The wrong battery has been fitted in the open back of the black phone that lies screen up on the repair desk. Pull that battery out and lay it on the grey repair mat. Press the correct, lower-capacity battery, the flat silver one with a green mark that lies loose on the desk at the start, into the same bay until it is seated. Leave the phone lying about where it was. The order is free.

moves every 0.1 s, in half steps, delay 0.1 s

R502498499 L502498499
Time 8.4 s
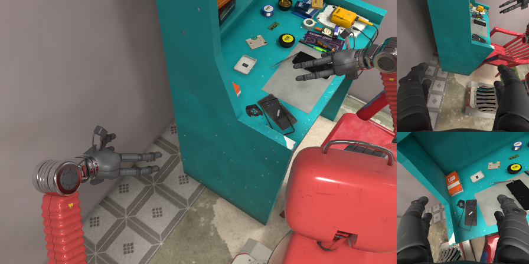C558 R576725452435564541572535560126t518426647i518574647m482574647r482426647e646754392 L447710370547565559586481452126t518574647i518426647m482426647r482574647e431721271

R511514521503498497500t500504500i500496500m500496500r500504500
R527542556508492492500t500507500i500493500m500493500r500507500
R534558577509490490500t500510500i500491500m500491500r500510500
R538564586510490489500t500510500i500490500m500490500r500510500
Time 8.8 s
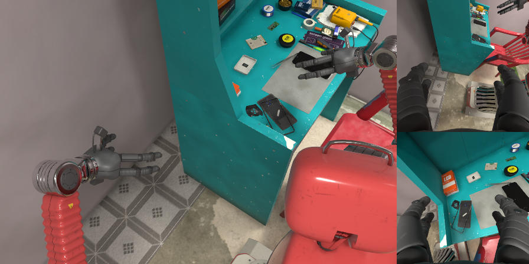C558 R579731459435565541571530564120t518432647i518568647m482568647r482432647e646754390 L447710370547565559586481452126t518574647i518426647m482426647r482574647e431721271

R539564585512490488500t500508500i500490500m500490500r500510500
R538562582511490486500t500506500i500489500m500489500r500510500
R539562584511490486500t500505500i500489500m500489500r500511500
R539562584510490489500t500506500i500489500m500489500r500511500
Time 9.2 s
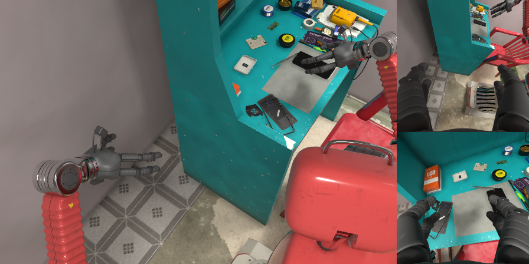C558 R587745478438567540567519572097t518442647i518555647m482555647r482445647e646754391 L447710370547565559586481452126t518574647i518426647m482426647r482574647e431721271

R539564585510490489500t500507500i500489500m500489500r500511500
R537562584511490486500t500508500i500496500m500496500r500504500
R536560583511490486500t500508500i500496500m500496500r500504500
R536560583512490488500t500508500i500497500m500497500r500503500
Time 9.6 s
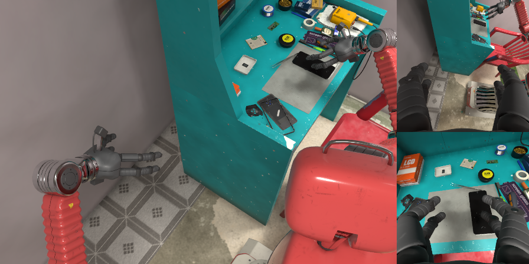C558 R595760496441570540562508578077t518451647i518545647m482545647r482455647e645751397 L447710370547565559586481452126t518574647i518426647m482426647r482574647e431721271

R531552565509492492500t500504500i500486499m500486499r500514499
R516534532505496496500t500497500i500499500m500499500r500501500
R505514511t500499500i500502500m500502500r500498500
Rt500504500i500500499m500500499r500500499
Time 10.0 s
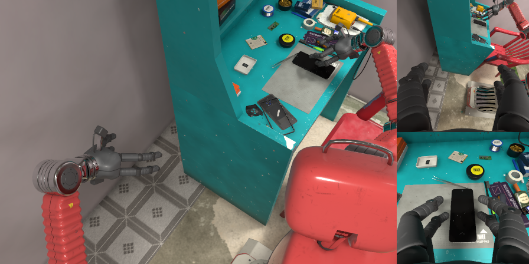C558 R600770507442571541558501581068t518455647i518538647m482538647r482462647e642747404 L447710370547565559586481452126t518574647i518426647m482426647r482574647e431721271

Rt500504500i500502500m500502500r500498500
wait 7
R502496499
hold
hold
R499500498
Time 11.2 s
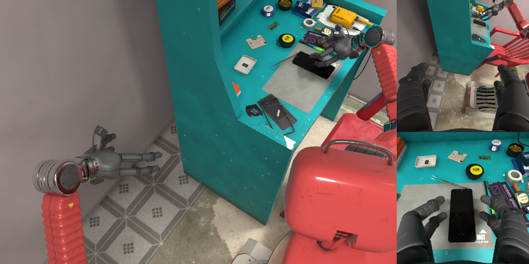C558 R600770508442571541558500581067t518458647i518542647m482542647r482458647e642747404 L447710370547565559586481452126t518574647i518426647m482426647r482574647e431721271

R496520500e491514495
R491538500500502500500e487522495
R491540500
R496532500
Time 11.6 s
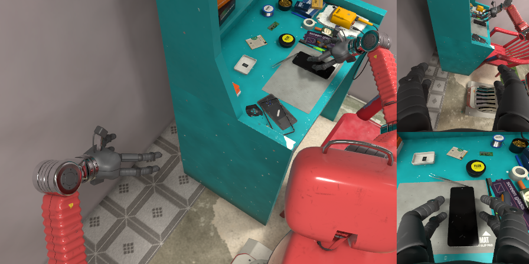C558 R599776508443571542559500581067t518458647i518542647m482542647r482458647e640750403 L447711370547565559586481452126t518574647i518426647m482426647r482574647e431721271

R499524498
R499516498t500502500i500498500m500498500r500502500
R500510500t500505500i500495500m500495500r500505500
Rt500508500i500491500m500491500r500509500
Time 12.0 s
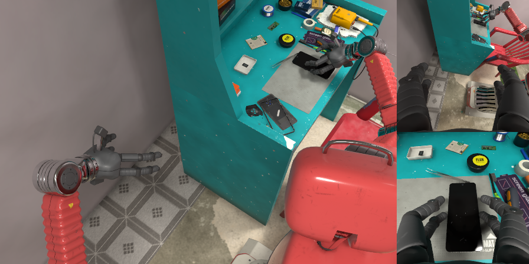C558 R598781508443571542559500581066t518459647i518541647m482541647r482459647e639752402 L447710370547565559586481452126t518574647i518426647m482426647r482574647e431721271

R502498499t500510500i500489500m500489500r500511500
Rt500502499i500498499m500498499r500502499
Rt500507498i500489497m500487497r500513497
Rt500517495i500476493m500471492r500529492
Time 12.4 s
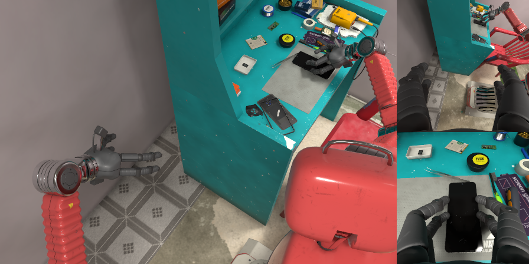C558 R599781508443571542559500581049t518467647i518532646m482536647r482464647e639752402 L447710370547565559586481452126t518574647i518426647m482426647r482574647e431721271

Rt500527490i500462484m500457483r500543483
Rt500523491i500469486m500454481r500546481
Rt500507497i500489496m500460485r500540485
Rt500482508i500526512m500490500r500510500
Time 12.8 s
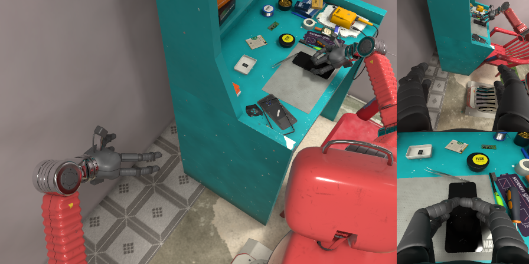C558 R599781508443571542559500581000t518490639i518501635m482536647r482464647e639752402 L447710370547565559586481452126t518574647i518426647m482426647r482574647e431721271

Ri500526511m500489500r500511500
Rm500487499r500513499
R500490500m500486498r500515498
R500480500t500499500m500484497r500516497
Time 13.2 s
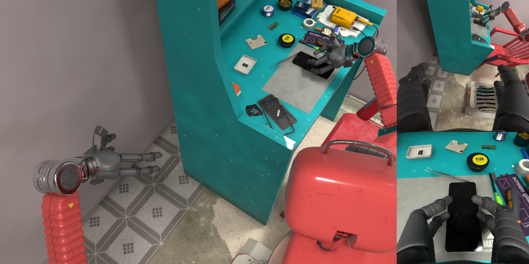C558 R599781508443571542559500581037t518473647i518526647m482536648r482464648e639752402 L447710370547565559586481452126t518574647i518426647m482426647r482574647e431721271

R500474500m500483497r500517497
R501474497m500481496r500519496
R502474499m500480496r500520496
R502476499m500478495r500522495
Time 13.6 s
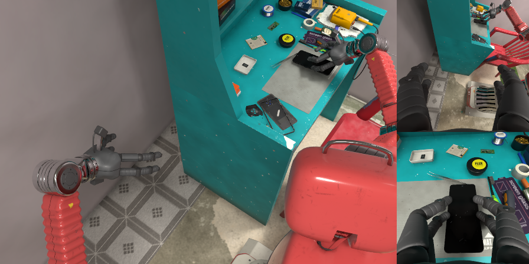C558 R598777508443571542559500581038t518473647i518527647m482536648r482465648e640751403 L447710370547565559586481452126t518574647i518426647m482426647r482574647e431721271

R502484499m500477495r500523495
R502492499m500475494r500525494
Rm500474493r500526493
Rm500472493r500528493
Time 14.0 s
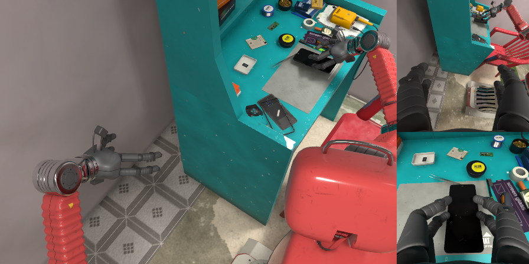C558 R599774508443571542559500581038t518473647i518527647m482535648r482465648e641749403 L447710370547565559586481452126t518574647i518426647m482426647r482574647e431721271

Rm500471492r500529492
Rm500470491r500530491
Rm500468490r500532490
Rm500467490r500533490
Rm500466489r500534489
Rm500464488r500535488
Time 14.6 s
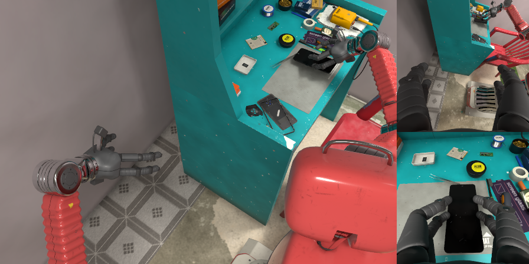C558 R599774508443571542559500581038t518473647i518527647m482535648r482465648e641749403 L447710370547565559586481452126t518574647i518426647m482426647r482574647e431721271

R498490496m500463487r500537487 L507498501499498498500t500498500i500502500m500502500r500498500
R491452489503500503500m500462486r500538486 L535512515496494482500t500495500i500505500m500505500r500495500
R480414478505496507500m500461485r500539485e507494497 L567526530494488466500t500492500i500508500m500508500r500492500
R470402461505486507500m500459485r500540485e507490501 L584534538492484458500t500490500i500510500m500510500r500490500
R467410449502474506500m500459484r500541484e506488504 L587532539492484456500t500490500i500510500m500510500r500490500
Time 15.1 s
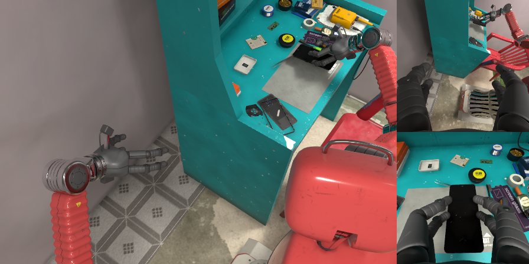C558 R596765505441569542558500581039t518473647i518527647m482535648r482465648e642749403 L455713374553561560585469457121t518569647i518431647m482431647r482569647e433725273

R466426443502466504500m500458484r500542484 L587534539492484456500t500492500i500511500m500511500r500489500
R465438441501462502500m500457483r500543483 L585534539492484456500t500494500i500511500m500511500r500489500
R465448441500460500500m500456483 L584534538492482456500t500495500i500511500m500511500r500489500
R466452443500462500500r500544483 L584532538492482458500t500494500i500511500m500511500r500489500
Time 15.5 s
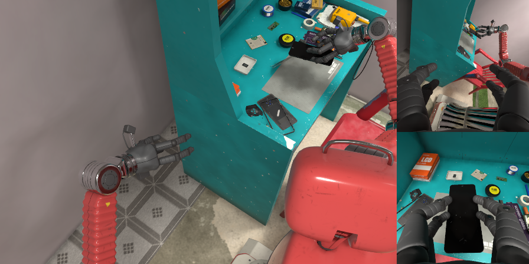C558 R588749493431567529539500592039t518472647i518527647m482535648r482465648e643746404 L473721383563545563574440470096t518557647i518445647m482445647r482555647e439738277

R467456445498462501500 L584532538492484458500t500493500i500511500m500511500r500489500
R467460445498462501500 L584532538492484458500t500492500i500511500m500511500r500489500
R465462445500460500500 L588536538492484456500t500492500i500512500m500512500r500488500
R464466443500460500500 L588534538492484458500t500492500i500512500m500512500r500488500
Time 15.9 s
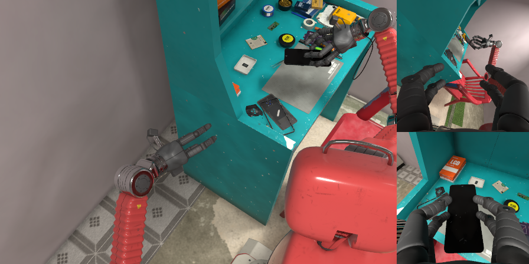C558 R581740481426567508511500599039t518472647i518527647m482535648r482465648e643742407 L492728391566529569554417483075t518549647i518458647m482458647r482542647e448751280

R463470444500462500500 L584532538492484458500t500491500i500512500m500512500r500488500
R461476445498462501500 L586532537492484458500t500491500i500512500m500512500r500488500
R460480448499462503500 L586532537492484458500t500491500i500507500m500507500r500493500e584562513
R457484447501462502500 L584532538491484460500t500490500i500506500m500506500r500494500e593560514
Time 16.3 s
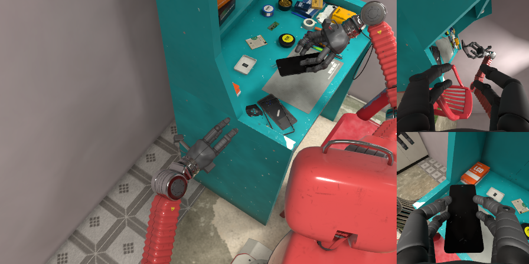C558 R572735468427567486482500598039t518472647i518527647m482535648r482465648e642738411 L510735400564512576525403493050t518538647i518472647m482472647r482528647e462764283

R456488445500462500500 L566524532493486468500t500489500i500504500m500504500r500496500e578544514
R454490444500462500500 L550516524495492478500t500489500
R452494445500462500500 L526508515498496490500t500493498i500512497m500512497r500488497
R453498446500462500500 L509502505t500499500i500501500m500501500r500499500
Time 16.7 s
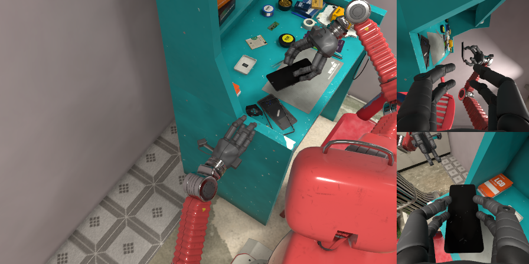C558 R563732456434567466455500589039t518472647i518527647m482535648r482465648e640734415 L525741407559501581501400500031t518525647i518478647m482478647r482522647e478774286

R450500445498462501500 L502498499t500498500i500501500m500501500r500499500
R451500447498462501500 L499496498500500500500t500499501i500495501m500495501r500505501
R450502445501462502500
R453500448501466502500e488446527
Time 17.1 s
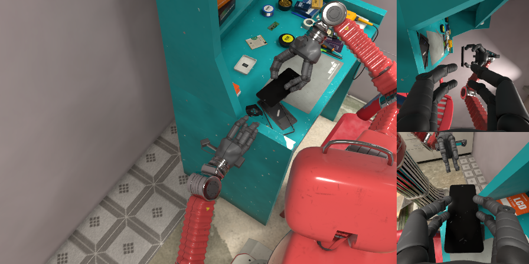C558 R552733443446566448431501572039t518472647i518527647m482535648r482465648e637727421 L526741408558500581500400500024t518521647i518481646m482481646r482519646e480775287

R464498457500476500500 L502498499
R478498470500488500500
R489498485 L502498499
hold
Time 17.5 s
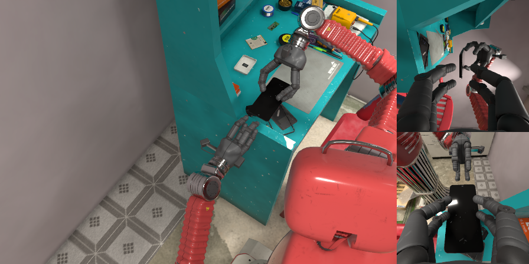C558 R544734434457567439419501558039t518472647i518527647m482535648r482465648e635718425 L526741408558500581500400500026t518521647i518479647m482479647r482521647e480775287

hold
hold
hold
R502496499
hold
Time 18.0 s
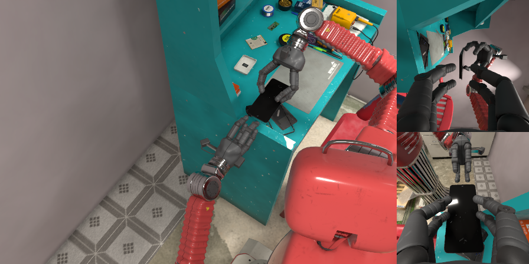C558 R544734433457566439419500558039t518472647i518527647m482535648r482465648e634718425 L526741408558500581500400500026t518521647i518479647m482479647r482521647e480775287

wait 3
L502496499
hold
hold
L501496497
hold
L503498503502500499500t500498500i500502500m500502500r500498500
L517504523505500496500t500496499i500504499m500504499r500496499
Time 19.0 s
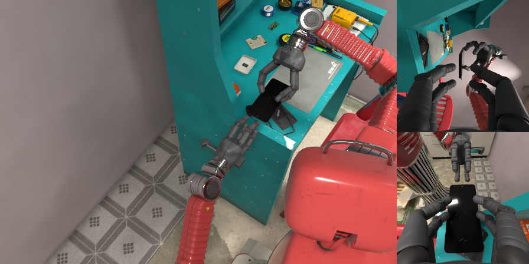C558 R544734433457566439419500558039t518472647i518527647m482535648r482465648e635718425 L526741408558500581500400500026t518521647i518479647m482479647r482521647e480775287

L530508544508500494500t500493498i500510497m500510497r500490497
L537506549507500497500t500499500i500501500m500501500r500499500
L533500547506500498500t500502501i500498501m500498501r500502501
L529496536t500503501
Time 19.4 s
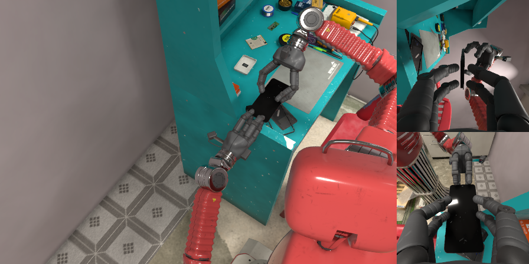C558 R544734433457567439419500558039t518472647i518527647m482535648r482465648e635718425 L532742417558494581497400495016t518517646i518484645m482484645r482516645e484774292

L519496524t500499500i500500501m500500501r500500501
L510496513t500495500i500504500m500504500r500496500
Li500505500m500505500r500495500
Lt500495500i500505500m500505500r500495500
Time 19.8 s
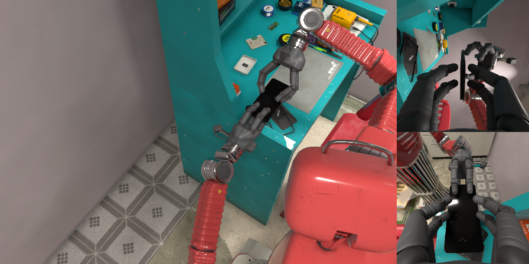C558 R544734433457567439419500558039t518472647i518527647m482535648r482465648e635718425 L536742422558493581496400494015t518515647i518484647m482484647r482516647e488773298

Lt500495500i500505500m500505500r500495500
L502498499t500495500i500505500m500505500r500495500
Lt500495500i500505500m500505500r500495500
Lt500495500i500505500m500505500r500495500
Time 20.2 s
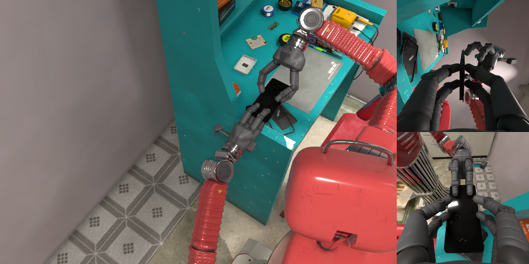C558 R544734433457567439419500558039t518472647i518527647m482535648r482465648e635718425 L536742422558493581497400494004t518510647i518489647m482489647r482510647e488772298

Lt500499499i500501499m500501499r500499499
Lt500489494i500517492m500517492r500484492
Lt500478487i500531480m500531480r500470481
Lt500471481i500540471m500540471r500461472
Lt500472482i500539472m500538472
Li500538473m500538473
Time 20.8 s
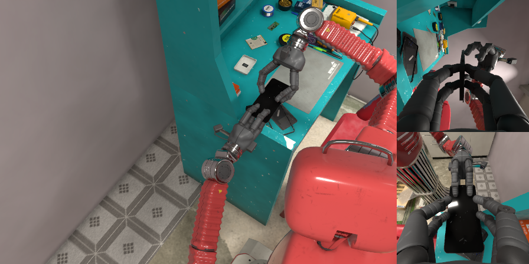C558 R544734433457566439419500558039t518472647i518527647m482535648r482465648e635718425 L536742422558493581497400494000t518507646i518492646m482492646r482507646e488772298

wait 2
Rt500495500i500506500m500460485r500540485
R502494499t500491500i500509500m500464486r500536486
Rt500489500i500511500m500467488r500533488
Rt500489500i500512500m500472490r500528490
Rt500489500i500512500m500476492r500523492
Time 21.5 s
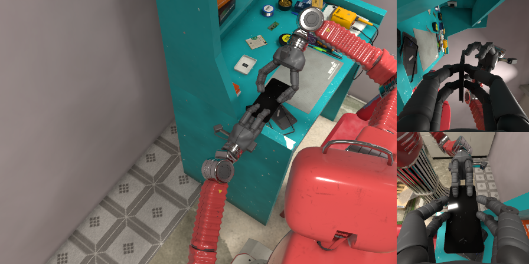C558 R544733433457566439419500558054t518464647i518535647m482536648r482465648e635718425 L536742422558493581497400494000t518507646i518492646m482492646r482507646e488772298

Rt500489500i500512500m500482494r500518494
Rt500489500i500512500m500488497r500512497
Rt500489500i500511500m500494499r500505499
Rm500498500r500501500
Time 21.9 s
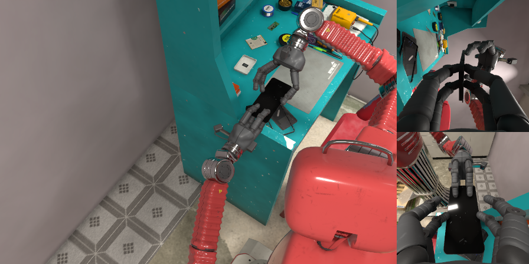C558 R544733433457566439419500558083t518450647i518549647m482536647r482464647e635718425 L536742422558493581496400494000t518507646i518492646m482492646r482507646e488772298

Rm500502500r500497500
Rm500511501r500489501
Rm500519500r500481500
Rm500518500r500482500
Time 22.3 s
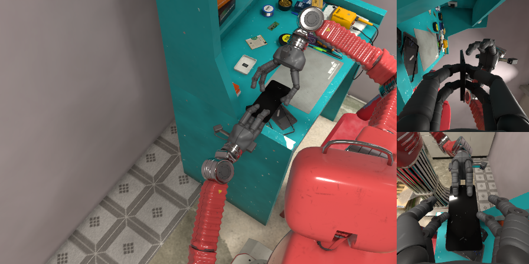C558 R544733433457566439419500558097t518443647i518556647m482538647r482461647e634718425 L536742422558494581497400495000t518507646i518492646m482492646r482507646e488773298

Rm500512499r500488499
hold
R500480500
R500442500
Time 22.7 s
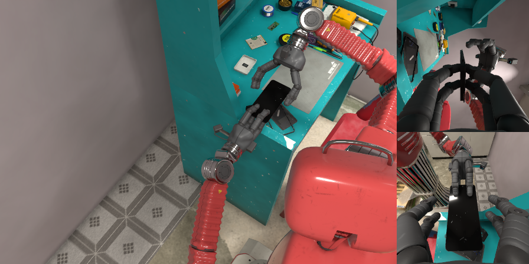C558 R544733433457566439419500558097t518443647i518556647m482555647r482444647e634718425 L536742422558494581497400495000t518507646i518492646m482492646r482507646e488772298

R502426499501510497500t500507500i500498500m500497500r500503500 L501496497512500517500
R502448499501528493500t500511500i500495500m500493500r500507500 L501494497533498551500
R502476499500542491500t500513500i500491500m500490500r500510500 L500494500551498576500
R500490500502548488500t500508500i500489500m500489500r500511500 L500494500556498584500
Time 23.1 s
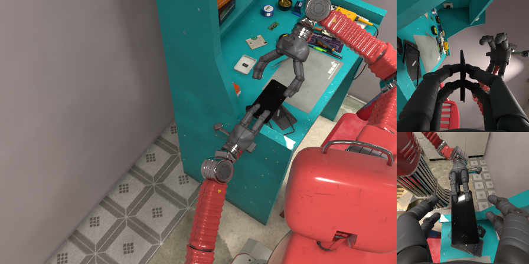C558 R544722434453568444425502566089t518449647i518554647m482553647r482446647e634716426 L536742422559495581514402483000t518507646i518492646m482492646r482507646e485771298

R499494498502548488500i500489500m500489500r500511500 L502494499559496586500
R501496497502548488500t500502500i500490500m500495500r500505500 L502494499559496586500
R502496499502550488500t500504500i500496500m500495500r500505500 L502494499558496588500
R500496500503550488500t500496500i500497500m500496500r500504500 L501494497558496588500e459466507
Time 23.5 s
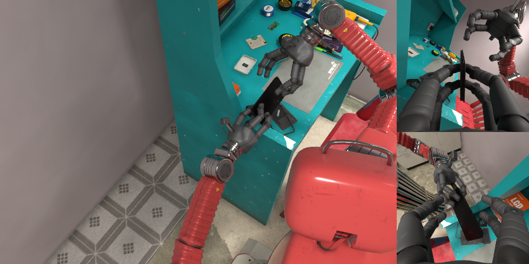C558 R543721434442573464453506588069t518457647i518542647m482541647r482458647e636725422 L536741422559498581566445450000t518507646i518492646m482492646r482507646e475765300

R497496499503550488500t500508499i500482497m500481497r500520497 L501494497559498586500
R497496499501550487500t500503500i500498500m500499500r500501500 L502494499559500586500
R497496499501550487500t500509499i500492499m500493499r500507499e509484500 L500496500560500587500
R499496498502548488500t500499500i500508501m500508501r500492501 L501496497560500583500
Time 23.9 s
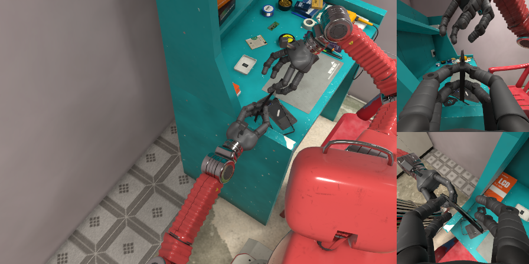C558 R543721435440579488490508599052t518462647i518531646m482530645r482470645e637726421 L536741422558500582580520443000t518507646i518492646m482492646r482507646e465756302

R499494498502548488500 L501496497560502583500
R497494499503548488500 L502496499561502585500
R496496500503548488500 L500496500558500584500
R497496499502550488500 L502498499561500585500
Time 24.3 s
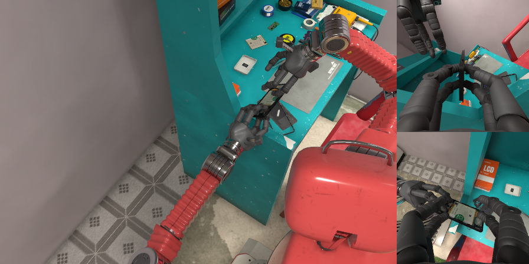C558 R542721436448585510527505596060t518462646i518538647m482537646r482463646e638720422 L536741422558500581545583468000t518507646i518492646m482492646r482507646e459746304

R497506499500544491500 L502496499549500568500
R497528499501532493500 L500496500526500535500
R500540500500518496500 L502496499506500508500
R502534499
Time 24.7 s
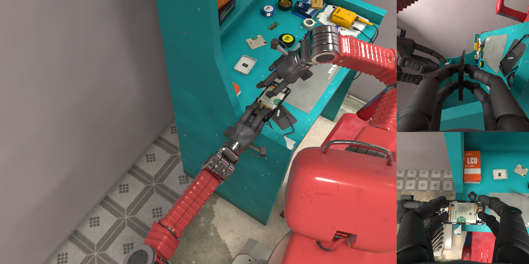C558 R542724436460588526555501583061t518461646i518538647m482538646r482462646e637712425 L536741422558500581500600500000t518507646i518492646m482492646r482507645e457743305

R502520499
R501508497
R501500497
hold
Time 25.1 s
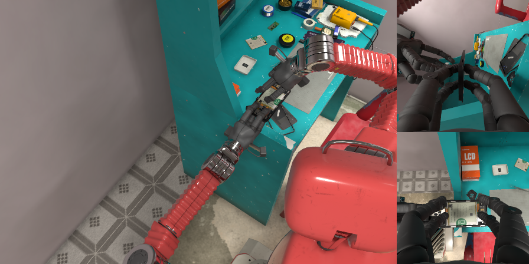C558 R542729436461588527558501582061t518461646i518538647m482538646r482462646e637715424 L536741422558500582500600500000t518507646i518492646m482492646r482507645e457743305

hold
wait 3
R502506499496502502500
R502516499491502504500
R503520501490502507500e509526485
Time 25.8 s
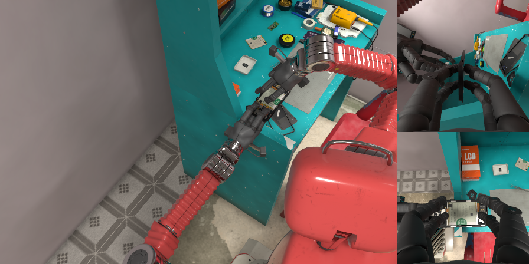C558 R542730436461588526558502581061t518461646i518538647m482538646r482462646e638715424 L536741422558500582500600500000t518507646i518492646m482492646r482507645e457743305

R503518501490500507500e511524484
R504516498
R501516497t500502500i500498500m500498500r500502500
R499510498t500505500i500495500m500495500r500505500
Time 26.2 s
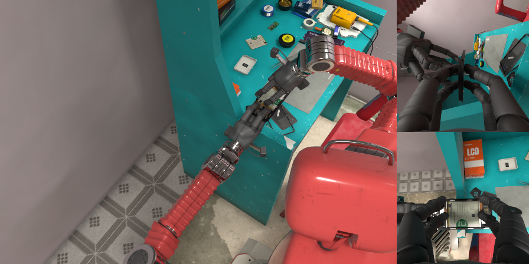C558 R542734436458588520558509581061t518461646i518538647m482538646r482462646e640720421 L536741422558500582500600500000t518507646i518492646m482492646r482507645e457743305

Rt500508500i500491500m500492500r500508500 L499496498
Rt500510500i500489500m500490500r500506500
Rt500502499i500496499m500494499r500507499 Lt500474484i500539472r500463474
Rt500509497i500485495m500480495r500521495
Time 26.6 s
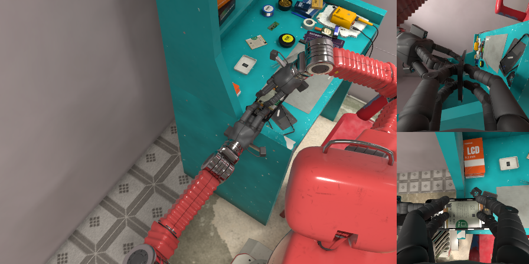C558 R542736436458588520558509581045t518469647i518531647m482536647r482463647e640721421 L536741422558500582500600499000t518507645i518492646m482492646r482507645e457743305

Rt500519493i500472489m500465488r500537488
Rt500525490i500465484m500455481r500546481
Rt500517493i500477489
Rt500502500i500496500m500460485r500541485
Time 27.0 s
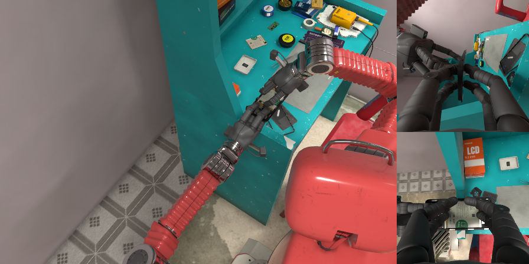C558 R542736436458588520558509581000t518488640i518504637m482535647r482463647e640721421 L536741422558500582500600499000t518507646i518492646m482492646r482507645e457743305

Rt500494503i500508505m500468490r500533490
Rt500484507i500524510m500490499r500511499
Ri500523509m500488499r500514499
Rm500486499r500516499
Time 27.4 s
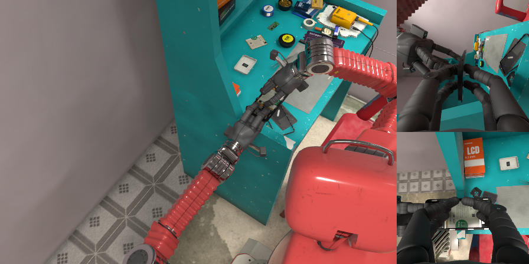C558 R542736436458588520558509581010t518483643i518510641m482535647r482463647e640721421 L536741422558500582500600499000t518507646i518492646m482492646r482507645e457743305

Rm500484498r500518498
Rm500483497r500519497 L502496499
Rm500481497r500521496
Rm500479496r500523496
R502494499m500477495r500525495
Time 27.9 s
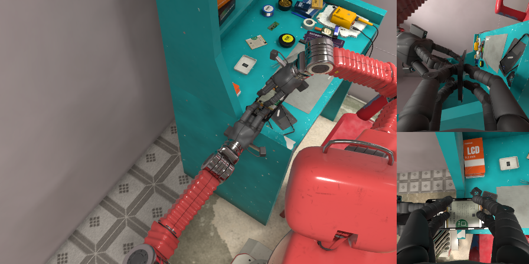C558 R542736436458588520558509581035t518474646i518526647m482535648r482464648e640721421 L536741422558500582500600499000t518507646i518492646m482492646r482507645e457743305

R502490499m500475494r500526494
R500486500m500474494r500528493
R500484500m500472493r500530492
R502482499m500470492r500531491
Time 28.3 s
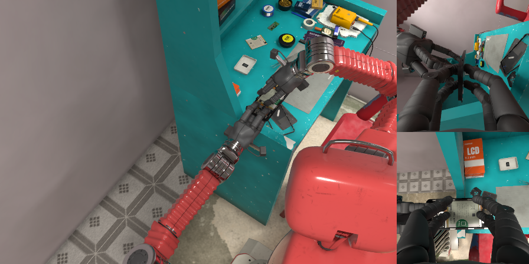C558 R542734436458588520558509581036t518474646i518526647m482536648r482464649e639720421 L536740422558500582500600500000t518507646i518492646m482492646r482507645e457743305

R501480497m500472491r500517495
R500476496m500475491r500490503
R500472496r500483505
R499480494r500485504
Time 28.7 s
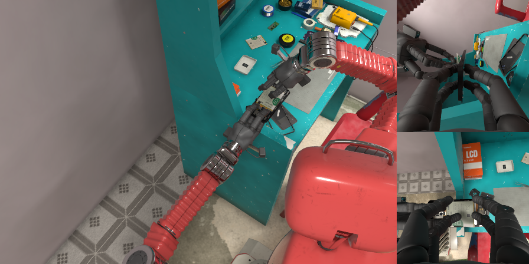C558 R543730437458588521558508581036t518474646i518526647m482524646r482485644e639718422 L535741421558500582500600499000t518507646i518492646m482492646r482507645e457743305

hold
Rm500483494
Rm500485495
hold
Rm500486496
Rm500487497
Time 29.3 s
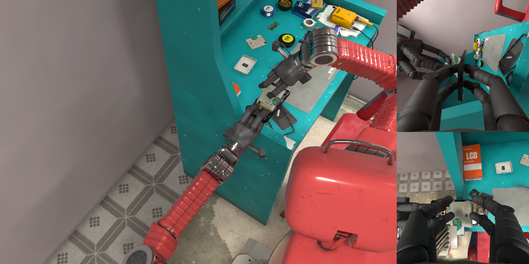C558 R543728437458588521558508581036t518474646i518526647m482521645r482474646e638717423 L535741421558501581500600499000t518507646i518492646m482492646r482507645e457743305

Rm500488497
Rm500489497
Rm500489497
Rt500499500i500502500m500491497r500498500
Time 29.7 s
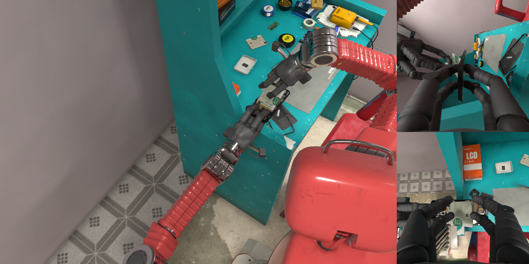C558 R543728437458588521558508581036t518474646i518526647m482522646r482474646e638717423 L535741422558501581500600499000t518507646i518492646m482492646r482507645e457743305

R498508494t500495500i500505500m500495498r500495500
R497512493t500492500i500509500m500500499r500492500
R499510492t500490500i500511500m500505499r500490500
Rt500492500m500505499r500492500
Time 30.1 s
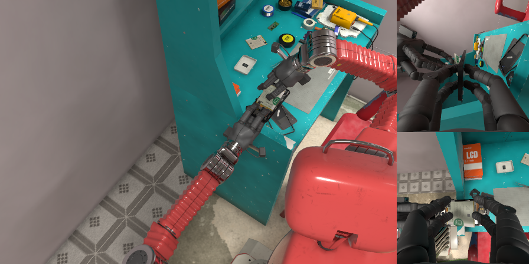C558 R542729437458588521558508581045t518469646i518530647m482527646r482470647e638717423 L536741422558501581500600499000t518507646i518492646m482492646r482507645e457743305

Rm500505499
Rm500504500r500497500
Rm500506501
hold
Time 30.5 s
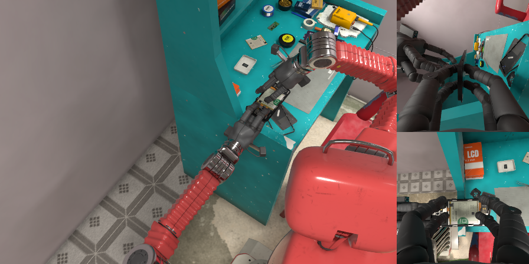C558 R542730436458588520558509581060t518462646i518538647m482533646r482462647e638718423 L536741422558500582500600500000t518507646i518492646m482492646r482507645e457743305

hold
Rm500502500
hold
hold
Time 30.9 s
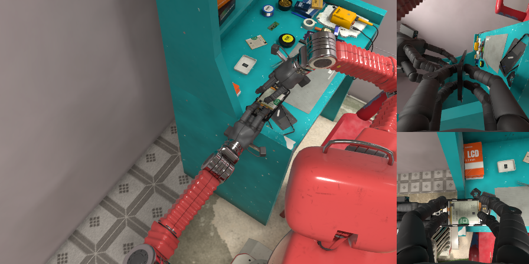C558 R542730436458588520558509581060t518462646i518538647m482538647r482462647e639718423 L536741422558500582500600500000t518507646i518492646m482492646r482507645e457743305

Li500539471m500539472r500464475
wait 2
R503506501498500501500
R502516504494500502500
R502520504494500502500
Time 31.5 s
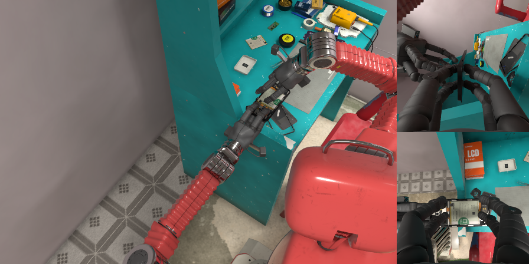C558 R542731436457588519558510581060t518462646i518538647m482539646r482462647e639719422 L536741422558500582500600500000t518507646i518492646m482492646r482507645e457743305

R503518501494500502500
R502516499
R499514498t500502500i500498500m500498500r500502500
R499510498t500505500i500495500m500495500r500505500
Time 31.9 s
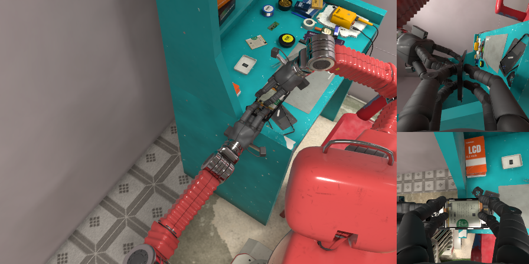C558 R542736437456588516558514580060t518462646i518538647m482538646r482462647e640723420 L536741422558500582500600500000t518507646i518492646m482492646r482507645e457743305

Rt500508500i500491500m500492500r500509500
R502500499t500510500i500490500m500490500r500511500
Rt500502499i500495499m500494499r500506499
Rt500509497i500484495m500479495r500521495
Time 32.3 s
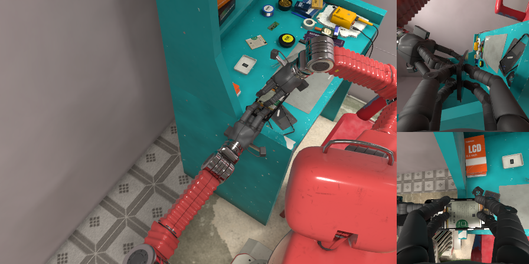C558 R542737437456588516558514580042t518471647i518529647m482536647r482464647e640723420 L536741422558501582500600499000t518507646i518492646m482492646r482507645e457743305

Rt500518493i500471488m500464487r500536487
Rt500525491i500465484m500455481r500546481
Rt500517493i500477489
Rt500503500i500497500m500459485r500541485
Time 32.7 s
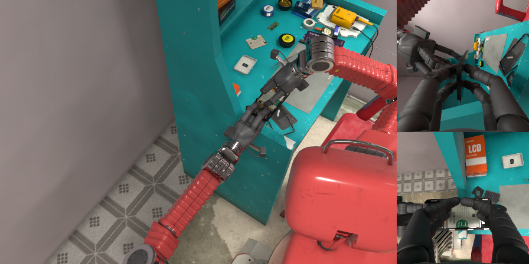C558 R542737437456588516558514580000t518490639i518501635m482536647r482464647e640723420 L536741422558501582500600499000t518507646i518492646m482492646r482507645e457743305

Rt500484507i500525511m500489499r500511499
Rm500488499r500513499
Rm500486499r500515499
Rt500496501i500509502m500484498r500517498
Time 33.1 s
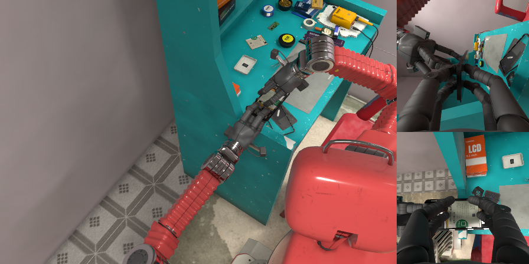C558 R542737437456588516558514580029t518476646i518521646m482536647r482464647e640723420 L536741422558501582500600499000t518507646i518492646m482492646r482507645e457743305

Rm500482498r500519498
Rm500480497r500520497
Rm500478496r500522496
Rm500477495r500524495
R503496501m500475494r500526494
R503494501m500473493r500527493
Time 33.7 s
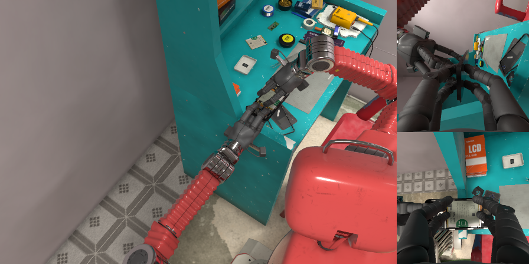C558 R542737437456588516558514580036t518474646i518526646m482536649r482464648e640723420 L536741422558501582500600499000t518507646i518492646m482492646r482507645e457743305

R503490501m500472492r500529492
R501486502m500470491r500531491
R501482502m500468490r500532490
R501480502m500467489r500534489
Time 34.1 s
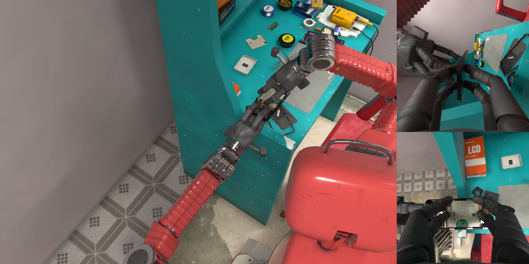C558 R542735437456588516558514580036t518474646i518526646m482536649r482464648e640723420 L536741422558500582500600500000t518507646i518492646m482492646r482507645e457743305

R502472499m500465488r500535488
R501468497m500464487r500537487
R502476499m500462486r500538486
Rm500461485r500540485
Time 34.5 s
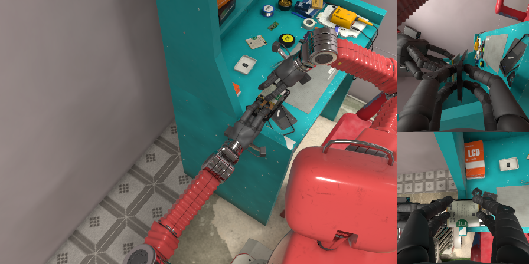C558 R542730437456588517558514580036t518474646i518526646m482535648r482464648e639720422 L536741422558500582500600500000t518507645i518492646m482492646r482507645e457743305

R500496500m500460484r500541484
Rm500459483r500543483
Rm500458483
Rm500457483r500545482
Rm500456482
Rm500455482r500546482
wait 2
R544492527506502499500e511532480
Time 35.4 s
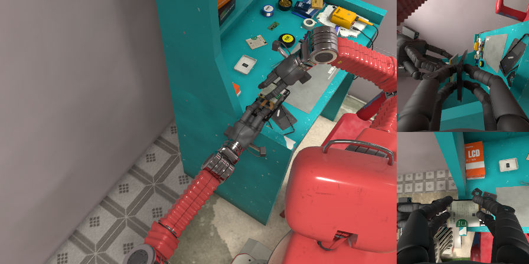C558 R542729437456588516558514580036t518474646i518526646m482535648r482464648e638719422 L536741422558500582500600500000t518507645i518492646m482492646r482507645e457743305

R586488556512502497500e521562463
R604488568512502497500e519564459
R602496569511502495500e529538457
R595520568511504495500e544524446
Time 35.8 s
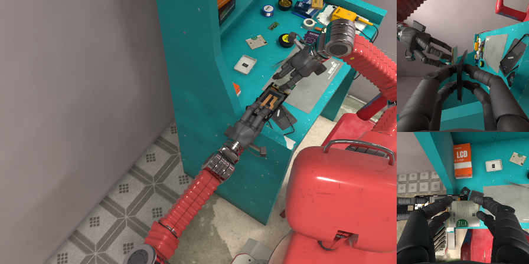C558 R556728447457587522559508580036t518474646i518526646m482535648r482464648e642729416 L536741422558500581500600500000t518507645i518492646m482492646r482507645e457743305

R584546562511504495500e539526444
R561576550507502495500
R539600540503502497500
R524614531501502497500
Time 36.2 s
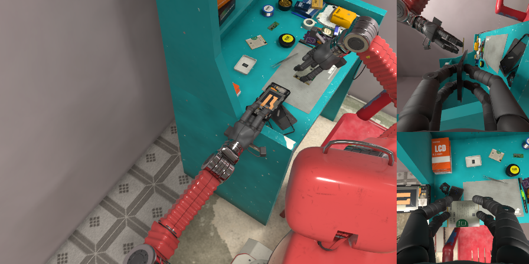C558 R574738461460587529560501580036t518474646i518526646m482535648r482464648e649736405 L536741422558500582500600500000t518507645i518492646m482492646r482507645e457743305

R517614525501502497500
R516618526
R515612524499502498500
R512598519
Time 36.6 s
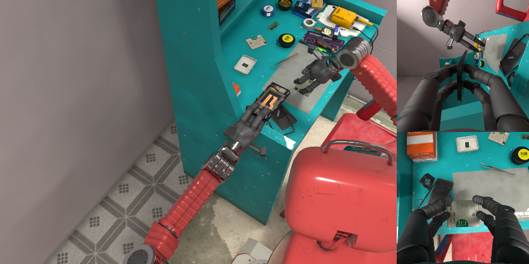C558 R578763467462588529561500579036t518474646i518526646m482535648r482464648e651745394 L536741422558500582500600500000t518507645i518492646m482492646r482507645e457743305

R509574511499502498500 Lt500474485i500540470m500539471r500464476
R504552505
R503530501
R500514500
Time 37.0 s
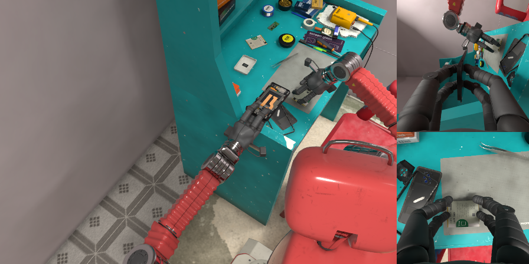C558 R580781470463588529562500578036t518474646i518526646m482535648r482464648e651748390 L536741422558500582500600500000t518507646i518492646m482492646r482507645e457743305

hold
hold
Rt500496500i500504500m500458483r500542483
R502496499t500492500i500508500m500461485r500539485
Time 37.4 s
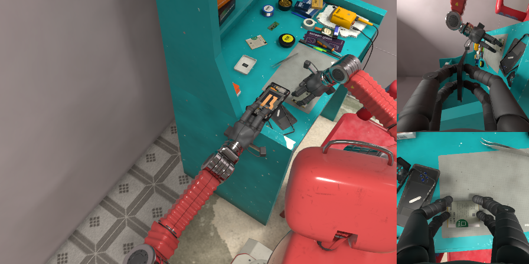C558 R580783471464588529562500578036t518474646i518526646m482535648r482464648e651749390 L536741422558500582500600500000t518507646i518492646m482492646r482507645e457743305

Rt500490500i500511500m500465486r500535486
R500496500t500489500i500511500m500469488r500531488
Rt500489500i500512500m500474490r500527490
Rt500489500i500512500m500478493r500522493
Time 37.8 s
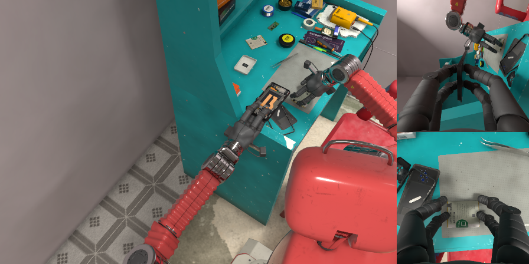C558 R580783471463588529562500578060t518461647i518538647m482536647r482464647e651749390 L536741422558500582500600500000t518507646i518492646m482492646r482507645e457743305

Rt500489500i500512500m500484495r500517495
Rt500489500i500511500m500490498r500510498
Rt500490500i500510500m500495499r500505499
Rt500494500m500499500r500501500
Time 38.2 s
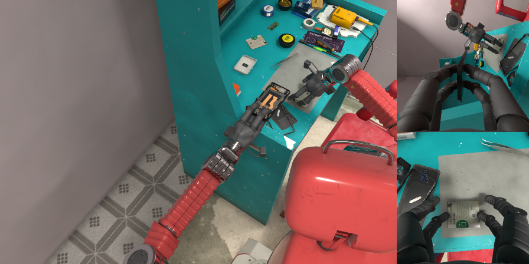C558 R580783471463588529562500578088t518447647i518552647m482536646r482464646e651749390 L536741422558500582500600500000t518507646i518492646m482492646r482507645e457743305

Rm500503501r500496501
Rm500507501r500492501
Rm500514501r500485501
Rm500516500r500484500
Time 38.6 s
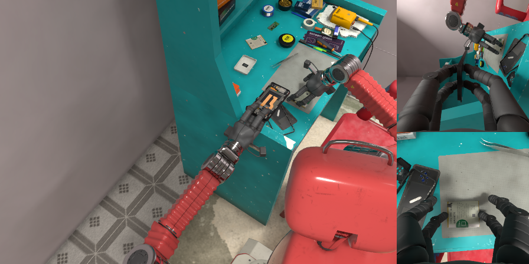C558 R580783471463588529562500578097t518443647i518556647m482541647r482459647e651749390 L536741422558500582500600500000t518507646i518492646m482492646r482507645e457743305

Rm500513499r500487499
R501486497t500509500i500498500m500498499r500503499
R500456496501494502500t500511500i500495500m500490499r500510499
R497424493502486504500t500508500i500491500m500489500r500511500
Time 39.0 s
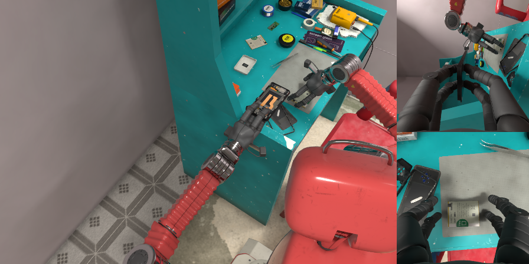C558 R580781470463588529562500578091t518448647i518556647m482551647r482449647e651749390 L536741422558500582500600500000t518507646i518492646m482492646r482507645e457743305

R493408483502472504500t500504500i500489500m500496500r500503500
R490398476501460506500t500505500i500490500m500497500r500503500
R489400474501456508500t500501500i500494500m500492499r500508499
R490400476501454508500t500496500i500499500m500499500r500500499
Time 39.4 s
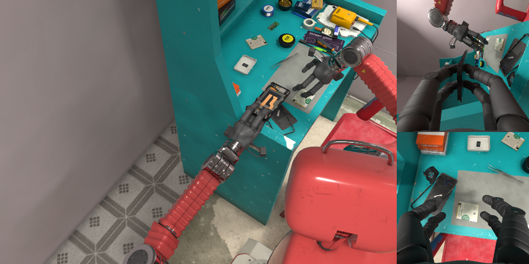C558 R578761466454586520542501591072t518456647i518544647m482543647r482457647e652743394 L536741422558500582500600500000t518507646i518492646m482492646r482507645e457743305

R490398476501454508500t500498500i500499500r500499500
R489400474501454508500t500503500i500499500r500498501
R486406473501454508500t500510499i500487498m500488498r500513499
R481414471501454508500t500501500i500499500m500501500r500501500
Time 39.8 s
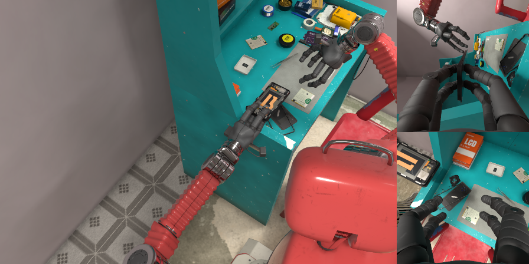C558 R576740460445583504509501600071t518456647i518542647m482542647r482458647e650737403 L536741422558500582500600500000t518507646i518492646m482492646r482507645e457743305

R473432468500454509500t500501500m500502500
R463452466496454511500i500505501m500505501
R455472461493454509500i500503500m500503500
R447486458493454509500i500501500r500498500
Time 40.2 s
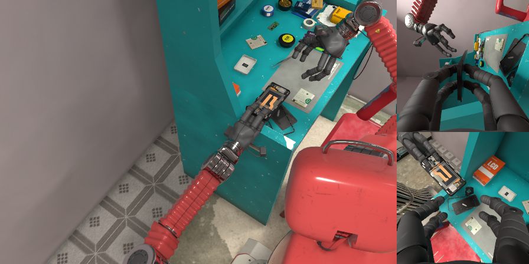C558 R569727453441579483475502597067t518458647i518541647m482541647r482459646e647729411 L536741422558500582500600500000t518507646i518492646m482492646r482507645e457743305

R444496457493456509500m500501500
R443500455493456509500 Li500540469m500539470r500465477
R441500454494456511500
R439500455494456511500
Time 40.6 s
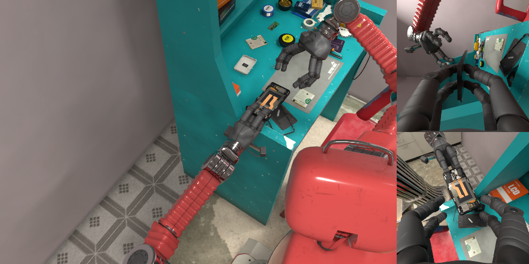C558 R556726443446574460444504583067t518458647i518542647m482542647r482458646e643723418 L536741422558500582500600500000t518507646i518492646m482492646r482507645e457743305

R441502454493456509500
R447504460493460509500
R463508470494474507500
R483510486497488503500
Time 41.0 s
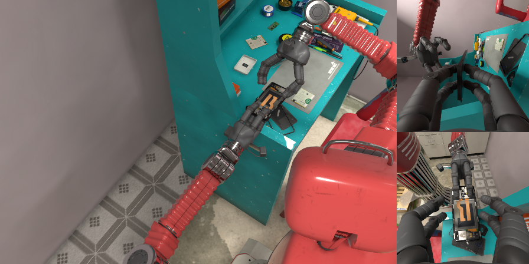C558 R544727433457568441421502561067t518458647i518542647m482542647r482458646e637711425 L536741422558500582500600500000t518507646i518492646m482492646r482507645e457743305

hold
R501498497
hold
R502498499
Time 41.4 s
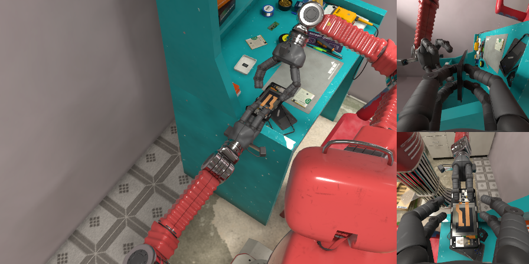C558 R543728432458567439419502559067t518458647i518542647m482542647r482458646e636709426 L536741422558500582500600500000t518507646i518492646m482492646r482507645e457743305

hold
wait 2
R500516500499500503500
R498534501e507504495
R500532500499500503500
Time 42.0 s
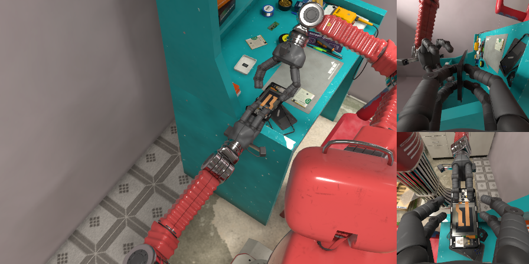C558 R543730432457567439419502559067t518458647i518542647m482542647r482458646e636709426 L536741422558500582500600500000t518507646i518492646m482492646r482507645e457743305

R499518498t500502500i500498500m500498500r500502500
R499508498t500505500i500495500m500495500r500505500
R499502498t500508500i500491500m500491500r500509500
Rt500510500i500489500m500489500r500511500
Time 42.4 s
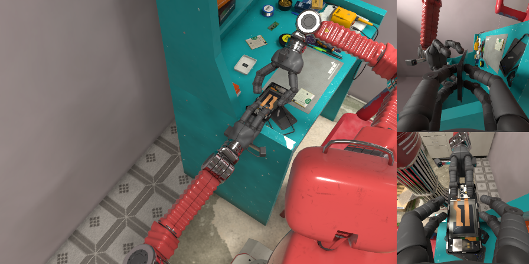C558 R542735432457566439419501559064t518460647i518540647m482540647r482460646e637710425 L536741422558500582500600500000t518507646i518492646m482492646r482507645e457743305

R502498499t500503500i500497500m500497500r500501500
Rt500507499i500490498m500489498r500511498
Rt500508498i500488497m500488497r500513497
Rt500509498i500488497m500486497r500514497
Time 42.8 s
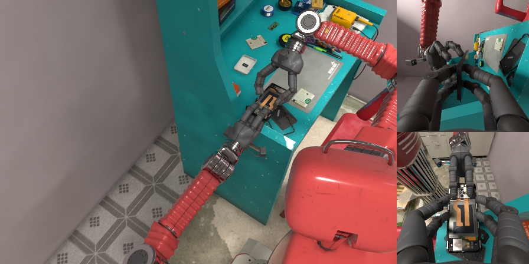C558 R542735432457566439419501559047t518468646i518531646m482533647r482466646e637710425 L536741422558501582500600499000t518507646i518492646m482492646r482507645e457743305

Rt500506499i500492498m500485497r500516497
Rt500504499i500495499m500484496r500517496
Rt500503499i500495499m500482496r500519496
Rt500503499i500495499m500481495r500520495
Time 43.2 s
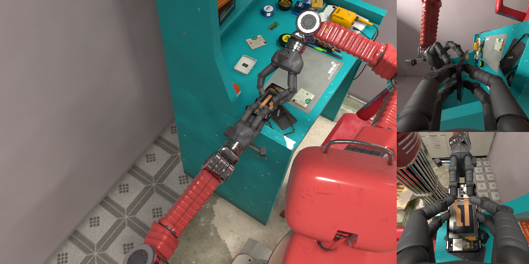C558 R542735432457566439419501559025t518478645i518519643m482533647r482466646e637710425 L536741422558501582500600499000t518507646i518492646m482492646r482507645e457743305

Rt500494502i500510503m500494500r500507500
Rt500493503m500493500r500508500
Rm500492500r500509500
Rm500491499r500511499
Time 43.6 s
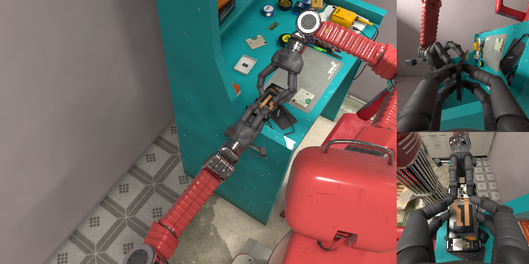C558 R543735432457566439419501559033t518475646i518523646m482533647r482466647e637710425 L536741422558501582500600499000t518507646i518492646m482492646r482507645e457743305

Rm500490499r500512499
Rm500489498r500513498 Lt500480489i500532478m500532479r500473484
Rm500488498r500514498 L501496497t500493497i500512495m500512495r500490496
Rm500486498r500515498 Lt500501500i500500501m500500501r500500501
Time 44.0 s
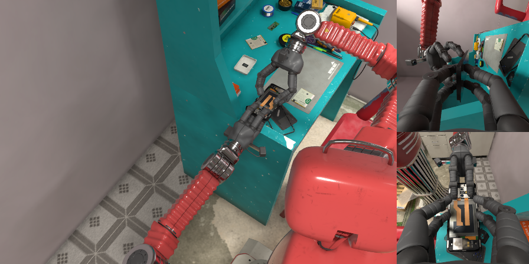C558 R543735432457566439419501559038t518473647i518527646m482533648r482467648e637710425 L536741422558501582500600499000t518507646i518492646m482492646r482507645e457743305

Rm500485497r500516497 Li500499500m500499500r500501500
Rm500485497r500517496 Lt500501500
Rm500484496r500518495 Li500500499m500500499
Rm500483496r500519495 Lt500503500i500498499m500499499r500502500
Rm500482496r500520495 Lt500507500i500494499m500494499r500507500
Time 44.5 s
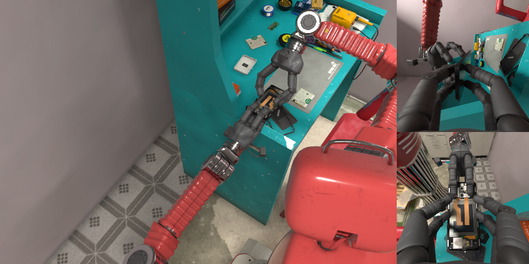C558 R543736432457566439419501559038t518473647i518527646m482533648r482467648e637710425 L536741422558500582500600500004t518509646i518489647m482489647r482509646e457743305

Rm500481495r500521494 Lt500512500i500490499m500489499r500513500
Rm500480495r500522494 L499498498t500511500i500490500m500489500r500512500
Rm500479494r500523493 Li500493501
Rm500478494r500524493 Lm500497501r500503501
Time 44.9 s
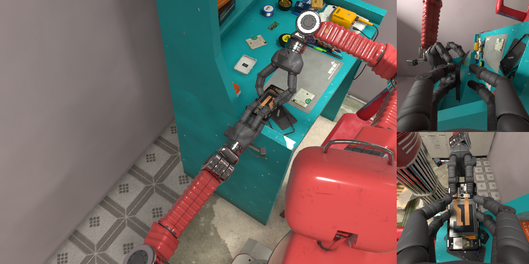C558 R542736432457566439419501559038t518473647i518527646m482533648r482467648e637710425 L536741422558500582500600500024t518520646i518481646m482480646r482520646e457743305

Rm500477493r500525492
R505498502m500476492r500526491 L498498496
R521500524m500475492r500527491 L488498481
R536502548500504500500m500473492r500527491 L478498464
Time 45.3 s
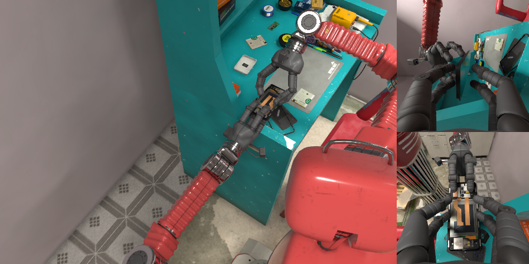C558 R543736433457566439419501559038t518473647i518527646m482534648r482468647e637710425 L535741421558500581500600500030t518523646i518477647m482477647r482523647e457743305

R541500554499516498500m500472491r500528490 L472498456
R540498546501528497500m500471490 L469498454
R535494535503536497500m500470490r500529490 L469496454
R527492527503538497500m500468489r500530489e521538473 L473496459
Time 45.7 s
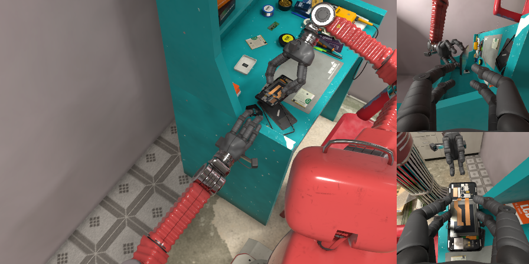C558 R551736444449567446429502570038t518473647i518527646m482534648r482468647e639716422 L528741412558500582500600500030t518523646i518477647m482477647r482523647e451743296

R524492525500536496500 L484498474
R523492523500538496500m500466488r500531488
R523492523501538497500m500465487r500532488
R523492523501538497500m500465486r500533487
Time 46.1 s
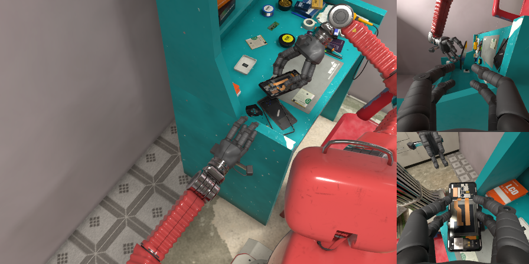C558 R556735450438569463451503587038t518473647i518527646m482534648r482468647e644724416 L526741407558500582500600500030t518523646i518477647m482477647r482523647e447743290

R524490525501538497500m500464486r500534487
R523490523501538497500m500463485r500535486
R523492523501538497500m500462485
R523492523503538497500r500536486
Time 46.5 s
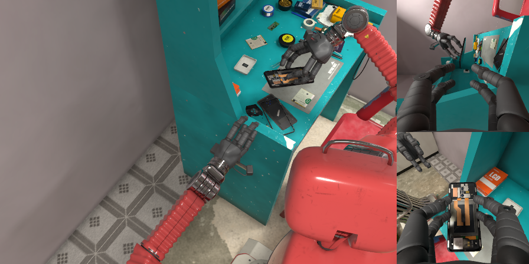C558 R561734456431570482478503598038t518473647i518527646m482534647r482467647e647730411 L526741407558500582500600500030t518523646i518477647m482477647r482523647e447743290

R523492523503536497500m500461485r500537486e515508478
R521494524501536497500m500460484r500538485
R521496524501538497500
R521498524501538497500m500459484r500539485
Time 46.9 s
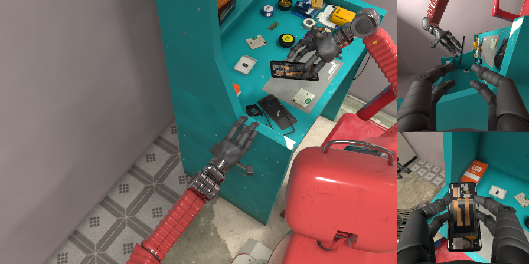C558 R565733462431572503506502600039t518473647i518527646m482533647r482467647e650733406 L526741407558500582500600500030t518523646i518477647m482477647r482523647e447743290

R521498524501538497500m500458483r500539484
R521500524501538497500r500540484
R520504522499536498500r500541484
R519504522499536498500r500541483
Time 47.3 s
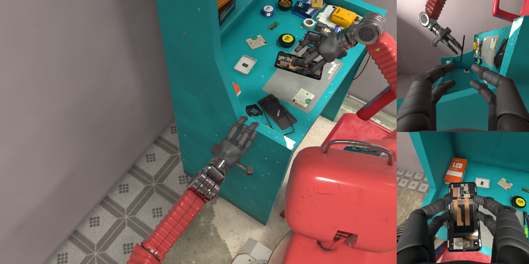C558 R570734468436573523535501594039t518473647i518527646m482533647r482467647e651735402 L526741407558500582500600500030t518523646i518477647m482477647r482523647e447743290

R519506524501538497500
R521508524502538499500
R519510522502538499500
R519512524499538498500
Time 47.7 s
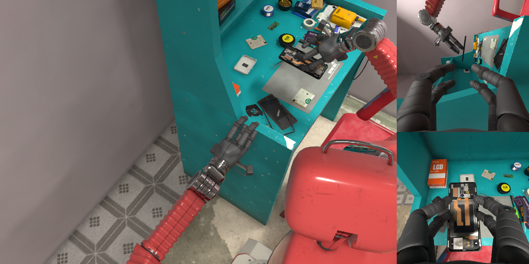C558 R574736474445574540559501580039t518473647i518527646m482533647r482467647e653737399 L526741407558500582500600500030t518523646i518477647m482477647r482523647e447743290

R519514524499538498500
R519518524500538500500
R517518525502538499500
R517520525500538500500
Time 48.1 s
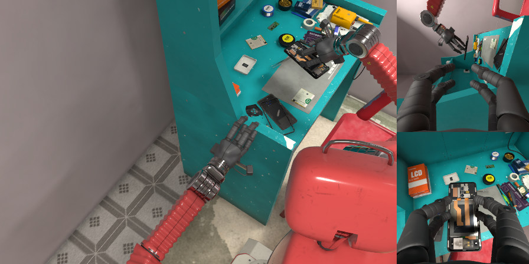C558 R579740480459574553580501560039t518473647i518527646m482533647r482467647e653737398 L526741407558500582500600500030t518523646i518477647m482477647r482523647e447743290

R517522525500538500500e502492504
R517524525500538500500
R517522525500538500500
R518520527500538500500
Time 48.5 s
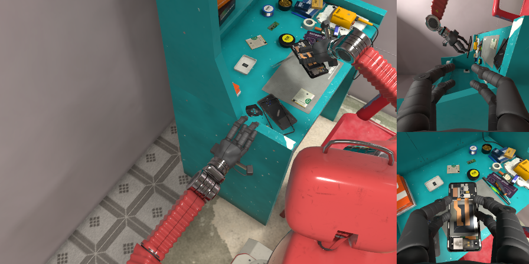C558 R583746486476574562594500535039t518473647i518527646m482533647r482467647e653736399 L526741407558500582500600500030t518523646i518477647m482477647r482523647e447743290

R518522527500538500500
R517524525500538500500
R517522525502538499500
R517522525500538500500
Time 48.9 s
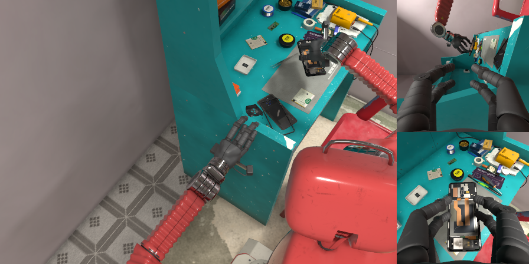C558 R587751492495575567600500507039t518473647i518527646m482533647r482467647e651734403 L526741407558500582500600500030t518523646i518477647m482477647r482523647e447743290

R516524526500536500500
R517528530500538500500
R520538531500536500500
R520552531500534500500
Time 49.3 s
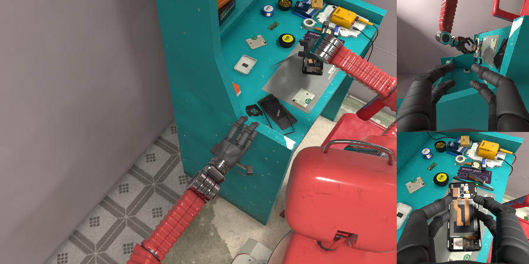C558 R591758498514574565598500479039t518473647i518527646m482533647r482467647e647731410 L526741407558500582500600500030t518523646i518477647m482477647r482523647e447743290

R518568527500524500500
R514574522500512500500
R512570517
R507556510
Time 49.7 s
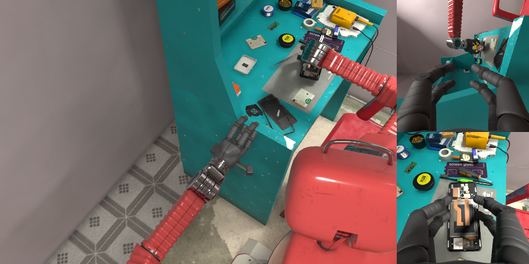C558 R595773504524574562593500464039t518473647i518527646m482533647r482467647e644729414 L526741408558500582500600500030t518523646i518477647m482477647r482523647e447743290

R503538503
R502524499
hold
hold
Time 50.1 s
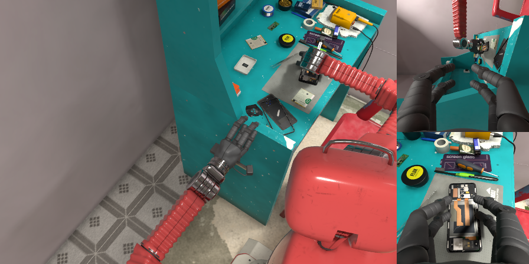C558 R596781505524574562593500464039t518473647i518527646m482533647r482467647e643730414 L526741407558500582500600500030t518523646i518477647m482477647r482523647e447743290

R500498500
hold
hold
R501494497t500497500i500503500m500460484r500539484
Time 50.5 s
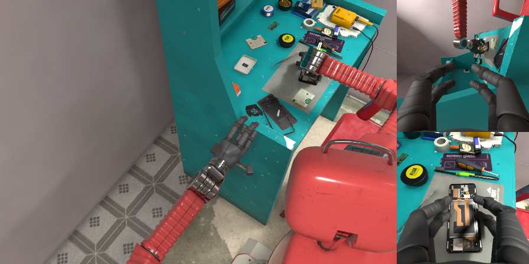C558 R596781505524574562593500464039t518473647i518527646m482533647r482467647e643731414 L526741408558500582500600500030t518523646i518477647m482477647r482523647e447743290

Rt500493500i500506501m500463486r500536486
R502496499t500491499i500509500m500467487r500532487
R500496500t500490500i500511500m500471489r500528489
Rt500489500i500512500m500476491r500523491
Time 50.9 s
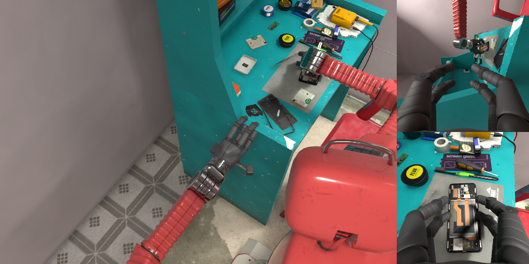C558 R596781505524574562593500464053t518465646i518534647m482533647r482467647e643731414 L526741408558500582500600500030t518523646i518477647m482477647r482523647e447743290

Rt500489500i500512500m500481493r500518493
Rt500489500i500512500m500487496r500513496
Rt500489500i500512500m500494499r500506499
Rt500490500i500510500m500500501r500500501
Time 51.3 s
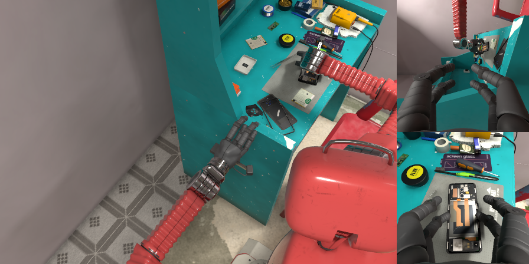C558 R596781505524574562593500464081t518451647i518549647m482533646r482466646e643730414 L526741408558500582500600500030t518523646i518477647m482477647r482523647e447743290

Rm500505501r500495501
Rm500509501r500491501
Rm500518501r500482501
Rm500518500r500482500
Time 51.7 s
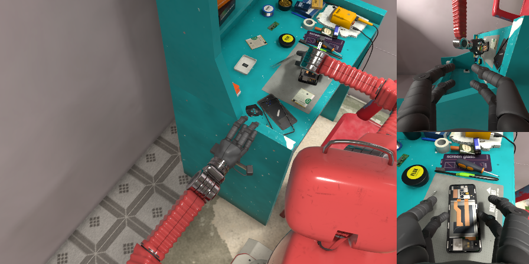C558 R596781505524574562593500464097t518443647i518556647m482539647r482460647e643730414 L526741407558500582500600500030t518523646i518477647m482477647r482523647e447743290

Rm500514499r500486499
Rm500508499
R502488499
R502470499
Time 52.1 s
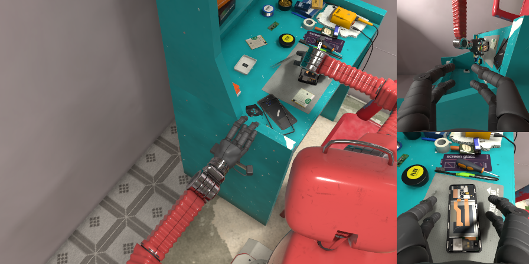C558 R596781505524574562593500464097t518443647i518556647m482556647r482444647e643730414 L526741407558500582500600500030t518523646i518477647m482477647r482523647e447743290

R502456499
R500450500
R500460500
R502478499
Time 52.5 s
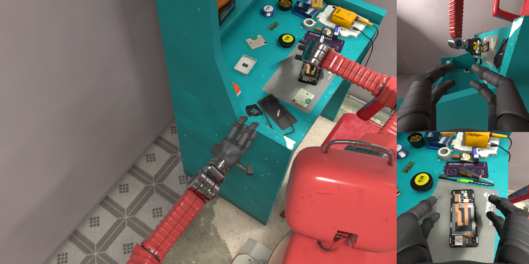C558 R596772505524574562593500464097t518443647i518556647m482557647r482444646e644729414 L526741407558500582500600500030t518523646i518477647m482477647r482523647e447743290

hold
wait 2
R500496500 L500496500
Re501500502 Le498506501
Re501510502 L502496499e495514504
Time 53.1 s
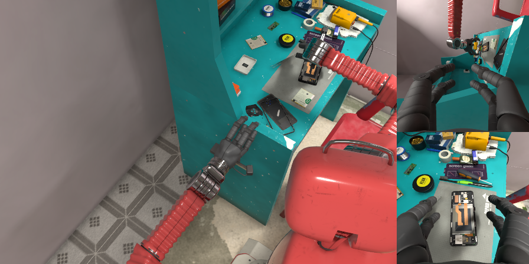C558 R596771505524574562593500464097t518443647i518556647m482557647r482443646e644729414 L526741408558500582500600500030t518523646i518477647m482477647r482523647e447743290

R501496497e500520500 L502496499e493520505
Re500528500 Le492522506
Re498532501 L501494497e491524508
Re497534503 Le490528511
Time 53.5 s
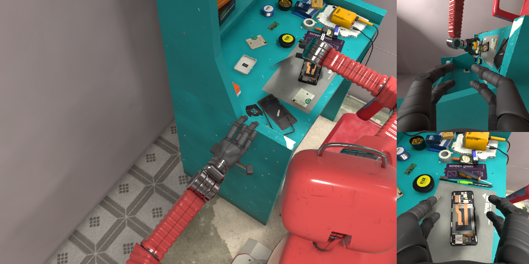C558 R596771505524574562593500464097t518443647i518556647m482557647r482443646e644732414 L526741408558500582500600500030t518523646i518477647m482477647r482523647e446746292

Re497536503 Le488530512
Re495536504 Le490530513
Re495534504 Le490528513
R500498500e495530504 L502498499e492526512
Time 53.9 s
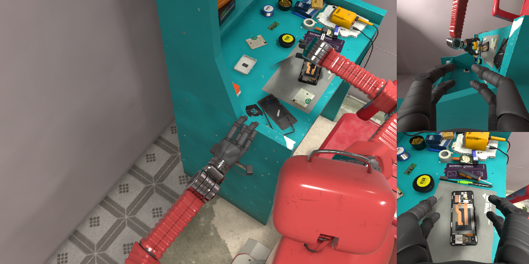C558 R596771505524574562593500464097t518443647i518556647m482557647r482443646e643740415 L525741407558500582500600500030t518523646i518477647m482477647r482523647e443753294

Re495526504 Le494522511
R502498499e497518503 L502498499e495516509
Re498512501 Le496510506
hold
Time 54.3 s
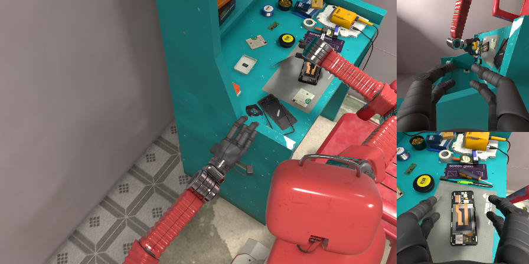C558 R596771505524574562593500464097t518443647i518556647m482557647r482443646e642746416 L526741407558500582500600500030t518523646i518477647m482477647r482523647e442757296

hold
hold
R464490527502484499500t500507500i500497500m500497500r500504500
R425482552506466499500t500510500i500494500m500494500r500507500
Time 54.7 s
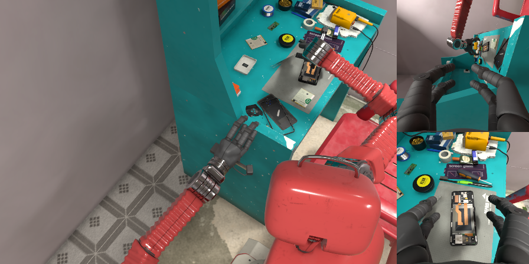C558 R596771505524574562593500464097t518443647i518556647m482557647r482443646e642746416 L526740407558500582500600500030t518523646i518477647m482477647r482523647e442758297

R407478562508458499500t500512500i500491500m500491500r500510500
R409480561506458499500t500508500i500489500m500489500r500511500
R412486563506458499500i500490500m500490500r500505500
R409494561507456501500t500503500i500495500m500496500r500505500
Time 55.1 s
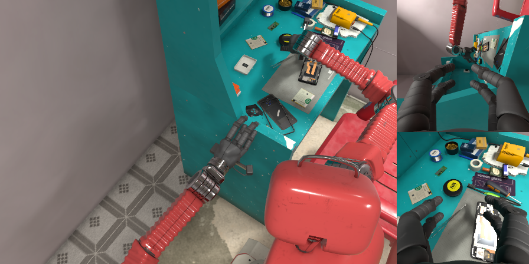C558 R578767517507572570600500491076t518455647i518548647m482548647r482453646e636737424 L526741407558500582500600500030t518523646i518477647m482477647r482523647e442758297

R413504560507456501500t500499500i500499500r500501500
R414510559508456503500t500502500i500488499m500488499r500514499
R416518558506456504500t500501500i500499500m500499500r500501500
R422520556505460502500t500506500i500493500m500493500r500507500e425434537
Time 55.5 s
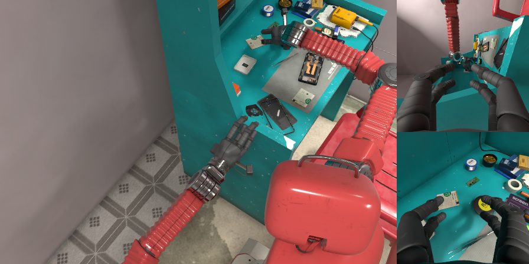C558 R558768531484568572597500522068t518457647i518541647m482541647r482459646e627721433 L525741407558500582500600500030t518523646i518477647m482477647r482523647e442758297

R447518538505474502500t500501500i500504500m500503500r500496500e439460525
R477518517r500497500e468486512
R498506505501496502500
Rm500502500
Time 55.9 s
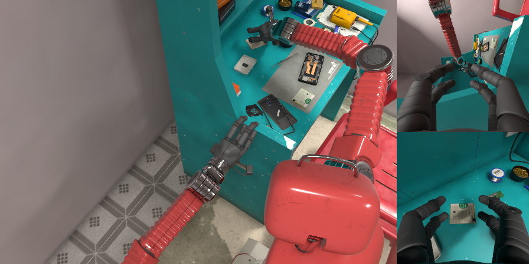C558 R546772539470566569591500541063t518460647i518539647m482539647r482461646e615711438 L525741408558500582500600500030t518523646i518477647m482477647r482523647e442758297

hold
hold
hold
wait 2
R497514503500502500500
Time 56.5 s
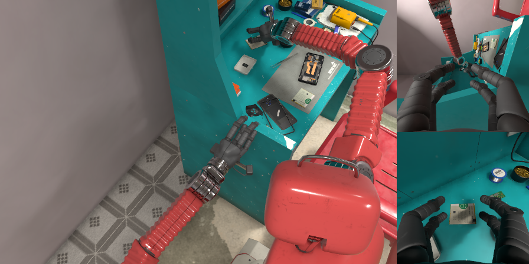C558 R546773539469566569591500541065t518459647i518541646m482541647r482459646e615711438 L525741408558500582500600500030t518523646i518477647m482477647r482523647e442758297

R495532509
R494540511
R494536511500502500500
R495528504
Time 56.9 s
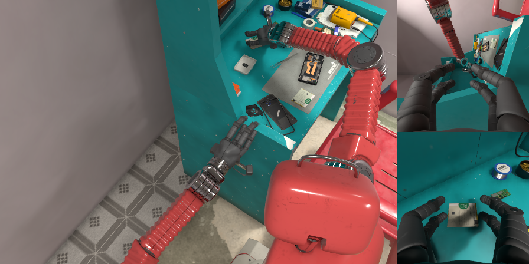C558 R545780542470566569591500540065t518459647i518541646m482541647r482459646e610710440 L525741408558500582500600500030t518523646i518477647m482477647r482523647e442758297

R500518500t500502500i500498500m500498500r500502500
R502508499t500505500i500495500m500495500r500505500
R502502499t500509500i500491500m500499500r500504500
Rt500510500i500489500r500500501
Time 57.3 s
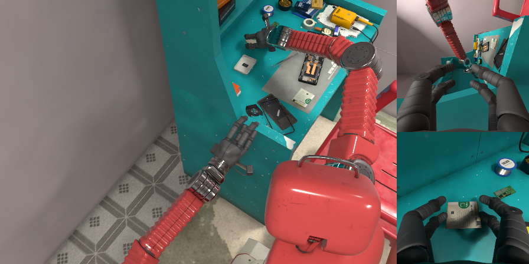C558 R544783542470566569592500540059t518462647i518538646m482540646r482460646e606711441 L526741407558500582500600500030t518523646i518477647m482477647r482523647e442758297

Rt500502500i500496500m500494500r500505500
Rt500502499i500495499m500490499r500509499
Rt500505499i500493499m500485499r500514499
Rt500506499i500493499
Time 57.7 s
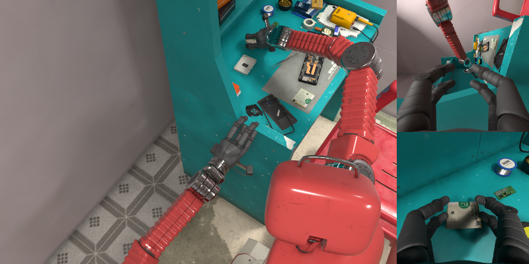C558 R544783542470566569592500540045t518469646i518530646m482538646r482463646e606711441 L526741407558500582500600500030t518523646i518477647m482477647r482523647e442758297

R504504498500500500500t500506499i500493499m500486499r500513499
Rt500504499i500494499m500485498r500514498
Rt500504499i500495498m500483497r500515497
Rt500503499i500495498m500482496r500517496
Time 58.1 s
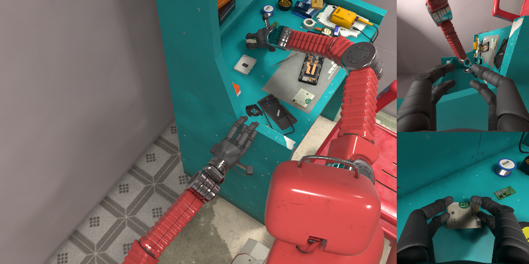C558 R544783542470565569592500540030t518476645i518522645m482537647r482465647e607711441 L526741407558500582500600500030t518523646i518477647m482477647r482523647e442758297

R503504501t500503499i500495498m500480496r500518496
R503496501t500503499i500496499m500479496r500520496
R504486500t500503499i500496499m500478495r500521495
R502476499t500503499i500496499m500476495r500523495
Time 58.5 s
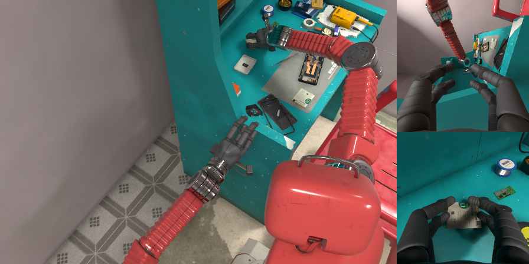C558 R544783542470566569592500540021t518479644i518516643m482537647r482464647e607711441 L525741408558500582500600500030t518523646i518477647m482477647r482523647e442758297

R501472497t500503499i500496499m500475494r500524494
R499480498t500501500i500498500m500476495r500523495
Rt500498501i500502501m500479496r500520496
Rt500490504i500515505m500489500r500510500
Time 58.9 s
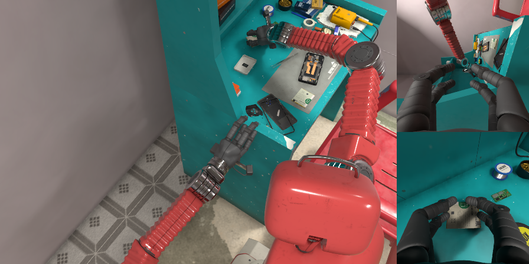C558 R544779542470566569592500540015t518482643i518513642m482536647r482464647e608710440 L525741408558500582500600500030t518523646i518477647m482477647r482523647e442758297

Rt500491503i500514504m500488499r500511499
R502496499m500487499r500513499
Rm500485498r500515498
Rm500484497r500517497
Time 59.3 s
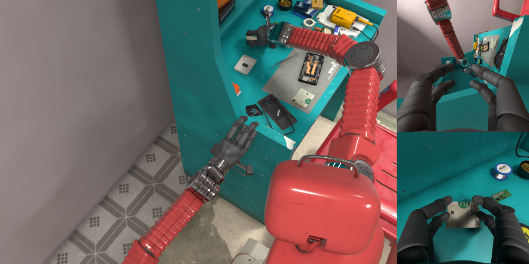C558 R544779542470566569592500540037t518473646i518526646m482536648r482464648e608710440 L525741408558500582500600500030t518523646i518477647m482477647r482523647e442758297

Rm500482497r500518497
Rm500480496r500520496
Rm500479495r500521495
R505492496m500477495r500522495
R526466484500498500500m500476494r500524494
R548442470500496500500m500475493r500525493
R565444454497486499500m500473493r500527493
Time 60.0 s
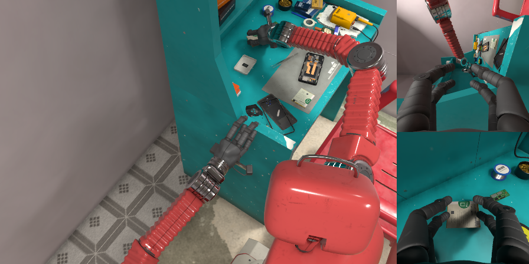C558 R546776541470566569591500540038t518473646i518527646m482536648r482464648e612710439 L525741408558500582500600500030t518523646i518477647m482477647r482523647e442758297

R571462447495474498500m500472492r500528492e602608449
R576476445494464496500m500470491r500530491
R590482441494460496500m500469490r500531490
R594488435494456496500m500468490r500532490
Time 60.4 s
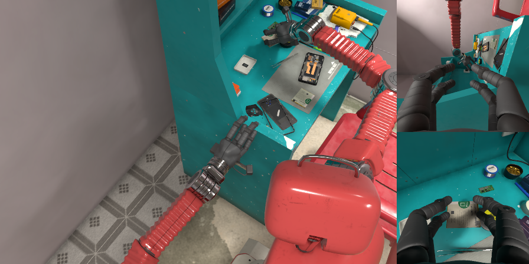C558 R560767530460568561584500555038t518473646i518527646m482536648r482464648e633730428 L525741408558500581500600500030t518523646i518477647m482477647r482523647e442758297

R594500435496456495500m500466489r500534489
R593510433497458497500m500465488r500535488
R595520432497462499500m500464487r500536487
R595526432497462499500m500463486r500538486
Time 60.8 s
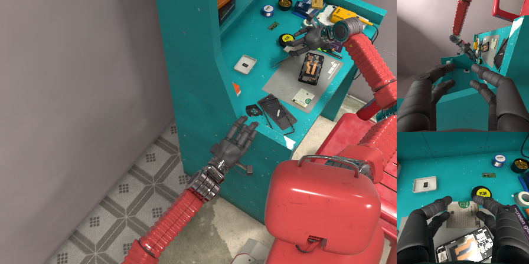C558 R580767516445571544562500578038t518473646i518527646m482536648r482464648e641748416 L525741408558500581500600500030t518523646i518477647m482477647r482523647e442758297

R591528434499462498500m500461485r500539485
R575526446499468498500m500460485r500540485
R544524466500480500500m500459484r500541484
R516516487500490500500r500542484
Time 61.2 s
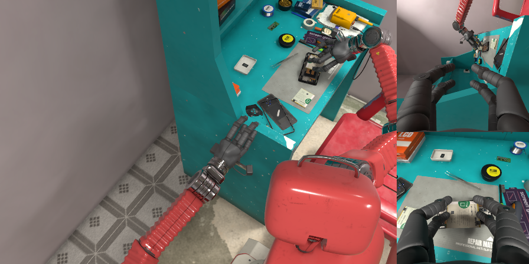C558 R598773502435571528540500592038t518473646i518527646m482536648r482464648e646755407 L526741407558500581500600500030t518523646i518477647m482477647r482523647e442758297

Rm500458483r500543483
Rm500457483r500544483
Rm500456483
hold
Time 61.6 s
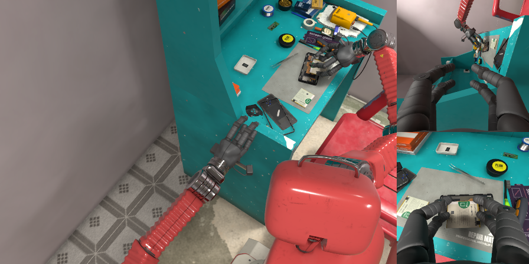C558 R600776500434571525535500594038t518473646i518527646m482536648r482464648e646756407 L526741407558500582500600500030t518523646i518477647m482477647r482523647e442758297

hold
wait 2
R485506506
R471516513
R471518513
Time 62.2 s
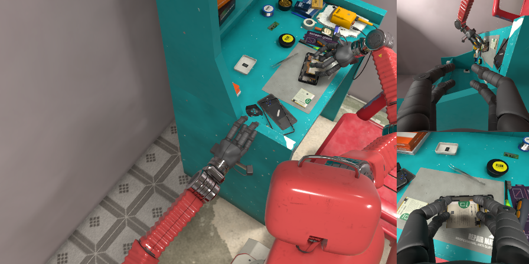C558 R597777501434571525535500593038t518473646i518527646m482536648r482464648e646756407 L526741407558500582500600500030t518523646i518477647m482477647r482523647e442758297

R479516507
R490512502
R498510501
R502510499
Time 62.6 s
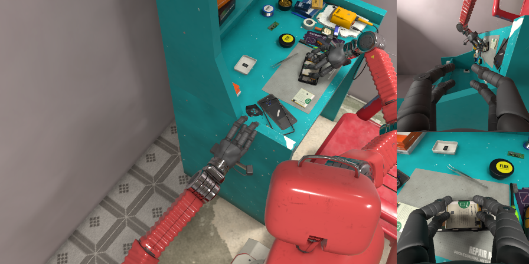C558 R594781503434571525536500593038t518473646i518527646m482536648r482464648e644756409 L526741407558500582500600500030t518523646i518477647m482477647r482523647e442758297

R501512497
R501516497
R502522499
R502522499
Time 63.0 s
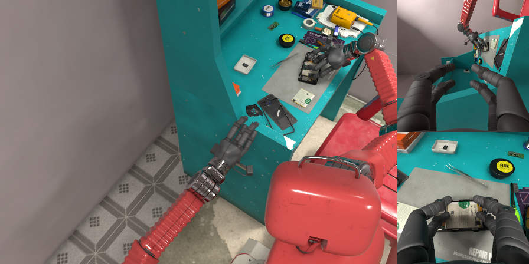C558 R594782503434571525536499593038t518473646i518527646m482536648r482464648e644757408 L526741407558500582500600500030t518523646i518477647m482477647r482523647e442758297

hold
R502514499
R501506497497500499500
R501496497
R502490499
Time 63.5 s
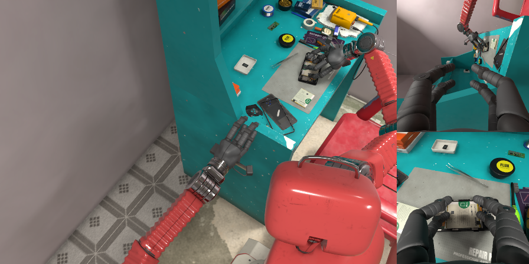C558 R594782503434571525536500593038t518473646i518527646m482536648r482464648e644757408 L525741407558500582500600500030t518523646i518477647m482477647r482523647e442758297

R502490499
hold
hold
hold
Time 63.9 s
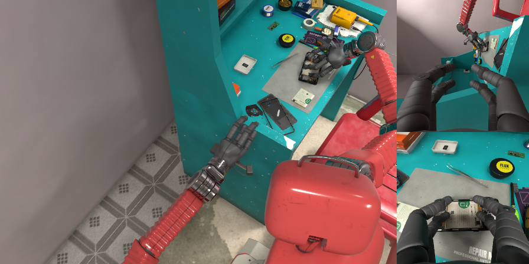C558 R594781503434571525536501593038t518473646i518527646m482536648r482464648e644756409 L526741408558500582500600500030t518523646i518477647m482477647r482523647e442758297

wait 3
R499500498
R499504498
R502504499
hold
hold
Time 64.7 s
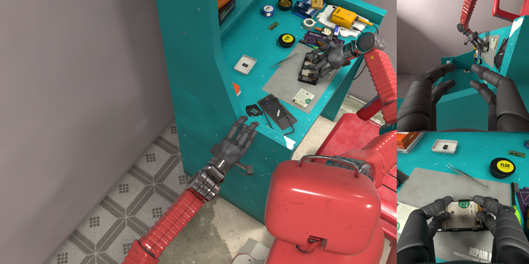C558 R594782503434571525535500594038t518473646i518527646m482535648r482464648e644756408 L526741407558500582500600500030t518523646i518477647m482477647r482523647e442758297

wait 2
R502498499t500494500i500506500m500461485r500540485
R502496499t500491500i500510500m500464486r500537486
Rt500489500i500512500m500468488r500533488
Rt500489500i500512500m500472490r500528490
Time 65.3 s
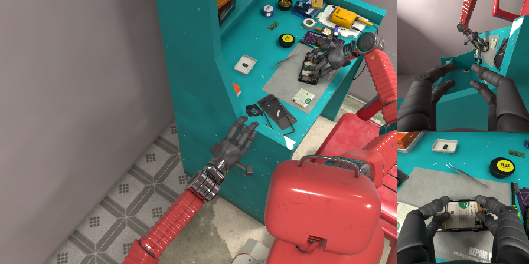C558 R594782502434571525535500594051t518466646i518533646m482536648r482464648e644757408 L526741407558500582500600500030t518523646i518477647m482477647r482523647e442758297

Rt500489500i500512500m500477492r500523492
Rt500489500i500512500m500482494r500518494
Rt500489500i500512500m500488497r500512497
Rt500489500i500511500m500494499r500506499
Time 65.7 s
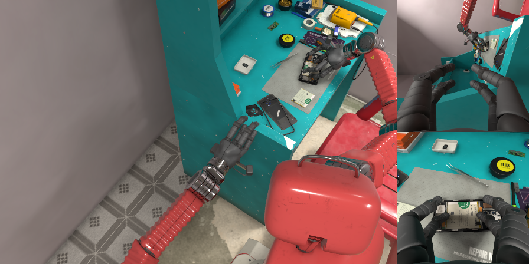C558 R594782503434571525535500594080t518452647i518548647m482536646r482464646e644756408 L526741408558500582500600500030t518523646i518477647m482477647r482523647e442758297

Rm500498500r500502500
Rm500502501r500498500
Rm500506501r500494501
Rm500513501r500489501
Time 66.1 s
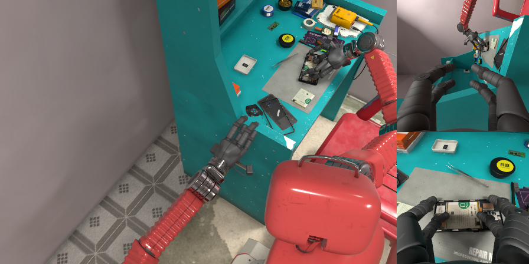C558 R594781503434571525536501593097t518443647i518556647m482537647r482463647e644756409 L526741407558500582500600500030t518523646i518477647m482477647r482523647e442758297

Rm500517500r500484500
Rm500515499r500482499
Rm500511499r500481499
Rm500505499r500484498
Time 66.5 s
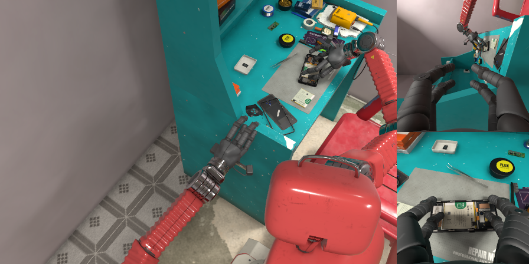C558 R594781503434571525536501593097t518443647i518557647m482554647r482450647e644756409 L526741407558500582500600500030t518523646i518477647m482477647r482523647e442758297

Rr500487498
hold
hold
Rr500495499
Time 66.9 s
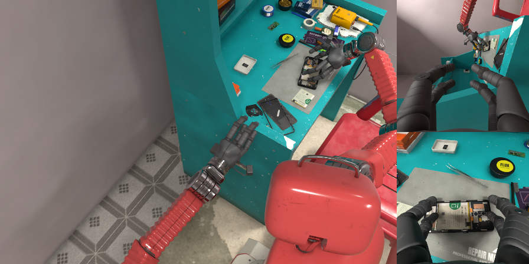C558 R594781503434571525535500593097t518443647i518557647m482557646r482440646e644756409 L526741407558500582500600500030t518523646i518477647m482477647r482523647e442758297

R499490498500502500500t500505500i500497500m500497500r500501500
R501470497500510500500t500508500i500494500m500493500r500507500
R501460497500522500500t500511500i500491500m500490500r500512501
R502474495499534498500t500508500i500489500m500489500r500513501
R500488496499544498500t500505500i500495500m500494500r500512500
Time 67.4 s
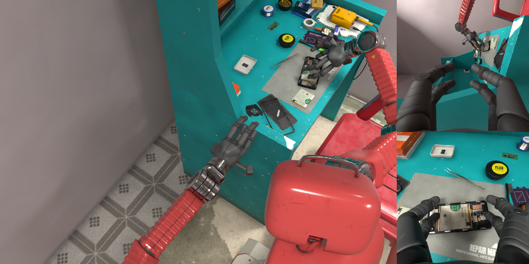C558 R594777502437571530543501590084t518451647i518551647m482551646r482446646e645756407 L526741407558500582500600500030t518523646i518477647m482477647r482523647e442758297

R499492494498548501500t500503500i500495500m500495500r500505500
R499492494498548501500t500503500i500496500m500497500r500505500
R500494496500548500500t500499501i500490500m500490500r500509500
R498496496500548500500t500497500i500499500m500499500r500501500
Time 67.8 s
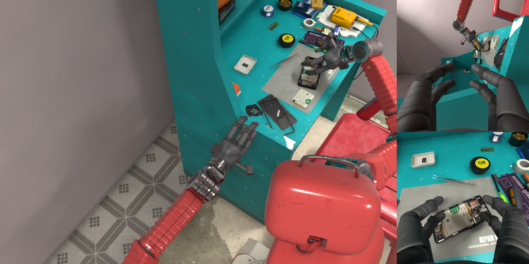C558 R594775502451572548571501570071t518457647i518544647m482543646r482455647e649759400 L526741407558500582500600500030t518523646i518477647m482477647r482523647e442758297

R500496496498548501500t500501500i500501500r500501500
R500494496498548501500m500503500r500498500
R498496496497548499500t500503500i500501500
R497494497499548498500
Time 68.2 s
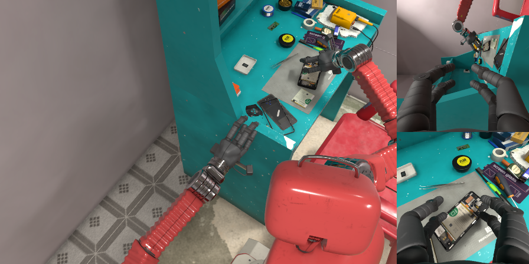C558 R594775501471573562591501541069t518457647i518542647m482541646r482459647e650760398 L526741407558500582500600500030t518523646i518477647m482477647r482523647e442758297

R498494496500548500500
R498496496498548501500
R498496496498548501500
R499494498499548498500
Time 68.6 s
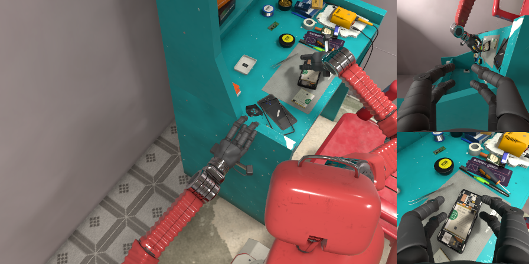C558 R594774501495574568600501506068t518458647i518542647m482542646r482458647e647759402 L526741407558500582500600500030t518523646i518477647m482477647r482523647e442758297

R499494498497548499500
R497498499498542501500
R499506498500530500500
R501508497500518500500
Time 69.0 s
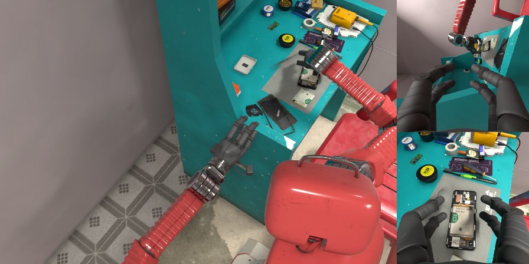C558 R595774501518574564596500472068t518458647i518542647m482542646r482458647e643754411 L525741408558500582500600500030t518523646i518477647m482477647r482523647e442758297

R502504499
hold
hold
hold
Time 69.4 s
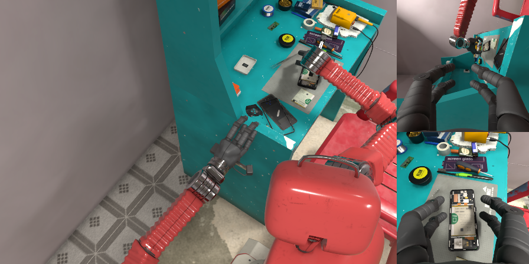C558 R595775501524574563593500464068t518458647i518542647m482542646r482458647e642753413 L526741407558500582500600500030t518523646i518477647m482477647r482523647e442758297

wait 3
R498506496
R497516493
R496520491499500498500
R496520491
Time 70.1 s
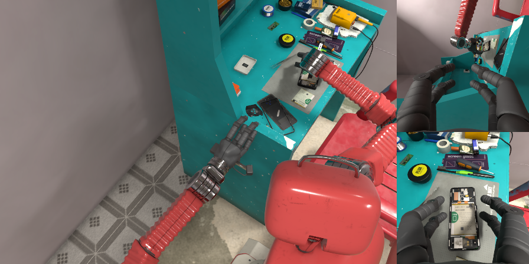C558 R594778500524574563594500465068t518458647i518542647m482542646r482458647e642754412 L525741408558500582500600500030t518523646i518477647m482477647r482523647e442758297

R499516494
R501514497t500502500i500498500m500498500r500502500
R502508499t500505500i500495500m500495500r500505500
R502504499t500508500i500491500m500491500r500509500
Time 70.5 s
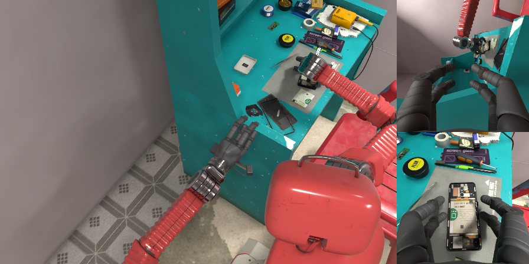C558 R594782499524574562594499465066t518459647i518541647m482541646r482459647e642755412 L526741407558500582500600500030t518523646i518477647m482477647r482523647e442758297

Rt500510500i500489500m500489500r500511500
Rt500507500i500494500m500498500r500501500
Rt500507498i500490498m500489498r500512498
Rt500508498i500489497m500486497r500514497
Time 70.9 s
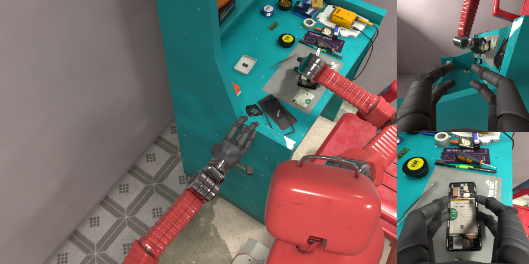C558 R594782499524574563594500465046t518469647i518531647m482535647r482465647e642755411 L526741407558500582500600500030t518523646i518477647m482477647r482523647e442758297

Rt500507498i500489497m500485497r500516497
Rt500506499i500492498m500484497r500516497
Rt500504499i500494499m500483497r500518497
Rt500503499i500495499m500481496r500519496
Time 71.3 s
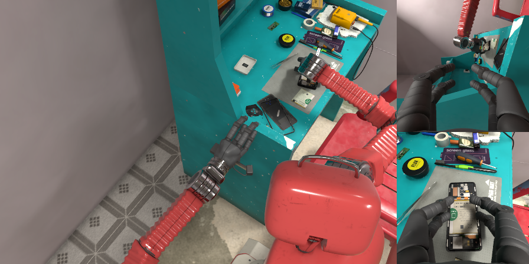C558 R594782499524574563594500465026t518477645i518519643m482533646r482466646e642755411 L526741407558500582500600500030t518523646i518477647m482477647r482523647e442758297

Rt500503499i500496499m500480495r500520495
Rt500494502i500510503m500494500r500507500
Rt500493503m500493500r500508500
Ri500510503m500491500r500509500
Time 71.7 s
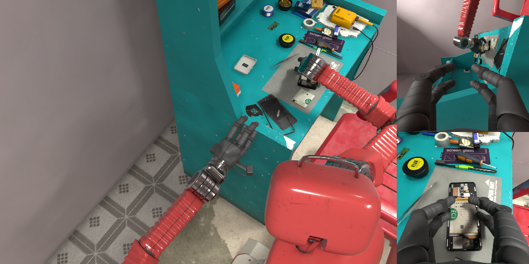C558 R594782499524574563594500465028t518477645i518521645m482533647r482467647e642755411 L525741407558500582500600500030t518523646i518477647m482477647r482523647e442758297

Rm500490499r500510499
Rm500489499r500511499
R502496499m500488498r500512498 L498506496t500499501i500502500m500502500r500498500
R498458490m500487498r500513498 L487540475501504502500t500499500i500503499m500503499r500497499
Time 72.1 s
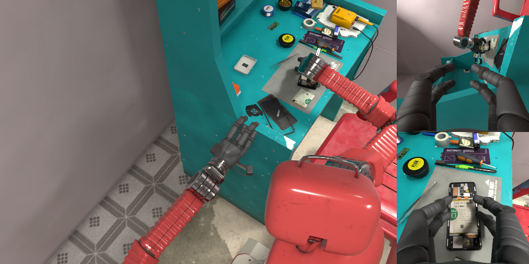C558 R594782499524574562594500465038t518473647i518527646m482533648r482467648e642755411 L525741407558500582500600500030t518523646i518477647m482477647r482523647e442758297

R492416482500498500500m500486498r500514497 L473576453501506502500t500494498i500510497m500510497r500490497
R485398470501490502500m500485497r500515497 L464592442500508500500t500499500i500501500m500501500r500498500
R484408463501480502500m500484497r500516496 L466594443500508500500i500498501m500498501r500502501
R488440462500470500500m500483496r500518496 L478574459500506500500
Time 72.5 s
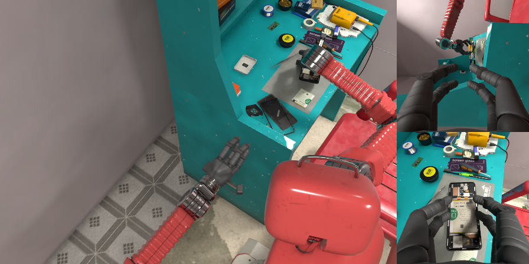C558 R592766494520574564595500470038t518473647i518527646m482533648r482467648e642753413 L519757398562500579500600500022t518520646i518482646m482482646r482517646e437759286

R485464461502464499500m500482496 L489554474500506500500
R486484463502464499500m500481495r500520495 L495526489
R487492466500464500500m500480495r500521495
R486494467500462500500m500479494r500522494 L500498500
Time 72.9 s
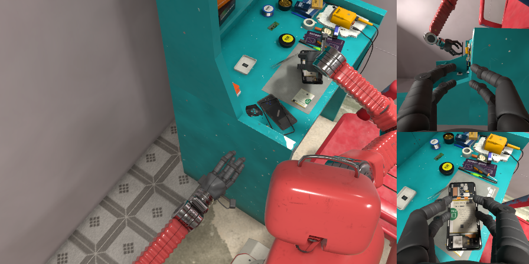C558 R588759486503574567600500495038t518473647i518527646m482533648r482467648e644756408 L517768393564500577500600500026t518521647i518480647m482479647r482521647e435758279

R486494467500462500500m500478494r500523494 L502498499
R486494469500464500500m500477493r500524493
R486494469500464500500
R486496467500464500500m500475492r500526492
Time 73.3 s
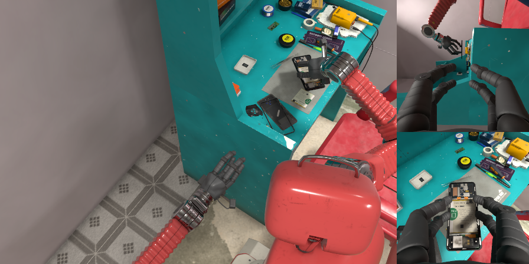C558 R584759479484574565597500524038t518473647i518527646m482533648r482467648e647762401 L517768393564500577500600500026t518521647i518479647m482479647r482521647e435758279

R487496466500464500500r500527491
R486494469500462500500m500474491
R486494467500462500500m500473490r500528490
R484496468500464500500m500471490r500529490
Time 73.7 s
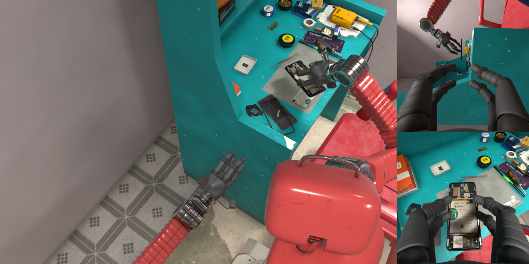C558 R580758472467574558587500550038t518473647i518527646m482533648r482467648e648765396 L517768393564500577500600500026t518521647i518479647m482479647r482521647e435758279

R484496468500462500500m500470489r500530489
R481496467498462501500m500469489r500531489
R481496467498462501500m500468489
R481496467500464500500m500467488r500532488
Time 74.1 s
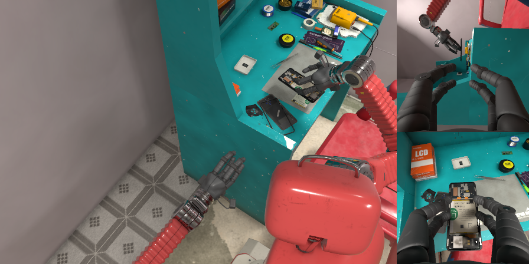C558 R575758464451574546569500572038t518473647i518527646m482533647r482467647e648767393 L517768393564500577500600500026t518521647i518479647m482479647r482521647e435758279

R479496468500464500500m500466487r500533487
R479496466500462500500m500465487r500534487
R477498467500462500500m500464486r500535486
R474498465500462500500r500536486
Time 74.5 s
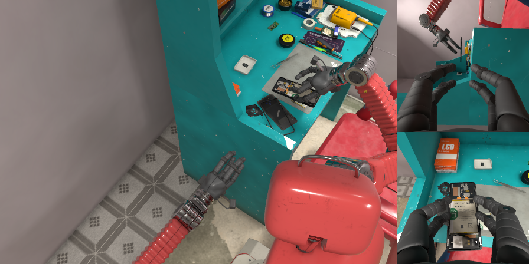C558 R570758457441574531546500589038t518473647i518527646m482533647r482467647e648767393 L517768393564500577500600500026t518521647i518479647m482479647r482521647e435758279

R475498467500464500500m500463485
R474498465500464500500m500462485r500537485
R473498464500462500500r500538485
R471498464500462500500m500461485
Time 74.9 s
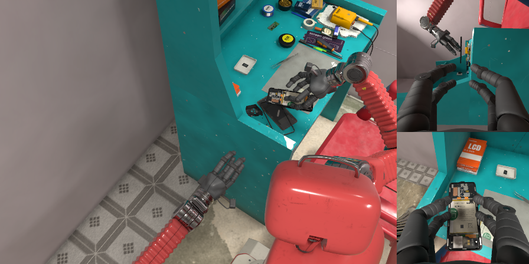C558 R564758449434574514520500598038t518473647i518527646m482533647r482467647e647767395 L517768393564500577500600500026t518521647i518479647m482479647r482521647e435758279

R470498465500464500500m500460484r500539484
R469498463500464500500m500459484
R470498465500464500500r500540484
R469498463500462500500m500458483r500541484
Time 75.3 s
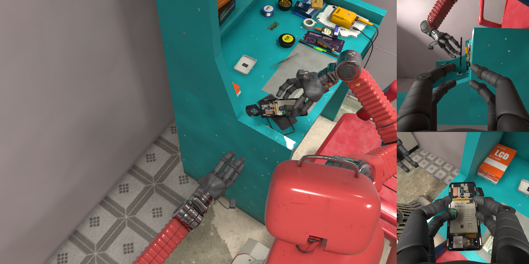C558 R557758441433574495492499600038t518473647i518527646m482533647r482467647e646765399 L517768393564500577500600500026t518521647i518479647m482479647r482521647e435758279

R469500463500462500500r500541483
R467500464500462500500
R467498464500464500500
R467498464500464500500
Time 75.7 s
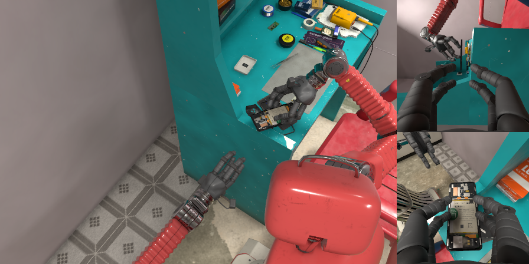C558 R550759432437574477465500594038t518473647i518527646m482533647r482467648e644761406 L517768393564500577500600500026t518521647i518479647m482479647r482521647e435758279

R466500462500462500500
R466500462498462501500e486460539
R466498462498462501500
R469498463500464500500
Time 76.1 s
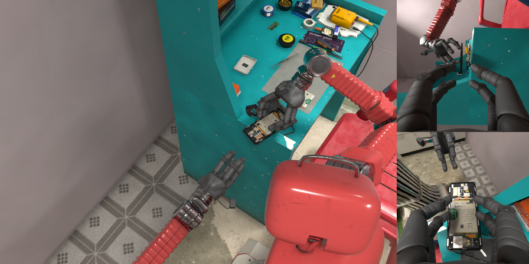C558 R543759424447574460440500580038t518473647i518527646m482533647r482467648e640754414 L517768393564500577500600500026t518521647i518479647m482479647r482521647e435758279

R469498463500466500500
R473498468500476500500
R481498476501486502500
R490496487501494502500
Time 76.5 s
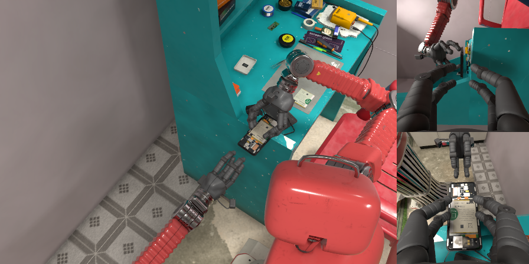C558 R537760416457575449424500565038t518473647i518527646m482533647r482467648e636744422 L517768393564500577500600500026t518521647i518479647m482479647r482521647e435758279

hold
hold
hold
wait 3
L520496520t500499500i500502500m500502500r500498500
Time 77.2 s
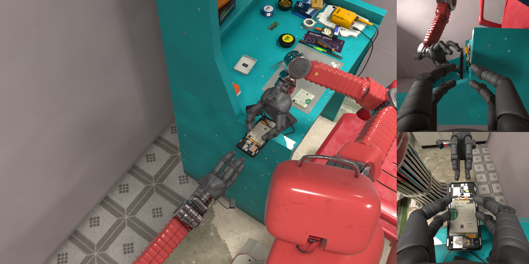C558 R536760416457574449423500564038t518473647i518527646m482533647r482467648e635742423 L517768393564500577500600500026t518521647i518479647m482479647r482521647e435758279

L536496543t500495499i500507498m500507498r500493498
L543496549t500499500i500501500m500501500r500499500
L536498543500498500500t500497499i500504499m500504499r500496499
L530498533t500501501i500498501m500498501r500502501
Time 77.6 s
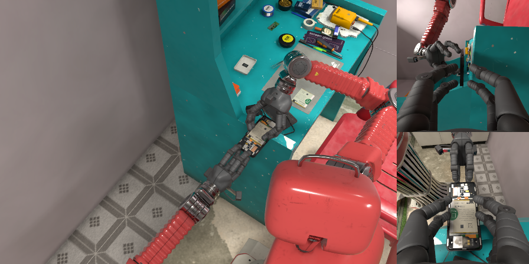C558 R536760416457574449423500564038t518473647i518527646m482533647r482467648e635742423 L523767400564500577500600500019t518518646i518483646m482483646r482517646e439761287

L521496524t500499501i500500501m500500501r500500501
L511498510t500496501i500503501m500503501r500497501
L505498502t500494500i500505500m500505500r500495500
Lt500494500i500506500m500506500r500494500
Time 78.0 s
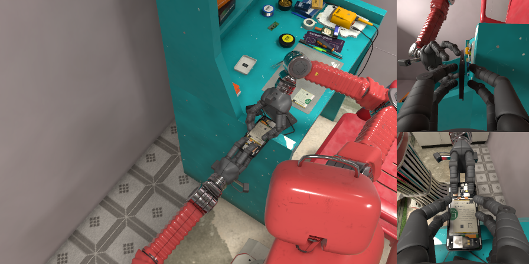C558 R536760416457574449423500564038t518473647i518527646m482533647r482467648e636742423 L528767406564500577500600500018t518517647i518483647m482483647r482517647e443764293

Lt500494500i500506500m500506500r500494500
Lt500494500i500505500m500505500r500494500
Lt500494500i500506500m500506500r500494500
Lt500499499i500501499m500501499r500494499
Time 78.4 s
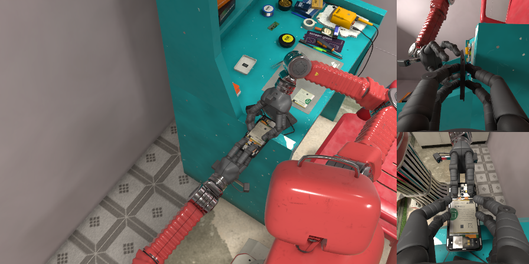C558 R536760416457574449423500564038t518473647i518527646m482533647r482467648e636742423 L528767406563500577500600500004t518510647i518489647m482489647r482510647e443764293

Lt500488494i500517492m500517492r500484492
Lt500478487i500532480m500531480r500470481
Lt500471481i500541470m500541470r500461470
Li500540471m500540471r500462472
hold
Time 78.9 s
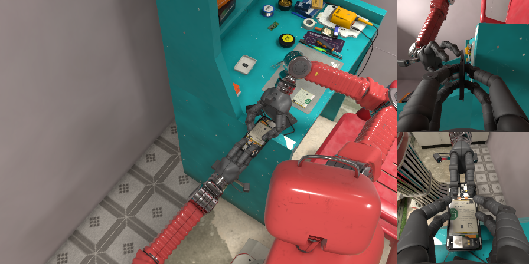C558 R536760415457574449423500564038t518473647i518527646m482533647r482467648e636742423 L528767406564500577500600500000t518507646i518491646m482491646r482507646e443764293

Lt500473483m500539472
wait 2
R502494499t500495500i500505500m500462485r500538485
Rt500492500i500508500m500465486r500534486
Rt500489500i500511500m500469488r500530488
Rt500489500i500512500m500473490r500526490 L500498500
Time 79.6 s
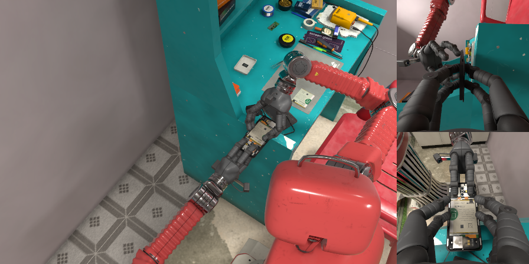C558 R536760415457574449423500564046t518468647i518531646m482533647r482467647e635742424 L528767406564500577500600500000t518506646i518491646m482491646r482507646e443764293

Rt500489500i500512500m500478492r500521492
Rt500489500i500512500m500483494r500515495
Rt500489500i500512500m500489497r500508497
Rt500489500i500512500m500496499r500501499
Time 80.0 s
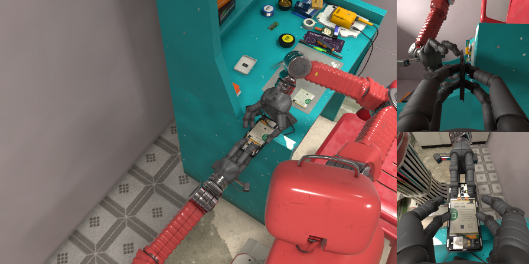C558 R536760415457574449423500564074t518454647i518545647m482534646r482467646e635742423 L528767406564500577500600500000t518506646i518491646m482492646r482507646e443764293

Rt500492500m500501501r500496501 L499498498500500500500
Rm500506501r500492501
Rm500519501r500481501
Rm500521500r500481500
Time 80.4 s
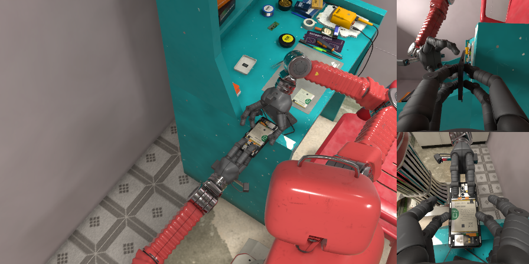C558 R536759415457574449423500564097t518443647i518556647m482535647r482464647e635742424 L527768406564500577500600500000t518506646i518491646m482492646r482507646e443764293

Rm500516499r500485500
Rm500509499
hold
hold
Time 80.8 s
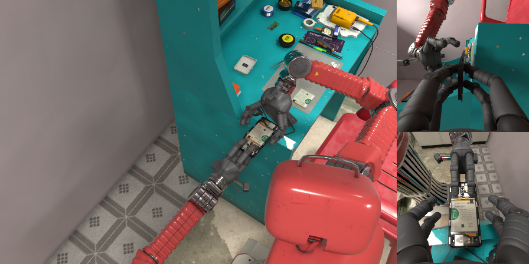C558 R536759415457574449423500564097t518443647i518557647m482555647r482445647e635742424 L527768406564500577500600500000t518506646i518491646m482492646r482507646e443764293

R500478500
R500450500t500502500m500499500r500499500
R506436504497500503500t500506500i500496500m500496500r500502500 L502496499484500479500
R513440510492500506500t500509500i500493500m500493500r500506500 L502496499457500447500
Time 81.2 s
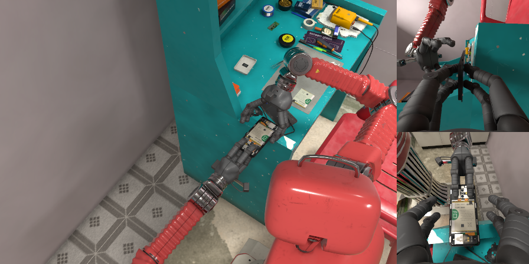C558 R536755416457574449423500564097t518443647i518557647m482556647r482444647e635740425 L528767406564500577500600500000t518506646i518491646m482492646r482507646e443764293

R514458511492500506500t500510500i500490500m500490500r500509500 L502498499439500426500
R507480506t500508500i500489500m500489500r500511500 L502496499434500418500
Ri500489500m500489500r500511500 L502496499434500418500
Rt500504500i500495500m500495500r500504500 L503496501434500420500
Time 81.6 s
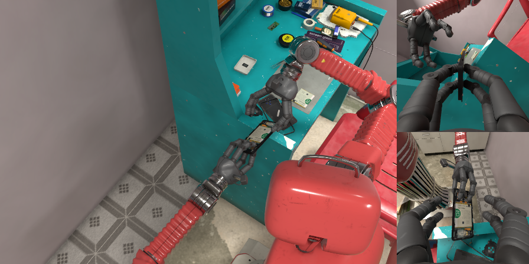C558 R538746418455571446423500564076t518455647i518547647m482547647r482452647e634740425 L528768406563500577545581463000t518506646i518491646m482492646r482506646e444764293

Rt500504500i500496500m500496500r500504500 L503496501435500421500
Rt500498500i500494500m500494500r500506499 L502496499434500420500
Rt500510499i500478497m500478497r500523496 L502496499435500421500e514528492
Rt500502500i500499500m500500501r500501500 L502496499434500420500e533558481
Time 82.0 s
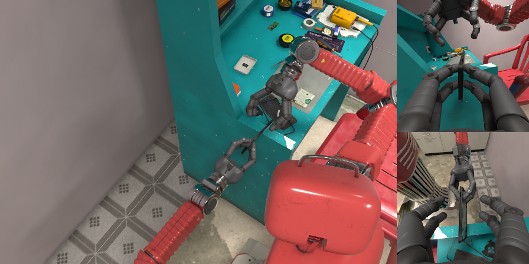C558 R538746417455571446423500564065t518458647i518540647m482539647r482459647e634740425 L528767406564500577576515437000t518506646i518491646m482491646r482506646e445766293

Rm500506501 L502498499434500420500
Ri500511501m500511501 L501498497434500420500
R500508500 L502496499434500420500
R499524498e506506493 L504496498434500420500
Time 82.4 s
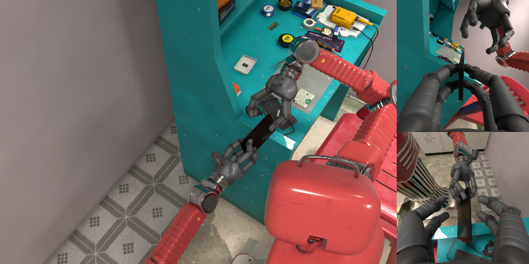C558 R538746417455571446423500564060t518461647i518537647m482538647r482462647e634740425 L528767406564501577562441448000t518506646i518491646m482491646r482506646e451777289

R500526496e508508492 L502496499434500420500e527530492
R500520496 L502496499434498420500
R499510498 L502498499449498439500
L502496499476500471500
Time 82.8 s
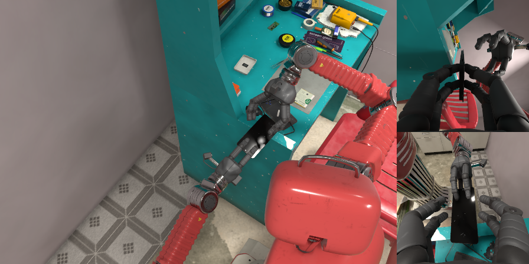C558 R537751417455571445423500564063t518461647i518539647m482540647r482461647e635742424 L528767406564500577513401490000t518506646i518491646m482491646r482506646e457783288

hold
hold
Lt500474483i500540470r500463473
hold
hold
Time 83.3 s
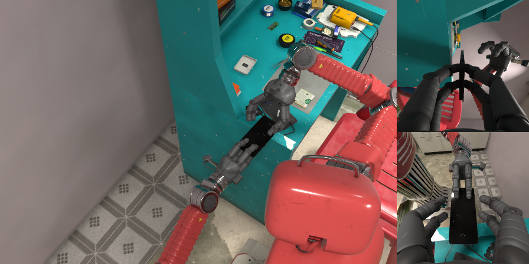C558 R537752417455571446423500564063t518461647i518539647m482540647r482461647e635742424 L528767406564500577500400500000t518506646i518491646m482492646r482506646e458784288

R498512496
R498526494500502500500
R498532494
R498528494498502501500
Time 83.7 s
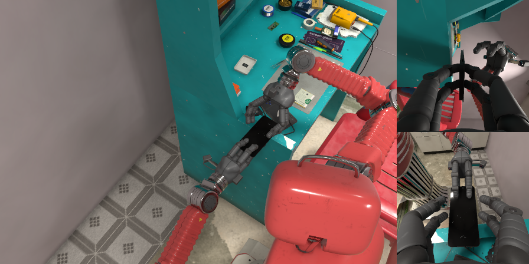C558 R537756416454571446424500565063t518461647i518539647m482540647r482461647e636743423 L528767406564500577500400500000t518506646i518491646m482492646r482506646e458784288

R498520496
R501512497
R501508497
R502508499t500502500i500498500m500498500r500502500
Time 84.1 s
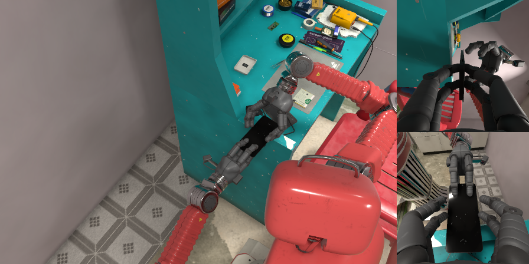C558 R536760416454570445424501565063t518461647i518539647m482540647r482461647e636746422 L528767406564500577500400500000t518506646i518491646m482492646r482506646e458784288

Rt500505500i500495500m500495500r500505500
R500500500t500509500i500491500m500491500r500509500
Rt500505500i500490500m500489500r500510500
Rt500506500i500495500m500499500r500501500
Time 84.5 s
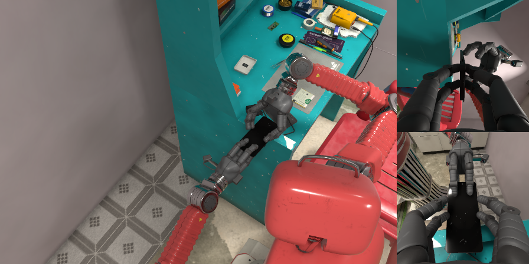C558 R536761416454570446424501565050t518467647i518533647m482536647r482464647e636747421 L528767406564500577500400500000t518506646i518492646m482492646r482507646e458784288

R502498499t500502500i500499500m500499499
Rt500508498i500490498m500487497r500513497
Rt500517494i500476492m500473492r500527492
Rt500525490i500466485m500460485r500540485
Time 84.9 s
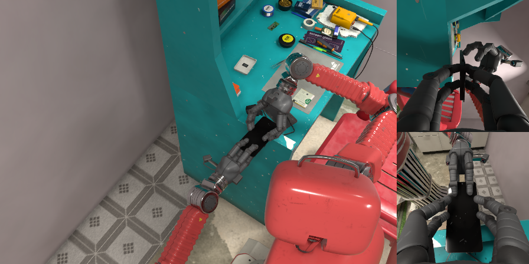C558 R536762416454570446424501565035t518474646i518525646m482536647r482464647e636747421 L528767406564500577500400500000t518506646i518492646m482492646r482507646e458784288

Rt500516494i500477490m500463487r500537487
Rt500486505i500519507m500491500r500509499
Rm500489499r500510499
Rm500488499r500512499 Lt500474484i500540471
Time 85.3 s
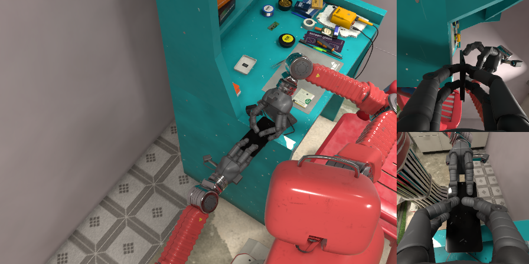C558 R536762416454570446424501565014t518482644i518512642m482536647r482464647e636747421 L528767406564500577500400500000t518506646i518492646m482492646r482507646e458784288

Rm500486498r500513498
Rm500485498r500515498
Rm500483497r500517497
Rm500481497r500518497
Rm500480496r500520496 Lt500480489i500532480m500531480r500470481
Rm500478496r500521496 L499496498t500493497i500512495m500512495r500489495
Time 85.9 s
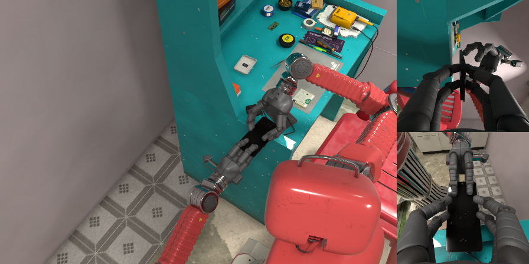C558 R536761416454570446424500565039t518473646i518527647m482536648r482465648e636747421 L528767406564500577500400500000t518506646i518492646m482492646r482507646e458784288

Rm500477495r500523495 Lt500501500i500500501m500500501r500500501
Rm500475494r500524494 Li500499500m500499500r500500499
Rm500474494r500525494 L501498497t500500499r500500499
Rm500472493r500526493 Lt500500499i500500499m500500499
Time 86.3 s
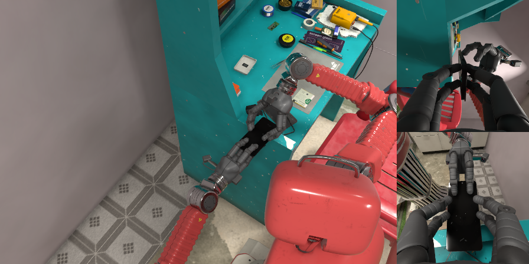C558 R536762416454570446424500565039t518473646i518527647m482536648r482465648e636747421 L528767406564500577500400500003t518509647i518490647m482490647r482509647e458784287

Rm500471492r500528492 Lt500502499i500498499m500498499r500502499
Rm500470492r500529492 Lt500507500i500493500m500493500r500507500
Rm500468491r500530491 Lt500510500i500488500m500489500r500512500
Rm500467490r500532490 Lt500511500i500489500m500489500r500512500
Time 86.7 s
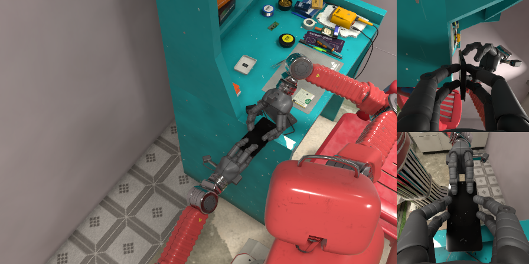C558 R536762416454570446424501565039t518473646i518527647m482536648r482465648e636747421 L528767406564500577500400500009t518512646i518487646m482487646r482511646e458784287

Rm500465489r500533489 Lt500507500i500494500m500493500r500508500
Rm500464488r500534489
Rm500463487r500536488 Lt500501501
Rm500462486r500537487
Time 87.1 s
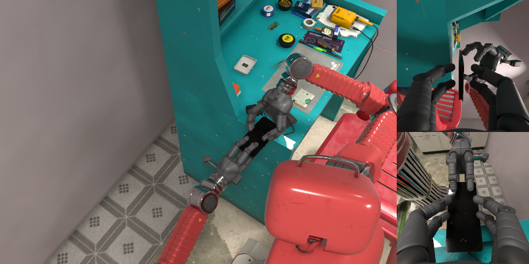C558 R536762416454570446424501565039t518473646i518527647m482536648r482465648e636747421 L528767406564500577500400500029t518522646i518478646m482477646r482523646e458784287

R510496509m500460485r500538486 L494496492
R529498531500502500500m500459484r500539485 L481496476
R548496551500508500500m500458484r500540485e515522478 L471498463
R559494560500516500500m500457483r500541484 L468498457
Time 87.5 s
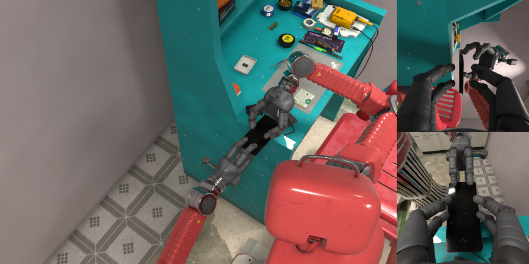C558 R539762419453570446424500566039t518473646i518527647m482536648r482465648e637748420 L526767404564500577500400500029t518523647i518478646m482477646r482523646e456784285

R563492560500524500500m500456483r500542484 L468496457
R562492558502532499500r500543483 L468496457
R562490556501536497500r500544483 L474496465
R559490555499538498500e517522464 L488496481
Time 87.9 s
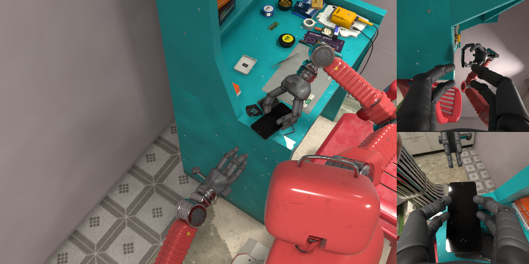C558 R551761432445570455437500577039t518473646i518527647m482536648r482465648e641756412 L518767395564500577500400500029t518523647i518478646m482477646r482523646e452784274

R559490555500538500500e518518466
R557492556502538499500
R555492557502538499500
R553492557500538500500
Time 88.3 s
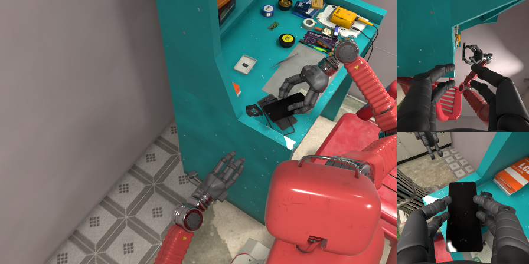C558 R564759445435570472461500592039t518473646i518527647m482536648r482465648e644761405 L517767392564500577500400500029t518523647i518478646m482477646r482523646e451784272

R551494556500536500500
R548494560501536497500
R547496562501538497500
R544496561500536500500
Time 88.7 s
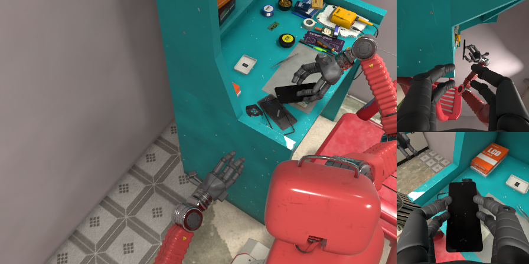C558 R575758459430571491488500599039t518473646i518527647m482536648r482465648e645762402 L517767392564500577500400500029t518523647i518478646m482477646r482523646e451784272

R543498564500538500500
R541498565502538499500
R540500566502536499500
R538500566500536500500e503490503
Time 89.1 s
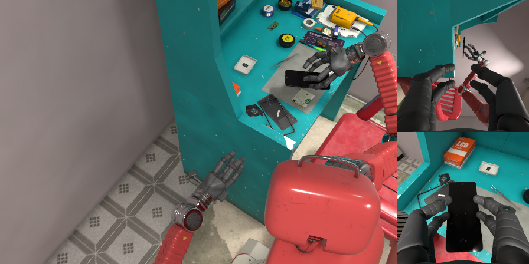C558 R584759473430571511516500599039t518473646i518527647m482536648r482465648e646762402 L517767392564500577500400500029t518523647i518478646m482477646r482523646e451784272

R537500569500538500500e504488505
R537502569502538499500
R537510569502536499500
R536524572500534500500
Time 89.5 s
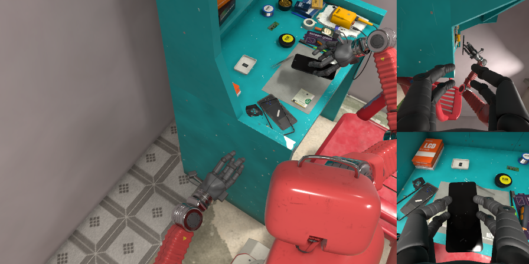C558 R592760489436571530542500591039t518473646i518527647m482536648r482465648e646760403 L517767392564500577500400500029t518523647i518478646m482477646r482523646e451784272

R532542563500526500500
R524562546502514499500
R518568531502506499500
R512560519
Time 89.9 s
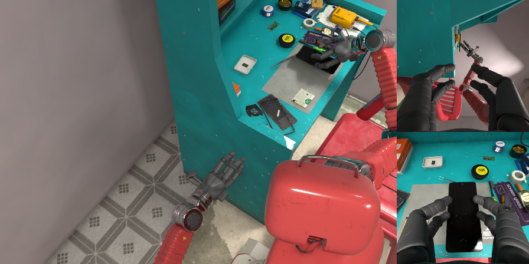C558 R599769503443571541558500581039t518473646i518527647m482536648r482465648e645760404 L517767392564500577500400500029t518523647i518478646m482477646r482523646e451784272

R507546510
R502528504
R500514500
R502504499
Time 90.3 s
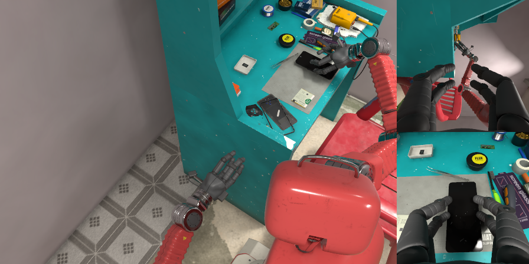C558 R601780506443571542559500581039t518473646i518527647m482536648r482465648e644763404 L517767392564500577500400500029t518523647i518478646m482477646r482523646e451784272

hold
hold
Rt500495500i500505500m500460485r500539485
Rt500491500i500509500m500463486r500536486
Rt500489500i500512500m500467488r500532488
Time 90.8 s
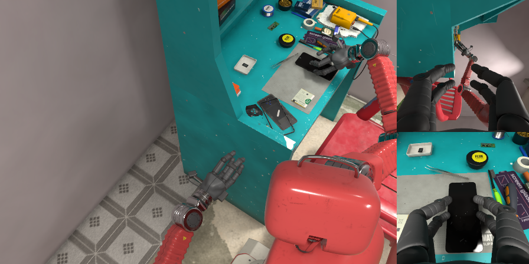C558 R601781506443571542559500581041t518472646i518528647m482536648r482465648e644763403 L517767392564500577500400500029t518523647i518478646m482477646r482523646e451784272

R500494500t500489500i500512500m500471490r500528490
Rt500489500i500512500m500476492r500523492
Rt500489500i500512500m500482494r500518494
Rt500489500i500512500m500488496r500512497
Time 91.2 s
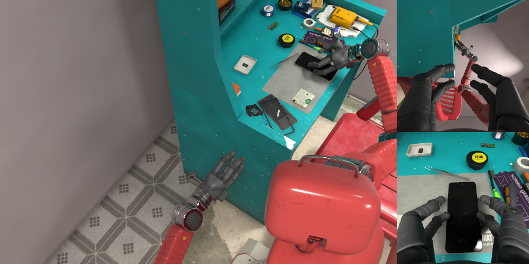C558 R601781506443571542559500581069t518458646i518542647m482535647r482464647e644763404 L517767392564500577500400500029t518523647i518478646m482477646r482523646e451784272

Rt500489500i500511500m500494499r500506499
Rm500498500r500502500
Rm500502501r500498501
Rm500506501r500494501
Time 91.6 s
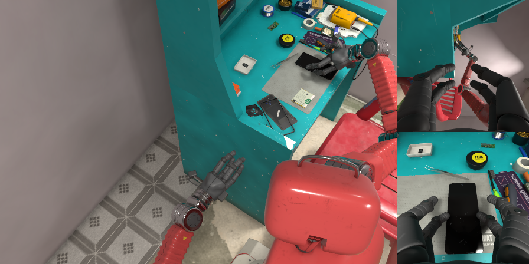C558 R601781506443571542559500581095t518444646i518555647m482536646r482464646e644763404 L517767392564500577500400500029t518523647i518478646m482477646r482523646e451784272

Rm500517501r500484501
Rm500518500r500482500
Rm500514499r500486499
Rm500508499r500492499
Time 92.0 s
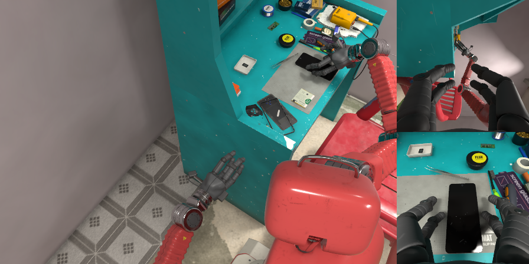C558 R601781506443571542559500581097t518443646i518556647m482549648r482451648e644763404 L517767392564500577500400500029t518523647i518478646m482477646r482523646e451784272

R501490497
R503470497
R511452491
R525442483
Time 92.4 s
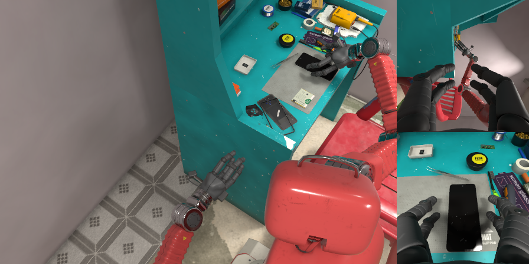C558 R601778506443571542559500580097t518443646i518556647m482557647r482444647e644762404 L517767392564500577500400500029t518523647i518478646m482477646r482523646e451784272

R538442472
R548442466
R541452469
R521474484
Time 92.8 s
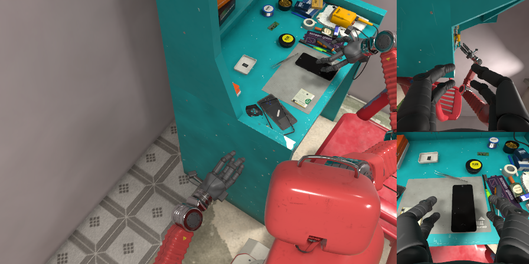C558 R608766500443571542559500580097t518443646i518556647m482557647r482443647e647760402 L517767392564500577500400500029t518523647i518478646m482477646r482523646e451784272

hold
hold
hold
hold
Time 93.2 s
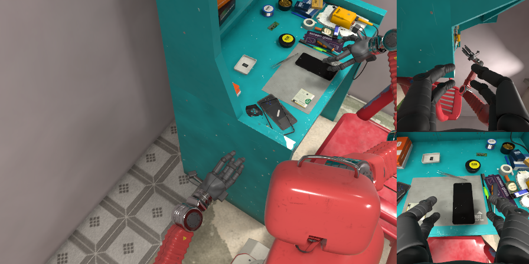C558 R611763499443571542559500581097t518443646i518556647m482557647r482443647e648759401 L517767392564500577500400500029t518523647i518478646m482477646r482523646e451784272

hold
hold
hold
hold
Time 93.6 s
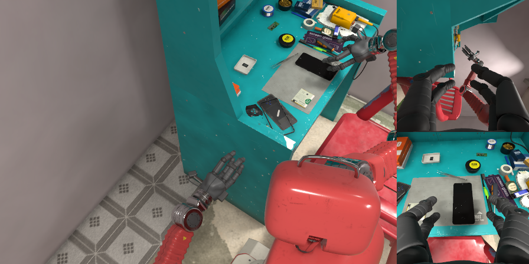C558 R611763499443571542559500581097t518443646i518556647m482557647r482443647e648759401 L517767392564500577500400500029t518523647i518478646m482477646r482523646e451784272

hold
hold
hold
hold
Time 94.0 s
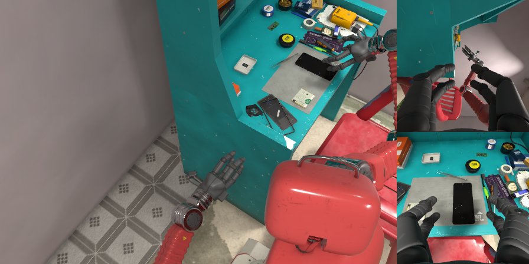C558 R611763499443571542559500581097t518443646i518556647m482557647r482443647e648759401 L517767392564500577500400500029t518523647i518478646m482477646r482523646e451784272

done
